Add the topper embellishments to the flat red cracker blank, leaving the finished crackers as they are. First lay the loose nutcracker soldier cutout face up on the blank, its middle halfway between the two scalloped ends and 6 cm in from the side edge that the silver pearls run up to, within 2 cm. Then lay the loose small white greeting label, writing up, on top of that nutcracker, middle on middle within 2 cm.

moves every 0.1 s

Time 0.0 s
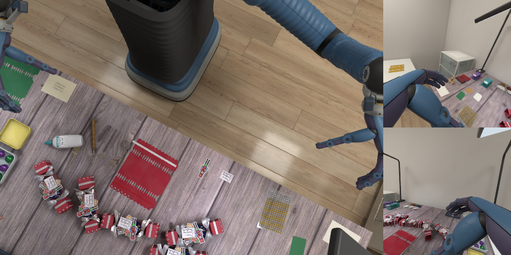C582 R401688302550566444454465418116t515473639i523611642m506611642r489611637e324756403 L596689252443561445429498571116t515527639i523389642m506389642r489389637e629757366

R500498501 L500498501
R500495502 L500495502e496502497
R500489502e506496498 L500489502e490501490
R499481502499500500500e510491499 L500481502499500500500e486497486
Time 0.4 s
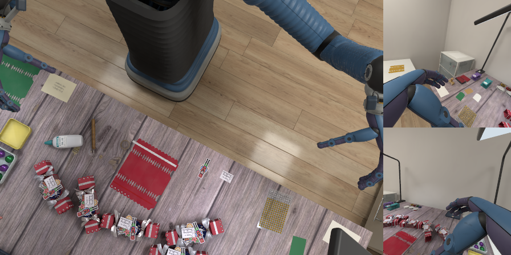C582 R401685303550566444454465418116t515473639i523611642m506611642r489611637e324754403 L596686253443561445429498571116t515527639i523389642m506389642r489389637e627757364

R499475502e510485499 L500475502e485491485
R500471503e509479497 L500471502e487486483
R500473502e508480498 L499472502e489484486
R499478501e507481501 L499476501e490485491
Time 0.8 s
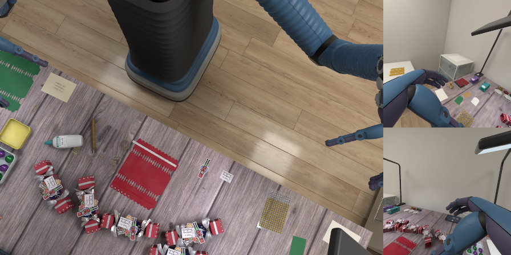C582 R401673303550566444454465418116t515473639i523611642m506611642r489611637e328746402 L596675253443561445429499571116t515527639i523389642m506389642r489389637e622752357

R499478501e506481502 L499477501e490485492
R499479501e506482503 L499478501e490485493
R500479501e506482502 L499478501e490485493
R500479501e506482502 L499479501e490485493
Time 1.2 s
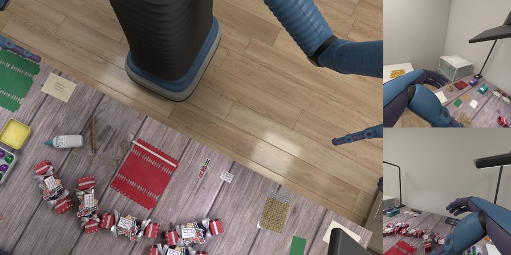C582 R401664303550566444454465418116t515473639i523611642m506611642r489611637e330738403 L596666253443561445430499571116t515527639i523389642m506389642r489389637e618745353

R499479501e507483501 L499478501e489485492
R499480501e507484502 L500479501e487486491
R499485501e508487504 L500483501e485489493
R499492501e508493506 L499490501e484495494
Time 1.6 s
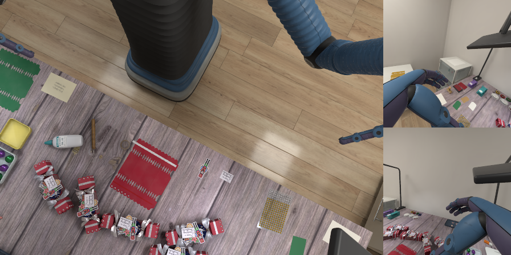C582 R401658302550566444454465418116t515473639i523611642m506611642r489611637e332731404 L596659252443561445430499571116t515527639i523389642m506389642r489389637e613739350

Re506499502 Le488500495
hold
hold
R500496502500500500500 L500496502500500500500
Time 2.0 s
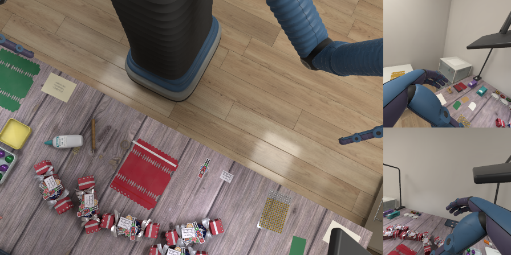C582 R401658302550566444454465418116t515473639i523611642m506611642r489611637e334731405 L596659252443561445430499571116t515527639i523389642m506389642r489389637e610739349

R500497502
Lm500501500
Li497500500m499515500r500510501
Li495500500m498550484r499546493
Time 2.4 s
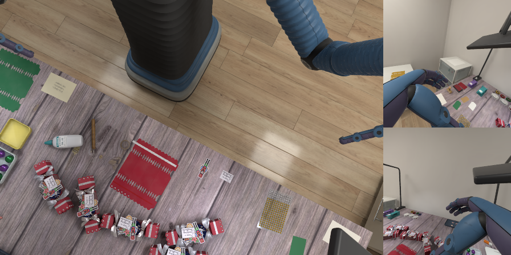C582 R401658302550566444454465418116t515473639i523611642m506611642r489611637e334731405 L596659252443561445430498571116t515527639i522389642m506394642r489391638e610739348

L499498501i493500500m500570453r500570467
Lm502552447r502562441
Lr502530449
hold
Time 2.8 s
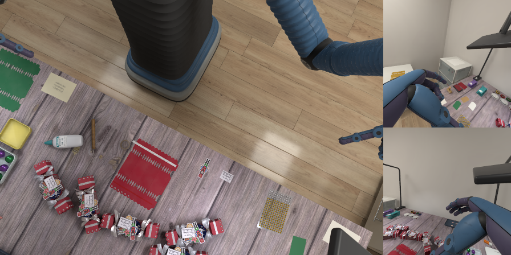C582 R401658302550566444454465418116t515473639i523611642m506611642r489611637e334731405 L596659252443561445429498571085t515527639i515389642m506465587r491469578e610739348

Lm500501492r501501492
Lr500499494
L496501501500501498500t500496501i500504500r500499495
L488507500499503496500t500493502i500507500
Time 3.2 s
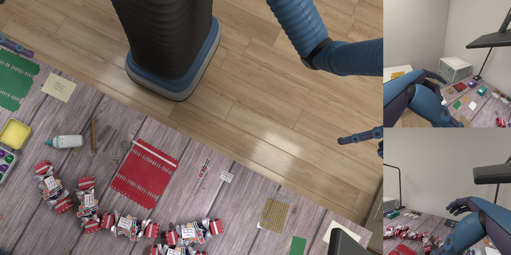C582 R401658302550566444454465418116t515473639i523611642m506611642r489611637e334731405 L595659252444562445430499571083t515526639i515390642m506466581r491468571e610739349

L481513500497505494500t500490502i500510500
L476517499496507492500t500489502i500510500
L474519498496507491500t500491503i500510500
L473520498496507491500t500490501i500510500
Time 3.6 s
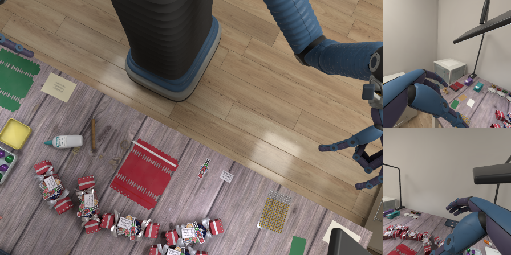C582 R401658302550566444454465418116t515473639i523611642m506611642r489611637e334731405 L586667251446566447437510577064t515514642i515404642m506466581r491468571e607744354

L474521498496508491500t500489500i500510500
L474520498496508491500t500490498i500510500
L474520499496508492500i500510500
L473520499496507492500i500511500
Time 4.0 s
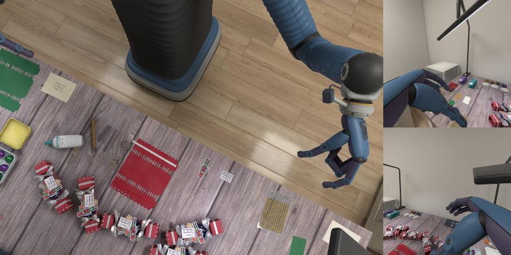C582 R401658302550566444454465418116t515473639i523611642m506611642r489611637e334731405 L573678250450570450450523583045t515502643i515419642m506466581r491468571e604749361

L473520498496507491500t500495499i500511500
L473520498496508491500t500495501i500511500
L474520498496508491500t500493501i500510500
L474520498496507491500t500490501i500510500
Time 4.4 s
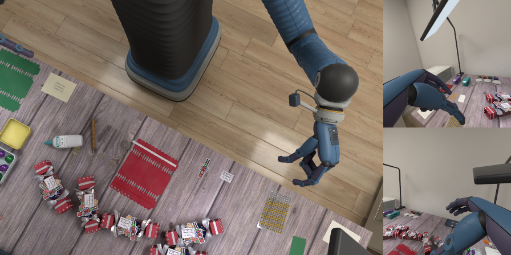C582 R401658302550566444454465418116t515473639i523611642m506611642r489611637e334731405 L562688248454574451463534586031t516495644i515433642m506465580r491468571e602753367

L473520498496507492500t499489501i499510500
L473520499497508492500t499488501i500505500
L473520499497508491500t499488501i500505500
L474520498496507491500t499488500i500505500
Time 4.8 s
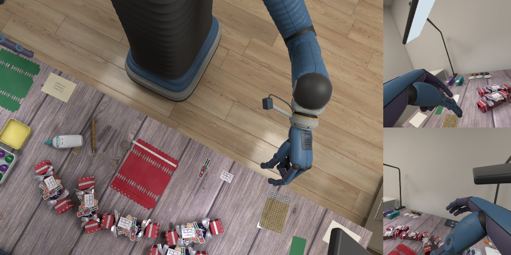C582 R401658302550566444454465418116t515473639i523611642m506611642r489611637e334730405 L551698247459578452478542588015t516483645i515441642m506464580r491468571e601755372

L473521498496507491500t499489500
L473521499496508491500t499500500i500503499
L473520499496508492500t499498500i500505498m500501497r500500497
L474520498496508492500i499500500m500501500r500501500
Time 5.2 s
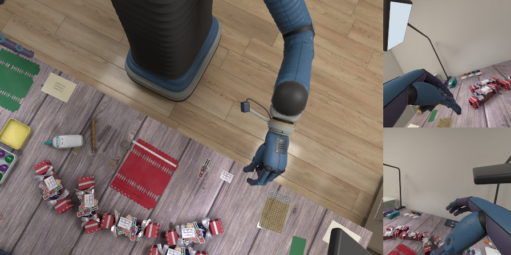C582 R401658302550566444454465418116t515473639i523611642m506611642r489611637e334730405 L541707246464580452492549587009t516479645i515445642m506465580r491468570e601755376

L473520498496507491500i500499501r500500501
L473520499496507491500t499496500
L473521499496508491500t498496499
L474521498496508491500
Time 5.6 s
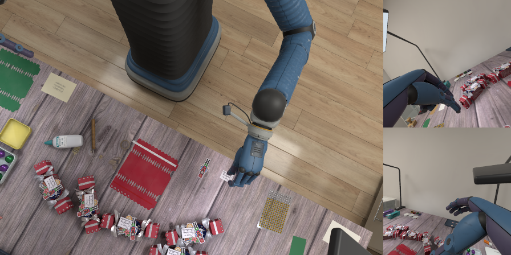C582 R401658302550566444454465418116t515473639i523611642m506611642r489611637e334730405 L530716245470582451508553584007t516476645i515444643m506465580r491469571e602755377

L474520498497507492500t499500500i500501499
L474521499497507492500t499498500i500500499
L475520499497507493500t499498499m500501501
L479518499497506494500
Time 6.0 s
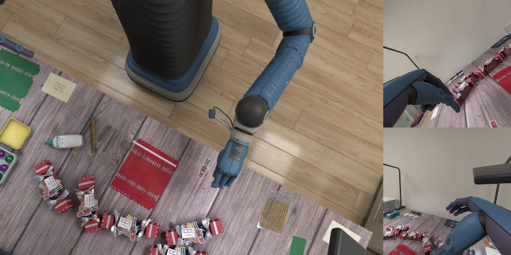C582 R401658302550566444454465418116t515473639i523611642m506611642r489611637e334730405 L520726243475583450524555580005t516475644i516444642m506465580r491468571e602755375

L483514500498504495500m500501501
L486512500498503496500m500501501
L488511500t499501499
L489510500499502498500
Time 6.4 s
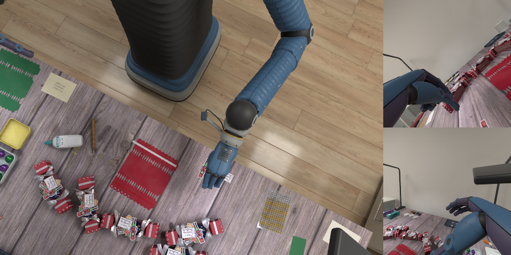C582 R401658302550566444454465418116t515473639i523611642m506611642r489611637e334730405 L513733243477583449531556577002t516472644i516444642m506465581r491468571e600756375

L489510500m500501501
L490510500499501499500
L491512500
L492512500
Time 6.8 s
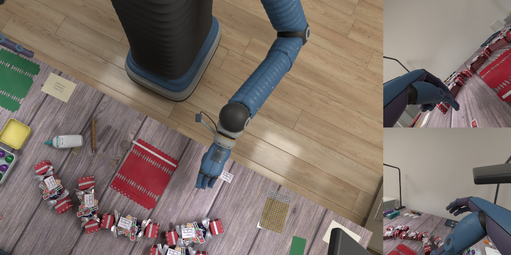C582 R401658302550566444454465418116t515473639i523611642m506611642r489611637e334730405 L509739242478583449533556576002t516471644i516444642m506465581r491468571e597758376

L492511500
L492510501
L493508501
hold
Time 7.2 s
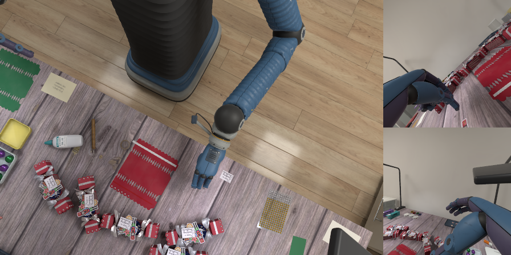C582 R401658302550566444454465418116t515473639i523611642m506611642r489611637e334730405 L506744242478583449533556576002t516471644i516444642m506465581r491468571e594760377

hold
hold
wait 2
L500496502
hold
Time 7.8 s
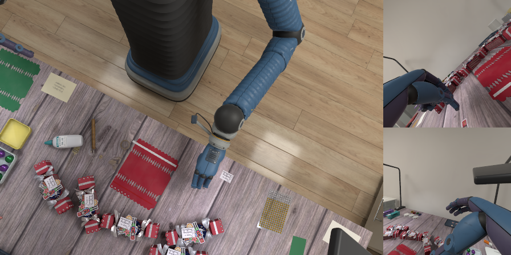C582 R401658302550566444454465418116t515473639i523611642m506611642r489611637e334730405 L506743242478583449533556576002t516471644i516444642m506465581r491468571e594760377

hold
hold
L501503497500501500500m500500501
L503508494
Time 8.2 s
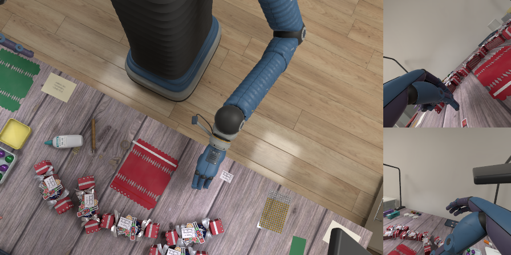C582 R401658302550566444454465418116t515473639i523611642m506611642r489611637e334730405 L507745241478583449533556576002t516471644i516444642m506465581r491468571e594760377

L503509495t499503498
L501507498
L500506500
L500504501
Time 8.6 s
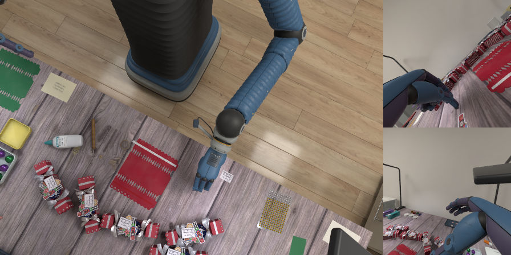C582 R401658302550566444454465418116t515473639i523611642m506611642r489611637e334730405 L507749240477583449533556576000t517468644i516443642m506465582r491468571e595760378

L500502501t499505499
hold
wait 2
L499499502
L499501502
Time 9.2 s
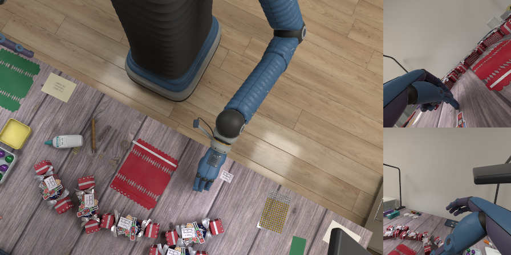C582 R401658302550566444454465418116t515473639i523611642m506611642r489611637e334730405 L507749240477583449533556576000t517469644i516443642m506465582r491468571e595760378

hold
L500499501m500501500
Lt498505499
Lt498506499
Lt497506499
L502499504t497507499
L505500507t497507499
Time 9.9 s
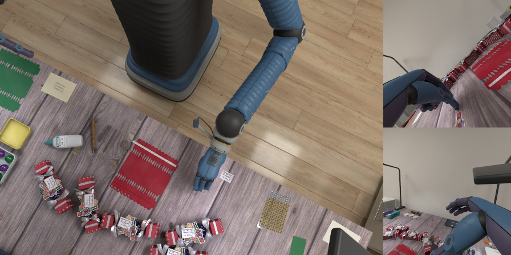C582 R401658302550566444454465418116t515473639i523611642m506611642r489611637e334730405 L507750240477583449533556576000t516470644i516443642m506465582r491468571e595760379

L506500510t497508499
L507500512t497509499
L508500514t497510499
L508500516t497510499
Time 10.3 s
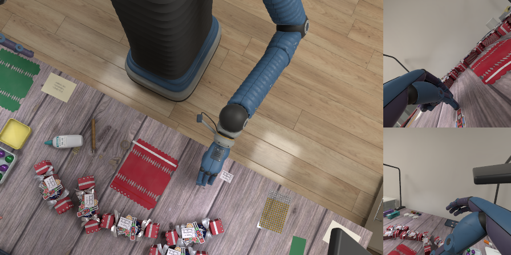C582 R401658302550566444454465418116t515473639i523611642m506611642r489611637e334730405 L510750244477583449533556576000t516470644i516443642m506465582r491468571e598759384

L508500518500501499500t497511499
L509501518t497511499
L509501516500500500500t497512499
L507501514
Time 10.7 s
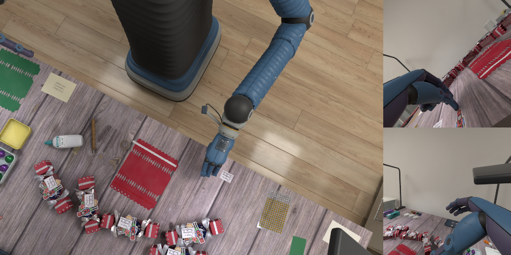C582 R401658302550566444454465418116t515473639i523611642m506611642r489611637e334730405 L514750252477583449534556576001t515471644i516443642m506465582r491468571e602757391

L502500506t497512499
L498498498
L497494496t498512498e501498491
L499490498m500500501e503497491
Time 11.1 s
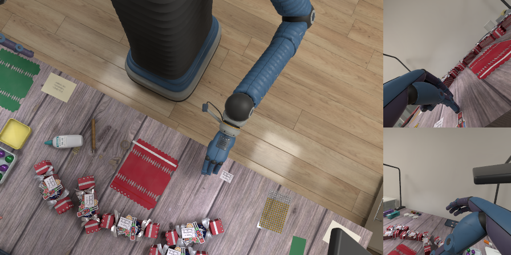C582 R401658302550566444454465418116t515473639i523611642m506611642r489611637e334730405 L514749252477583449534555576006t514476644i516444642m506466582r491468571e603756391

L500489500t499505498m500499501e502498495
L500492503t501499498
Lt501498498
hold
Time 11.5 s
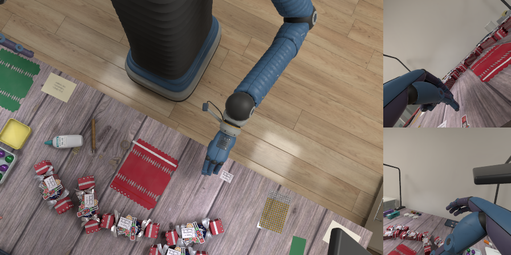C582 R401657302550566444454465418116t515473639i523611642m506611642r489611637e334730405 L514746252477583449534556576002t516472644i516443642m506465582r491468571e604756390

L500498501
Lt499505498
L501498502499500500500
L503499507495501502500t499507498i499499500
L506500514490501505500
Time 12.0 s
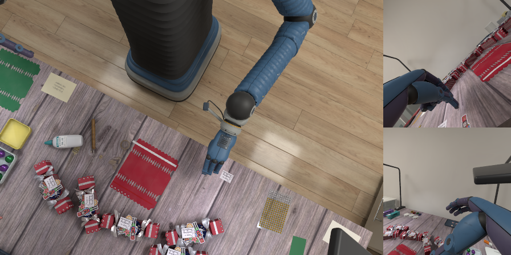C582 R401658302550566444454465418116t515473639i523611642m506611642r489611637e334730405 L515746253476581447534558574000t517467644i515443642m506465583r491468571e604756393

L511501523483502509500t499508499
L515501530476503512500
L518503534473503514500t498507499
L518504534472503515500
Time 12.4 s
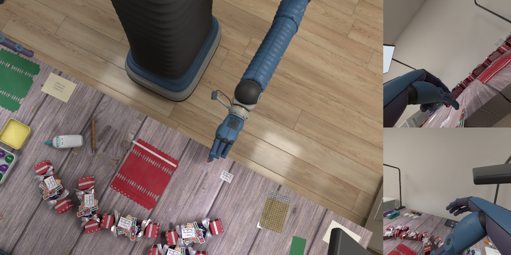C582 R401657303550566444454465418116t515473639i523611642m506611642r489611637e334730405 L520746263463557427525582551001t517470644i515442642m506465583r491468571e603754419

L518505533471503515500
L518507533470503515500
L514514527471502515500
L509522518472502515500
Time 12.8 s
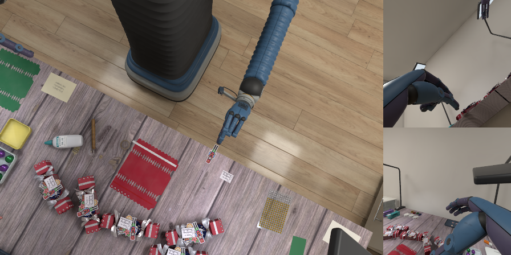C582 R401657302550566444454465418116t515473639i523611642m506611642r489611637e334730405 L527748276452514413506599512001t517470644i515442642m506465583r491468571e599753435

L503525508476501513500
L500524500482501510500
L496516494489501506500
L493507489495500503500t499505499
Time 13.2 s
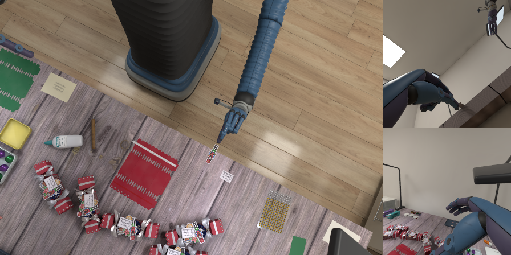C582 R401658302550566444454465418116t515473639i523611642m506611642r489611637e334730405 L527756277451483414492599485001t517470644i515442642m506465583r491468571e589761429

L492501487498500501500
L493499488t499499499
L495498492t498496499i500503500
Lt498495499i500504500
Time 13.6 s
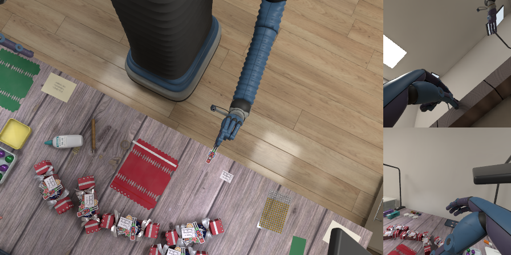C582 R401658302550566444454465418116t515473639i523611642m506611642r489611637e334730405 L525756272451481415491598483000t517468644i515442642m506465583r491468571e586763423

L499498500t499495499i500504500
Lt499496499i500505500
Li500504500
Li500505500m500501499
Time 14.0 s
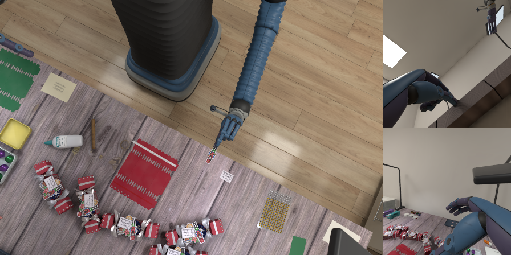C582 R401658302550566444454465418116t515473639i523611642m506611642r489611637e334730405 L524756271451481415491598484000t516463643i515448642m506465583r491468571e586763423

Lt499498500i500502499
Lt499494499i500505497m500500497r500500497
L500494501m500500497r500500496
L500489501t500493499m500500497
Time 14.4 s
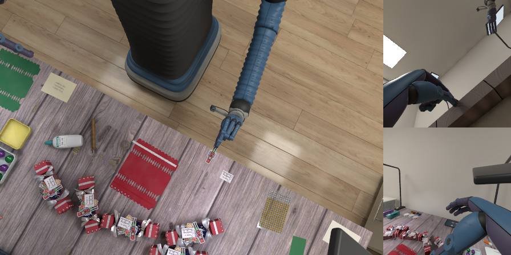C582 R401658302550566444454465418116t515473639i523611642m506611642r489611637e334730405 L524756271451481415491598484000t516462643i515449641m506464582r491468568e586763423

L500486500502500499500i501504499m500500496r500499496
L500485499505500497500t499495500
L499483499509500494500m500500496r500499497
L498480498515500492500r500499497
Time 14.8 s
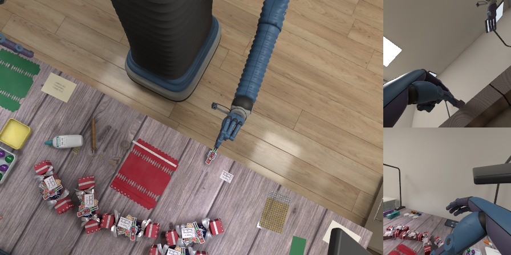C582 R401658302550566444454465418116t515473639i523611642m506611642r489611637e334730405 L524750271451490414495599491000t516461643i515449642m506464580r491467564e590761425

L497476496520500489500
L496474494525500486500
L495472493527500484500
L495472492528500484500
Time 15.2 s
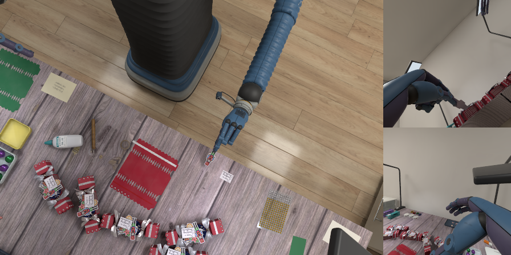C582 R401657302550566444454465418116t515473639i523611642m506611642r489611637e334730405 L522742268452529417514596525000t516461643i515449642m506464580r491467562e603752426

L495474492526500485500
L495476493524500486500
L496480495519499489500
L497485497513499492500
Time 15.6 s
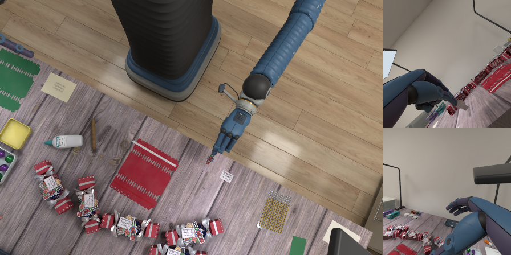C582 R401658302550566444454465418116t515473639i523611642m506611642r489611637e334730405 L521735265462564433531577556000t516461643i515449642m506464580r491467562e616745412

L498491499507500495500
hold
hold
L500498501500500500500
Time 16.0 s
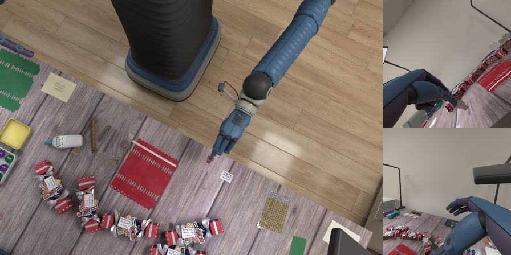C582 R401658302550566444454465418116t515473639i523611642m506611642r489611637e334730405 L521734265464570438535572560000t516461643i515449642m506464580r491467562e619743407

L499498501
L491498499
L479499497499500500500
L465500495498500501500
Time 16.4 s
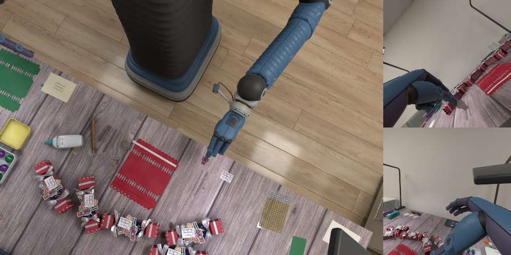C582 R401658302550566444454465418116t515473639i523611642m506611642r489611637e334730405 L515734264464569437534572560000t516461643i515449642m506464580r491467562e615747404

L453500493497501501500
L446500491497501501500
L443500491497501501500
L443500491497501502500
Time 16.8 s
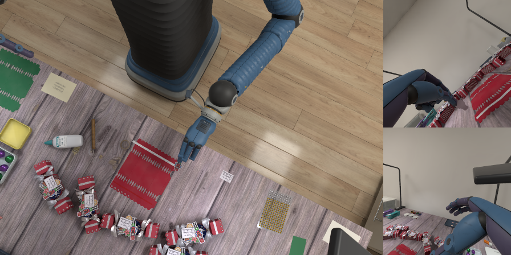C582 R401658302550566444454465418116t515473639i523611642m506611642r489611637e334730405 L492735259463566435534575556000t516461643i515448642m506464580r491467562e594762396

L443500491496501502500
L445500492497501501500
L447500492497502501500
L456501493
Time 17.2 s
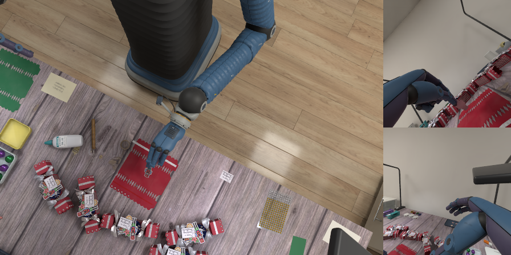C582 R400658302550566444454465418116t515473639i523611642m506611642r489611637e334730405 L468736255460562432533578552000t516461643i515448642m506464580r491467562e571772389

L468503496498501501500
L481505498
L490508499499500501500
L496510500
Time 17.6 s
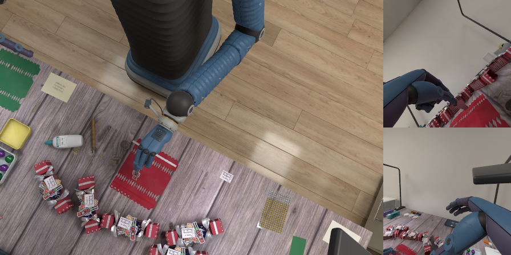C582 R400658303550566444454465418116t515473639i523611642m506611642r489611637e334730405 L461738254460561431533579551000t516461643i515448642m506464580r491467562e561774388

L499511501t500496499
L500507500t500498500i500502499m500500498
L500503500t500500501i500499500m500501500
Lt500501500m500501500
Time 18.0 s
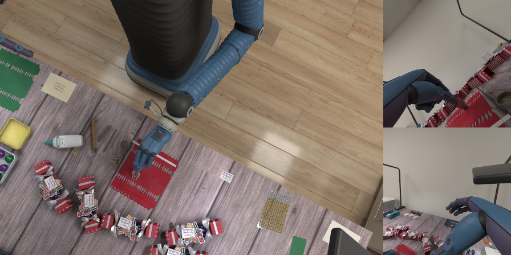C582 R400658302550566444454465418116t515473639i523611642m506611642r489611637e334730405 L460742253460561431533580551000t517461644i515447642m506464581r491467562e560775390

Li500499500m500500499
Lt499502500i500499500m500499499
Lt499502501i500498500
Lt499507501i500495500m500500499r500500501
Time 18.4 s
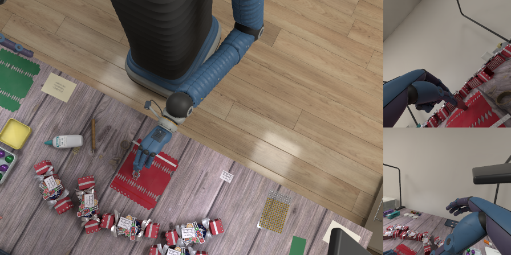C582 R401658302550566444454465418116t515473639i523611642m506611642r489611637e334730405 L460742254460561431533580551000t517463644i515446642m506464581r491467562e560775390

Lt499510501m500501499r500501505
Lt498509500r500502506
L501499501i499500500m500501499r500501506
L502501504i500502500r500501504
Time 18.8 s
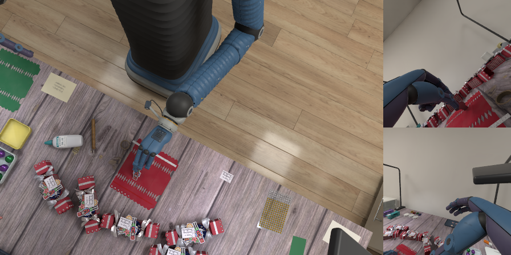C582 R401658302550566444454465418116t515473639i523611642m506611642r489611637e334730405 L460742254460561431533580551001t516471644i515443642m506466581r491468569e560775390

L504503507
L505506509t499502500i500501500
L505508508
L505508508
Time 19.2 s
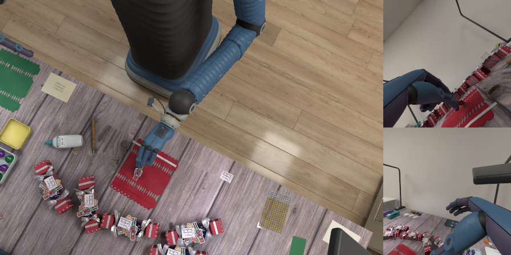C582 R401658303550566444454465418116t515473639i523611642m506611642r489611637e334730405 L462745257459560431533580551001t516471644i515444642m506466581r491469570e562775394

L505508508
L506505510
L506500511
L506494510
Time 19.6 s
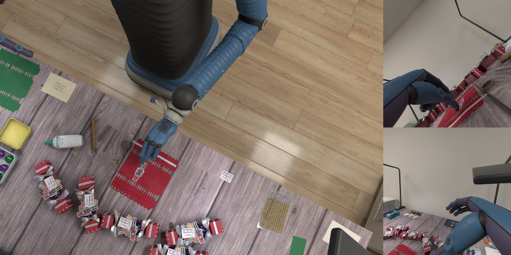C582 R400658302550566444454465418116t515473639i523611642m506611642r489611637e334730405 L464748260459561431533580551001t516471644i515444642m506466581r491469570e564774400

L505489508m500499500
L504490505
L502495503
hold
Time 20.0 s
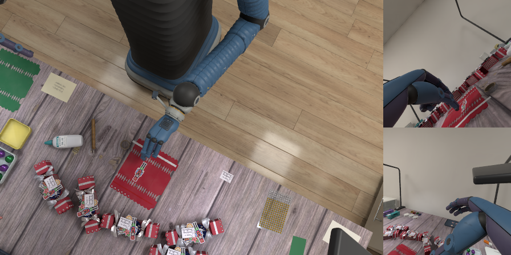C582 R401658302550566444454465418116t515473639i523611642m506611642r489611637e334730405 L466745263460561431533580551001t516471644i515444642m506466581r491469570e566774401

L500498501
hold
L507495498
L518491494
L532488488501500499500
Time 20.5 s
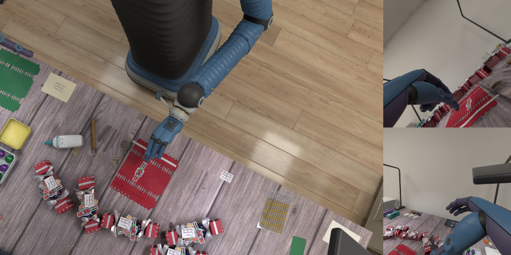C582 R400658303550566444454465418116t515473639i523611642m506611642r489611637e334730405 L470743261460561432533579551001t516471644i515444642m506466581r491469570e569773399

L544487483503500499500t499502499
L553490479506500497500
L557494477508500495500
L559496476510500494500
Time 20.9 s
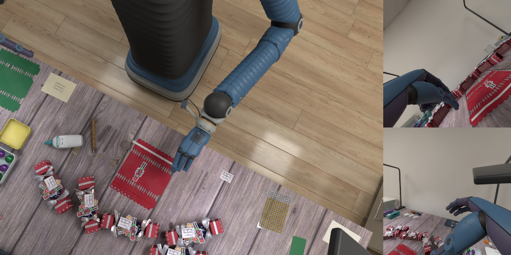C582 R401658302550566444454465418116t515473639i523611642m506611642r489611637e334730405 L493740252463569438537572558000t516469644i515444642m506466582r491469570e593762388

L560498475511500494500
L557499476510500494500
L553498478509500494500
L543498483508500496500
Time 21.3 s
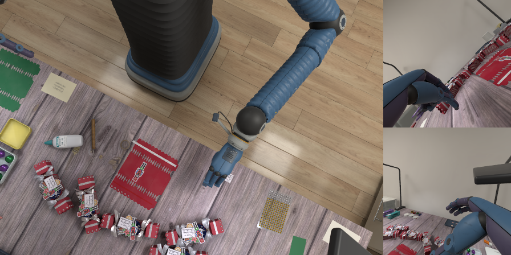C582 R401658302550566444454465418116t515473639i523611642m506611642r489611637e334730405 L515741243468579448542561567000t516469644i515444642m506466582r491469570e620740376

L532499488506500497500
L523501492
L517502494501499499500
L510501497
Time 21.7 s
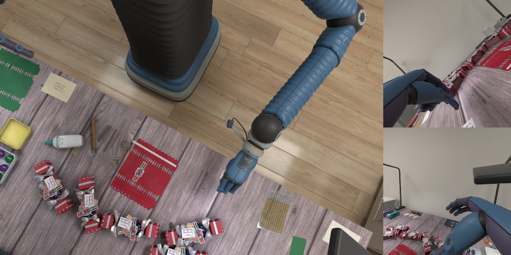C582 R401658302550566444454465418116t515473639i523611642m506611642r489611637e334730405 L526743239470583453543556571000t516469644i515444642m506466582r491469570e630728373

L504499499
hold
hold
L499508500
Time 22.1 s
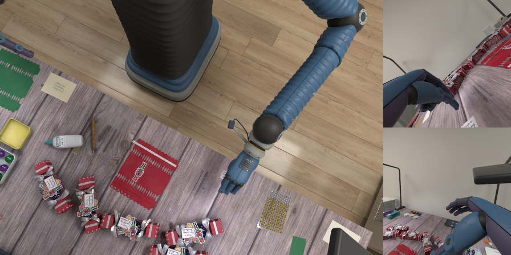C582 R401658302550566444454465418116t515473639i523611642m506611642r489611637e334730405 L528743238470583452543556571000t516469644i515444642m506466582r491469570e630728373

L499516499500501499500
L500517499
L500511500
L501507503
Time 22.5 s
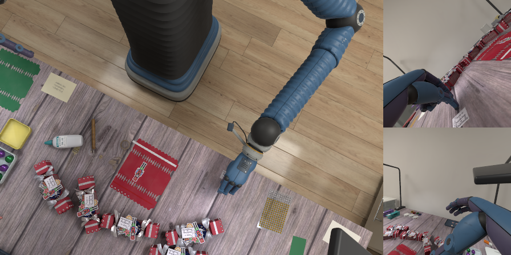C582 R401658302550566444454465418116t515473639i523611642m506611642r489611637e334730405 L528750237471583453544556570000t516469644i515444642m506466581r491469570e630729374

L502502506
L503501508500501500500t499506500
L504501509500502500500t498508500
L505501512500504500500t498510500
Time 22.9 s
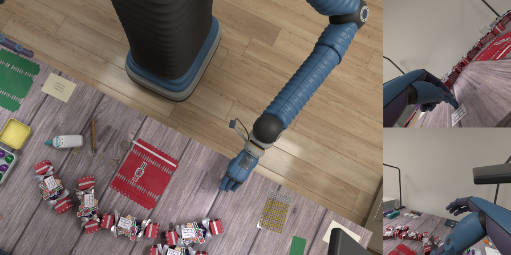C582 R401658302550566444454465418116t515473639i523611642m506611642r489611637e334730405 L529750240469583453546556569000t516467644i515444642m506465581r491469570e632727376

L507501514500506500500t497511500
L508500515500508500500t497513501
L509501515500509500500t497513500
L510501514501509500500t498514500
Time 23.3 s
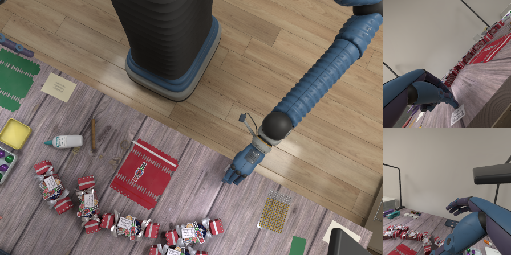C582 R401658302550566444454465418116t515473639i523611642m506611642r489611637e334730405 L532750246464583457553556563000t515467645i515444642m506466582r491469570e643710375

L511502513501508499500t498516499
L512502511500508499500t498516499
L510502510500507500500t497517498
L505502506t497517498
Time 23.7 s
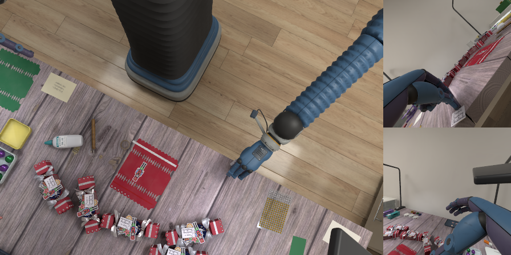C582 R401658302550566444454465418116t515473639i523611642m506611642r489611637e334730405 L536750250460582460559557558000t516470644i515444642m506466582r491469570e652685369

Lt497517498
L501502502501501499500t497518498
Lt497518498
Lt497518498
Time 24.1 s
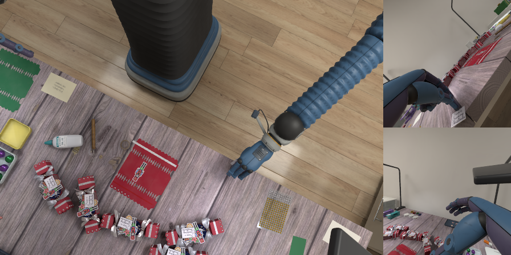C582 R401658302550566444454465418116t515473639i523611642m506611642r489611637e334730405 L536750250460583461560556557001t515471644i515444642m506466582r491469570e653681366

L501503503t497518498
L503503504t497519498
L505503505t497519497m500499500
L505503505t497520497
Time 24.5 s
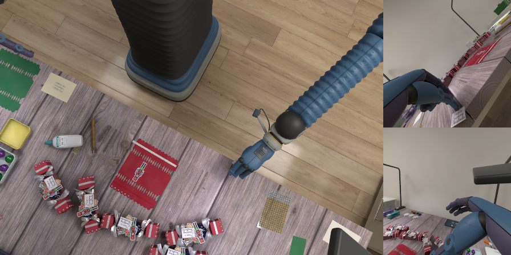C582 R401658302550566444454465418116t515473639i523611642m506611642r489611637e334730405 L537750251460583461560556557001t515471644i515444642m506466582r491469570e653680367

hold
L499502501t497520497
L495500499
L495496499t497520497
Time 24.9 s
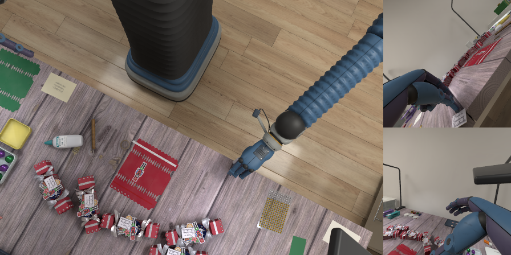C582 R401658302550566444454465418116t515473639i523611642m506611642r489611637e334730405 L537749251460583462560555557006t514476644i515444642m506466582r491469570e653680367

L497492500
L499491501m500499500
L500492502t499504497m500499500
L501495502t501495498
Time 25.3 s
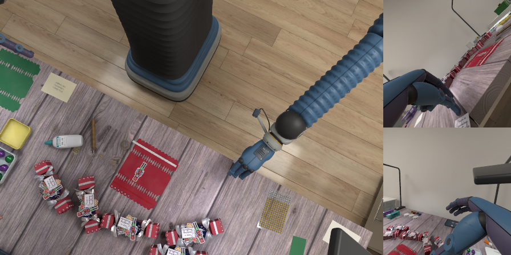C582 R401658302550566444454465418116t515473639i523611642m506611642r489611637e334730405 L537747251460583462560555557010t515480644i515444642m506466582r491469570e653679367

Lt501494498m500499500
hold
Lt499502498
L500497502499499500500
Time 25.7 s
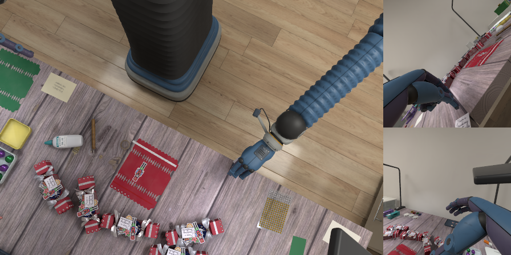C582 R401658302550566444454465418116t515473639i523611642m506611642r489611637e334730405 L537747251460583461560556557000t517468644i515444642m506465582r491469570e653679367

L501497504498495501500t499506499i500499500
L502497506497491502500e488562540
L501497507496488503500e479574546
L501497507495487503500e471576548
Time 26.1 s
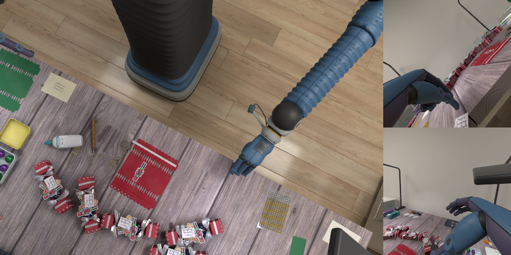C582 R401657303550566444454465418116t515473639i523611642m506611642r489611637e334730405 L538746252463580452550560563001t517470644i516443642m506465582r491469570e649701382

L500497507495486503500t498505499e464574547
L501497507495486503500e459568544
L502498509492486505500e455563546
L505500512488487507500e449559552
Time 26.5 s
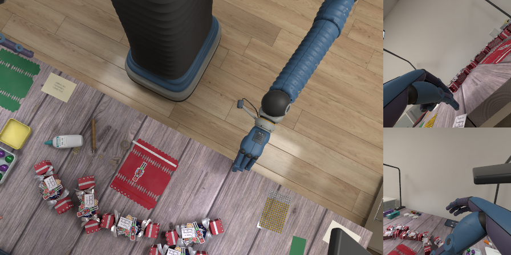C582 R401658302550566444454465418116t515473639i523611642m506611642r489611637e334730405 L539746254469574440535567565001t516470644i516443642m506465582r491469570e632730401

L507500514486488507500e441556556
L509501517481491509500e437549559
L511504520474497511500e439538557
L514508522470502512500e445529548
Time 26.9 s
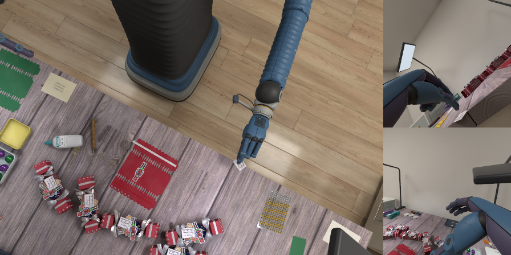C582 R401658303550566444454465418116t515473639i523611642m506611642r489611637e334731405 L543745261468545417516589542002t516471644i516443642m506465582r491469570e607750426

L516509521468503513500e450524532
L512516519468503513500m501500500e453524514
L509522513469502512500t499504500e454526496
L505525506474501511500e465523482
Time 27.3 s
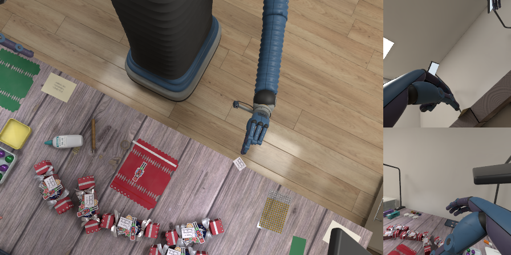C582 R401657302550566444454465418116t515473639i523611642m506611642r489611637e334730405 L547751267461499408500600499003t516472644i515443643m507465583r491469570e586760434

L501524500480501509500e482516474
L499517495487500506500t499502499e493510474
L497507490493500503500
L495501487
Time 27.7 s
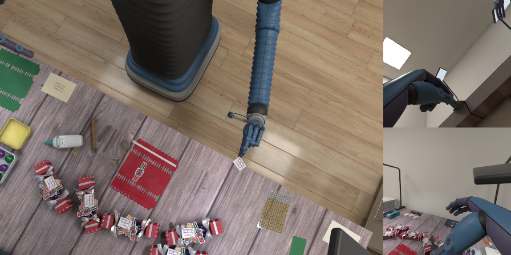C582 R401657302550566444454465418116t515473639i523611642m506611642r489611637e334730405 L546756264461481410492598482002t516471644i515443643m507465583r491469570e580766424

L494499487
L495498490t499497499i500504500
Lt499495498i500506499
Lt499495498m499500500
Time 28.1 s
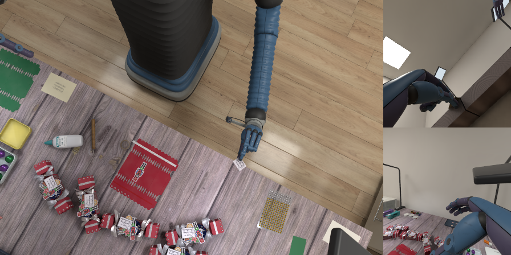C582 R401658302550566444454465418116t515473639i523611642m506611642r489611637e334730405 L544757260461481410492598482000t517465644i516447642m507465583r491469570e579767420

Lt499496498i500505500
Lt498499499m500501500
Lt498498499i500503498m500501498
Lt499496499i501505497m500500497r500499497
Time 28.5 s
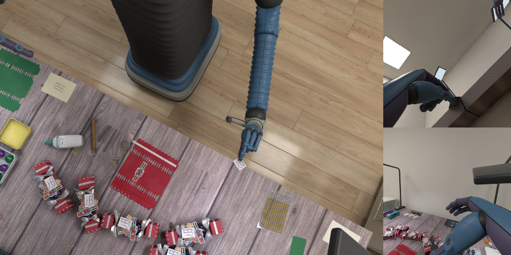C582 R401658302550566444454465418116t515473639i523611642m506611642r489611637e334730405 L544756261461481410492598482000t516461643i515448642m506465582r491469570e580767420

Lm500500497r500500496
Lt499495499i500507498m500500497r500500496
Lm500500496r500499496
L500496501t499496500r500499497
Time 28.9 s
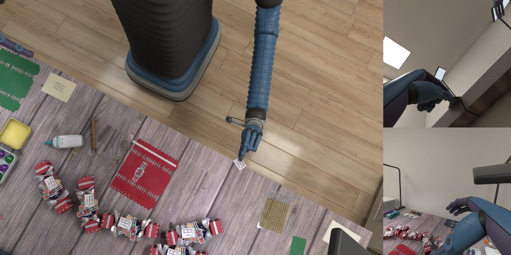C582 R401658302550566444454465418116t515473639i523611642m506611642r489611637e334730405 L544756261461481410492598482000t516460643i515448642m506464580r491468564e580767420

L500491501m500500496r500499497
L499486500502500499500
L499484500505500498500
L499483499510500495500
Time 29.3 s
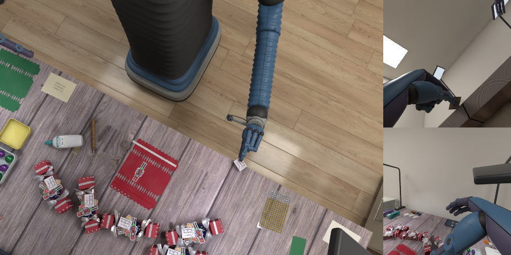C582 R401658302550566444454465418116t515473639i523611642m506611642r489611637e334730405 L544752260461487409494599488000t516461643i515449642m506464580r491467562e582766421

L499482497515500493500
L498479495521500491500
L497478494526500489500
L496478493528500488500
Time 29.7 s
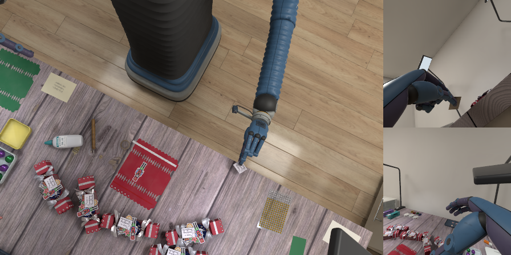C582 R401657302550566444454465418116t515473639i523611642m506611642r489611637e334730405 L543746257461522411509597521000t516461643i515449642m506464580r491467562e595758425

L496478492528500487500
L496479492527500488500
L495480493525500489500t500494499m501500496r500499499
L496483495521500491500
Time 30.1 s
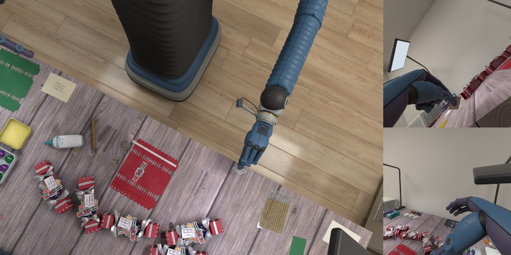C582 R401658302550566444454465418116t515473639i523611642m506611642r489611637e334730405 L541740254468560427524580555000t516461643i515449642m507464579r491466561e617744415

L497487497515500493500
L498492499509499495500
hold
hold
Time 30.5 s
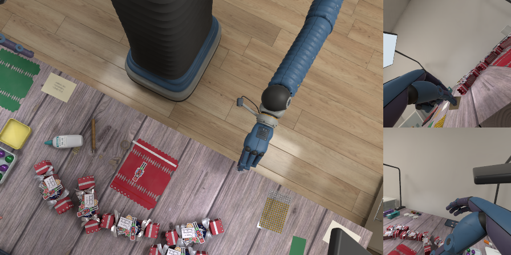C582 R401658302550566444454465418116t515473639i523611642m506611642r489611637e334731405 L541739254472570434528572564000t517460643i515449642m507464579r491466561e626737407

hold
hold
L488498500500501500500
L475499500
L459500501499501501500
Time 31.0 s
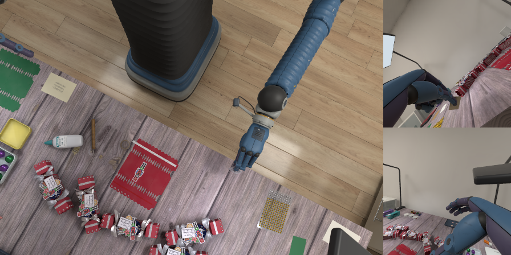C582 R401657302550566444454465418116t515473639i523611642m506611642r489611637e334730405 L536739253471570434528572564000t517460643i515449642m507464579r491466561e623740404

L448500501
L441499501499502501500
L438500501499502500500
L437501501498502500500
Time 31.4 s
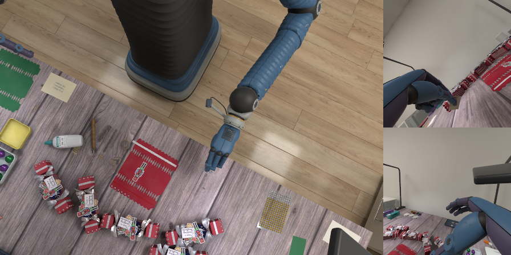C582 R401658302550566444454465418116t515473639i523611642m506611642r489611637e334730405 L512740253470568434529573562000t517460643i515449642m507464579r491466561e604756398

L436500501
L437500501499502501500
L437500500499502501500
L437501501499502501500
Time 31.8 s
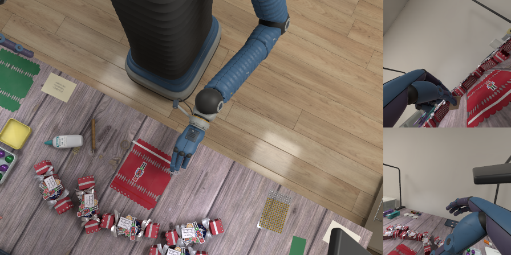C582 R401658302550566444454465418116t515473639i523611642m506611642r489611637e334730405 L485741253468567433529574560000t517460643i515449642m507464579r491466561e580769391

L439501501499502501500
L449501501499502501500e456512491
L460501501e466508494
L474505501498501501500e477505501
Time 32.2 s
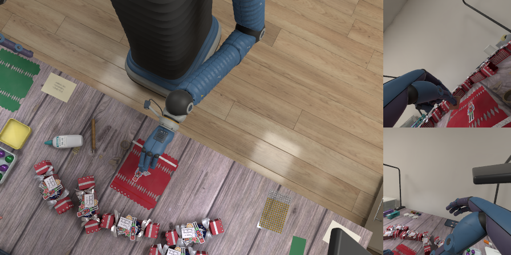C582 R400658302550566444454465418116t515473639i523611642m506611642r489611637e334730405 L462742253466566433530575559000t517460643i515449642m507464579r491466561e559775388

L485508501496501502500t498495500i501507497m500500496e490503504
L494511501496500502500e500501507
L499512501496500502500t499496500i501505498m500500497e502500509
L500507501t500499500i500502500m500500499e501500507
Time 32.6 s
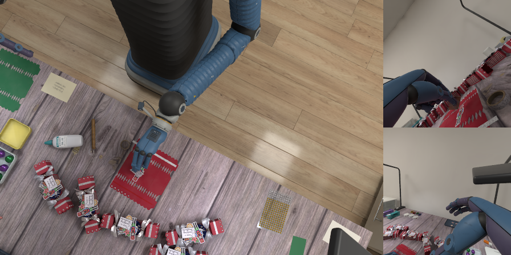C582 R400657303550566444454465418116t515473639i523611642m506611642r489611637e334730405 L458746253464561429528579554000t516461643i515449642m507465579r491466561e557775391

L501502501t500500499i500499500m501500500
Lt500501500m500500499
Li500499499m500500499
Lt499502500
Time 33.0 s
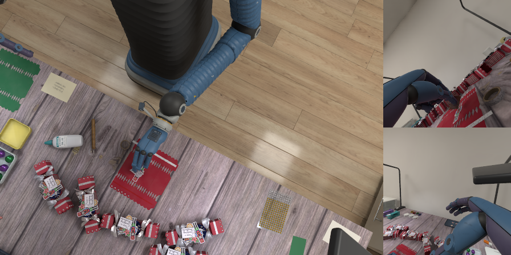C582 R400658303550566444454465418116t515473639i523611642m506611642r489611637e334730405 L458747253464561429528580554000t517461643i515447642m507465580r491466561e557775392

Lt499504501i500497500
Lt498511501i500493500m500500499r500501503
Lt498512501i500494500m500501500r500502506
Lt498509500i500498500r500502507
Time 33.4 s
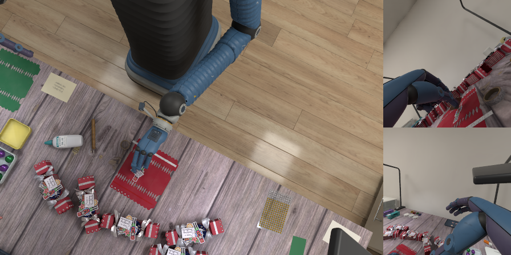C582 R400658303550566444454465418116t515473639i523611642m506611642r489611637e334730405 L458747253464561429528580554000t517468644i515441642m507466580r491467564e557775392

Lt498506500i500501500r500501505
L500498500505500498500t497505500i500502500r500500503
L499498499511500494500i500503500
L499497497518500491500t497505500i500502500r500500501
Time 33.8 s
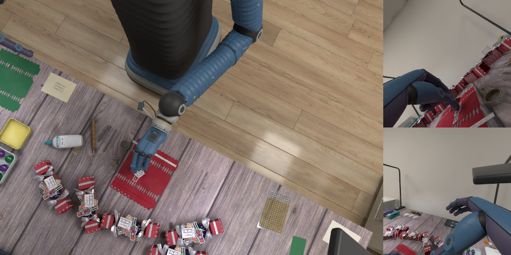C582 R400658303550566444454465418116t515473639i523611642m506611642r489611637e334730405 L458747253466567434531574559001t516471644i515443642m507467581r491468570e560774386

L499498497523500489500t497505500
L499497497524500488500t497505500
L498498498525501487500t497505500m500498500
L498498497525501487500t497505499
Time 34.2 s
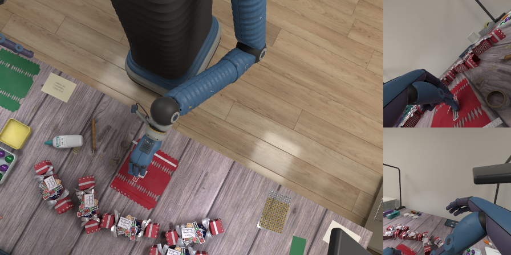C582 R401658302550566444454465418116t515473639i523611642m506611642r489611637e334730405 L458749253478587457540549578002t515473644i515443642m506467581r491468570e560770363

L498498496525500487500
L497499496525500487500m500498500
L497499496523500487500
L498499497518500490500
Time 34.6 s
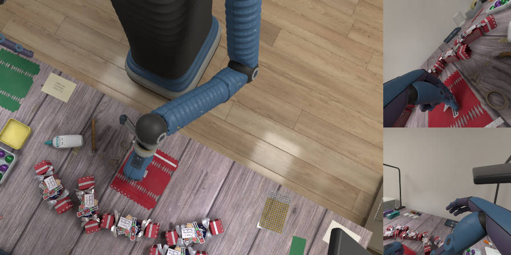C582 R401658302550566444454465418116t515473639i523611642m506611642r489611637e334730405 L457750253498600495546506589002t515472644i515443642m506467581r491468570e550764342

L499498498513500493500t498506499m500498500
L500498500507500496500
Lm500498501
Lt498507498
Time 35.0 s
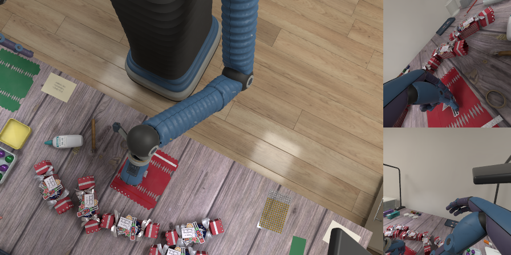C582 R401658302550566444454465418116t515473639i523611642m506611642r489611637e334730405 L458750253504600507546492588002t515472644i515443642m506467582r491468570e545762336

Li500501500
hold
Lt497508498
hold
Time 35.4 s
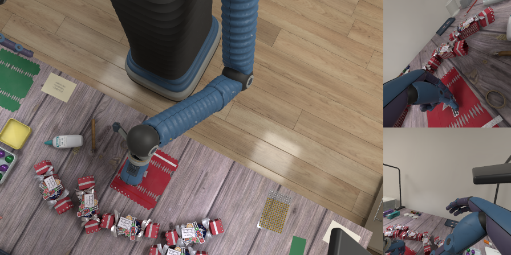C582 R400658303550566444454465418116t515473639i523611642m506611642r489611637e334730405 L457750253504600507546492588001t515471644i515443642m506466582r491468570e545762336

Lt497509498m499499501
Li499502500
Lt497510498
L502499502i500502500
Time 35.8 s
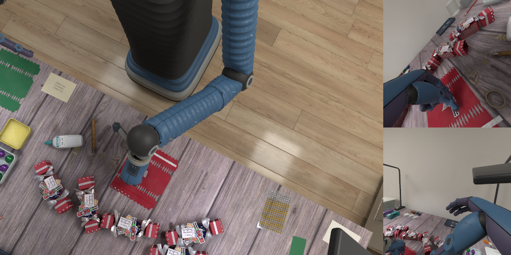C582 R400658303550566444454465418116t515473639i523611642m506611642r489611637e334730405 L457750253504600507546492589002t515472644i515444643m505467582r491468570e545762336

L502499504
L502499505i501502499m499499501
L502498504t498508498i500501499
hold
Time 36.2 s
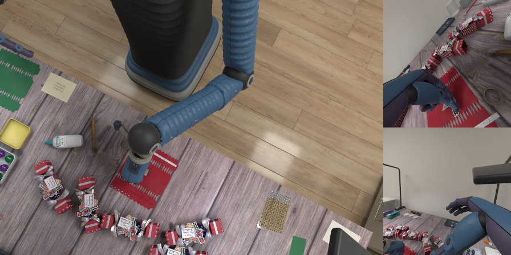C582 R401658302550566444454465418116t515473639i523611642m506611642r489611637e334730405 L458750254504600507546492589003t514474644i516445642m505467583r491468570e546762337

hold
Li500499500
Li501500500m499499500
L500498501497500502500
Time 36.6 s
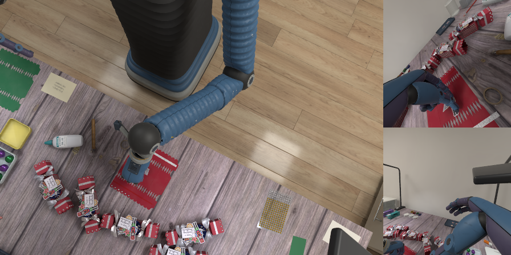C582 R401658302550566444454465418116t515473639i523611642m506611642r489611637e334730405 L458750254504600507546492589003t514474644i516444642m504466583r491468570e546762337

L500498500491500505500t499507499
L501498501486500507500t501502499i500502500m500499500
L502497504484500508500t501497499i500501499
L502498504487500507500t501495499i501502499m500500498r500500497
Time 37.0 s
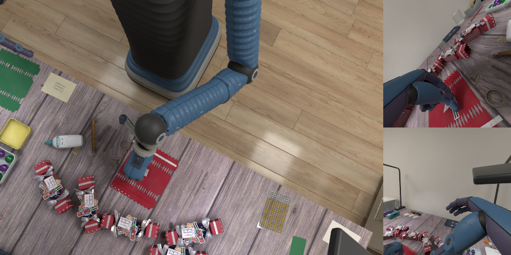C582 R401658302550566444454465418116t515473639i523611642m506611642r489611637e334730405 L458750253497600493546508589003t515473644i517445642m504466583r491468570e552765345

Lt500496500i500503499r500500496
Lm501500497
L500498500t500497500i499504499m501500497r500499496
L500498501m501500497
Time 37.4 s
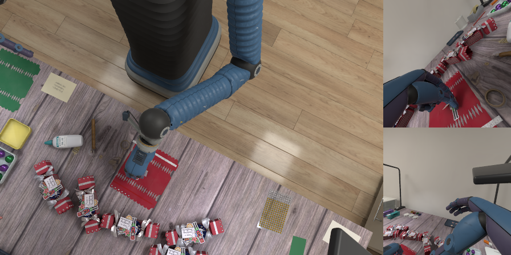C582 R400658302550566444454465418116t515473639i523611642m506611642r489611637e334730405 L458750253492599485545517587000t516468644i517448641m505466580r491468566e554766348

L500498501500496500500t499497500m501500497r500499497
L500498502500488500500t499497500i499503500m501500496r500499498
L499498501502484499500i499502500
L499499500506483498500m501500496
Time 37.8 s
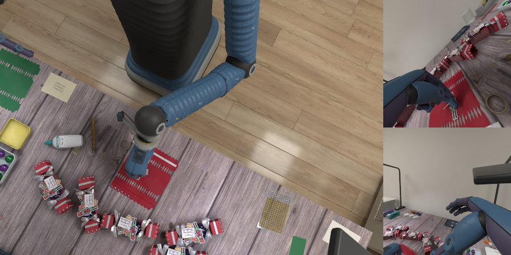C582 R401658303550566444454465418116t515473639i523611642m506611642r489611637e334730405 L458749254494599485532516593000t516467644i516449641m506466578r491467562e548768350

L499500499510487497500t499498500m501500496r500500501
L499500498514494496500t499499500i500501500
L500500497517498495500t499502500i500499501m500500499r500501502
L500498498518500495500t499503500i499497501m500500502r500501504
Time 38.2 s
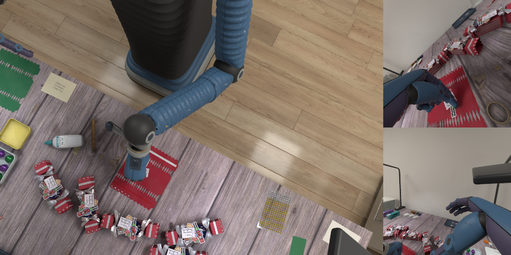C582 R400658302550566444454465418116t515473639i523611642m506611642r489611637e334730405 L458750254501600504521496598000t516467644i516449641m506465577r491467563e537766344

L500497499518500496500t498506500i499494501r500501505
L500498498518500496500i499496500m500500502r500501505
L500498497515500497500
hold
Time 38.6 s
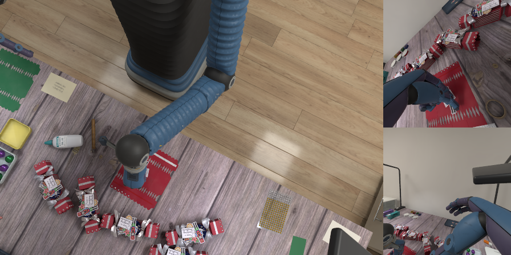C582 R400658302550566444454465418116t515473639i523611642m506611642r489611637e334730405 L458750254506596529520471593001t516471644i515445642m506466580r491468569e528762335

Lt499502500r500500501
hold
Lm500500501
Lt499502499
Lm500499501
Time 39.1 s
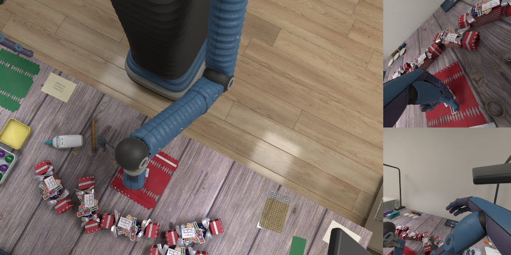C582 R400658303550566444454465418116t515473639i523611642m506611642r489611637e334730405 L458750254506595530520469593001t516471644i515445642m506466581r491468570e527762335

L501500500
hold
hold
hold
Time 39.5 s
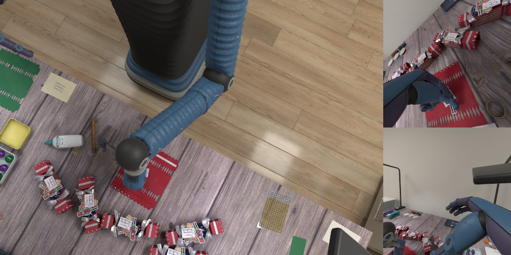C582 R400658303550566444454465418116t515473639i523611642m506611642r489611637e334730405 L458750254506595530520469593000t517470644i515444642m506466581r491468570e528762335

L501489501
L501479501i500499500
L505474503497501501500t499508499i500496500
L511475505493503502500t499511499i500493500
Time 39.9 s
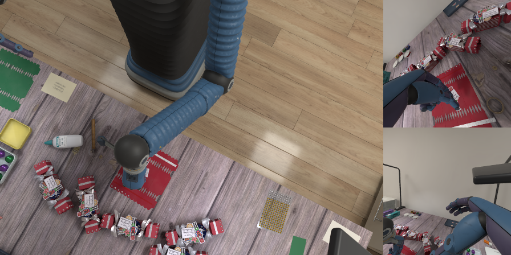C582 R400658302550566444454465418116t515473639i523611642m506611642r489611637e334730405 L460743254506596527521473594002t517471644i515442642m506466581r491468570e527761332

L521476509488505504500t499514499i500490500
L529476513483506506500t498516499i500489500
L536476516479507508500t498517498i500489500
L539476517477507509500t499516498i500490500
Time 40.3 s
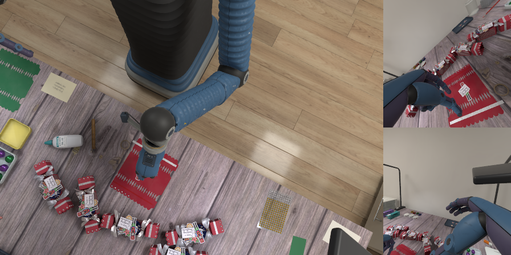C582 R401658303550566444454465418116t515473639i523611642m506611642r489611637e334730405 L472733258498600500532501595023t516485644i515427642m506466581r491468570e542764339

L540476517476508509500t499516497i500490500
L540477517476508509500t499515497i500490500
L537479516478507508500t499515497i500489500
L531482514481506507500t499515497i500489500
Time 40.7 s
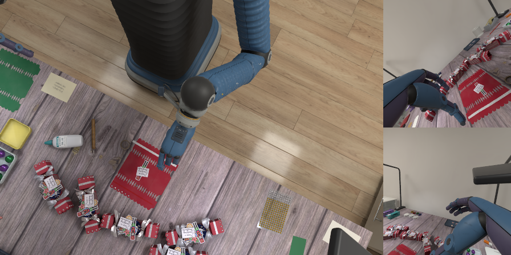C582 R401657303550566444454465418116t515473639i523611642m506611642r489611637e334730405 L485724262485595472539532586043t516498643i515416642m506465581r491468570e564768359

L523486510486505505500t499513500i500489500m500500499
L515491507491503504500t500509500i500490500
R499499501 L508495503495501502500t500511500i500490500
Lt500513497i500490500
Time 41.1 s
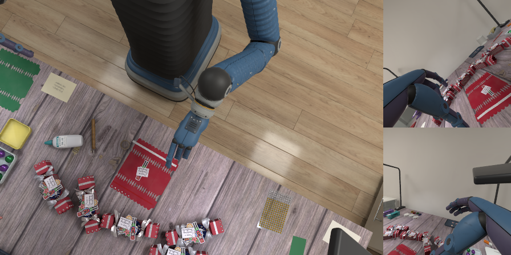C582 R401658302550566444454465418116t515473639i523611642m506611642r489611637e334730405 L492720265478588458541547578067t516515643i515400642m506465581r491468570e574768370

Lt500513496i500490500
Lt500509497i500491500
hold
hold
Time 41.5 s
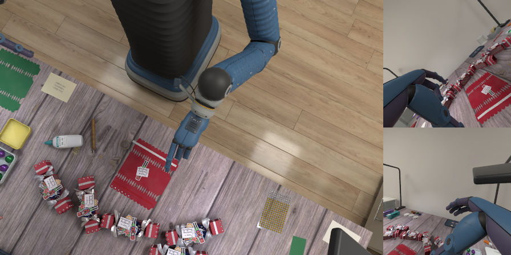C582 R401658302550566444454465418116t515473639i523611642m506611642r489611637e334730405 L492720265479588458541547578084t515526639i515389642m506465580r491468570e574768370

hold
R500498501
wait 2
R500499502
hold
L499498502
hold
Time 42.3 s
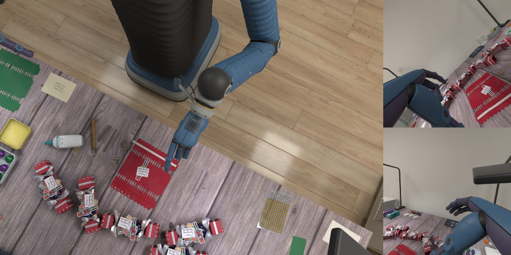C582 R401658303550566444454465418116t515473639i523611642m506611642r489611637e334730405 L492720265479588458541547578084t515527639i515389642m506465580r491468570e574768370

hold
hold
hold
hold
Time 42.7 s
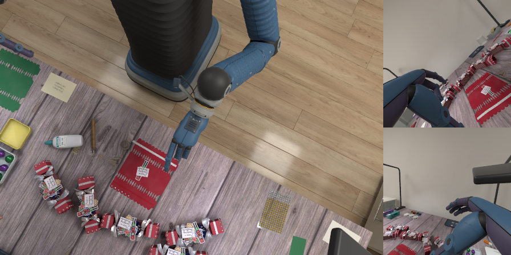C582 R401658303550566444454465418116t515473639i523611642m506611642r489611637e334730405 L492720265479588458541547578084t515527639i515389642m506465580r491468570e573768370

hold
hold
hold
hold
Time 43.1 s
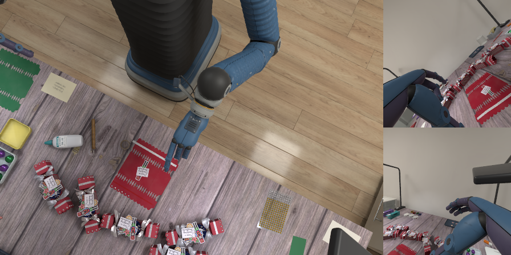C582 R401658303550566444454465418116t515473639i523611642m506611642r489611637e334730405 L492720265479588458541547578084t515527639i515389642m506465580r491468570e573768370

done
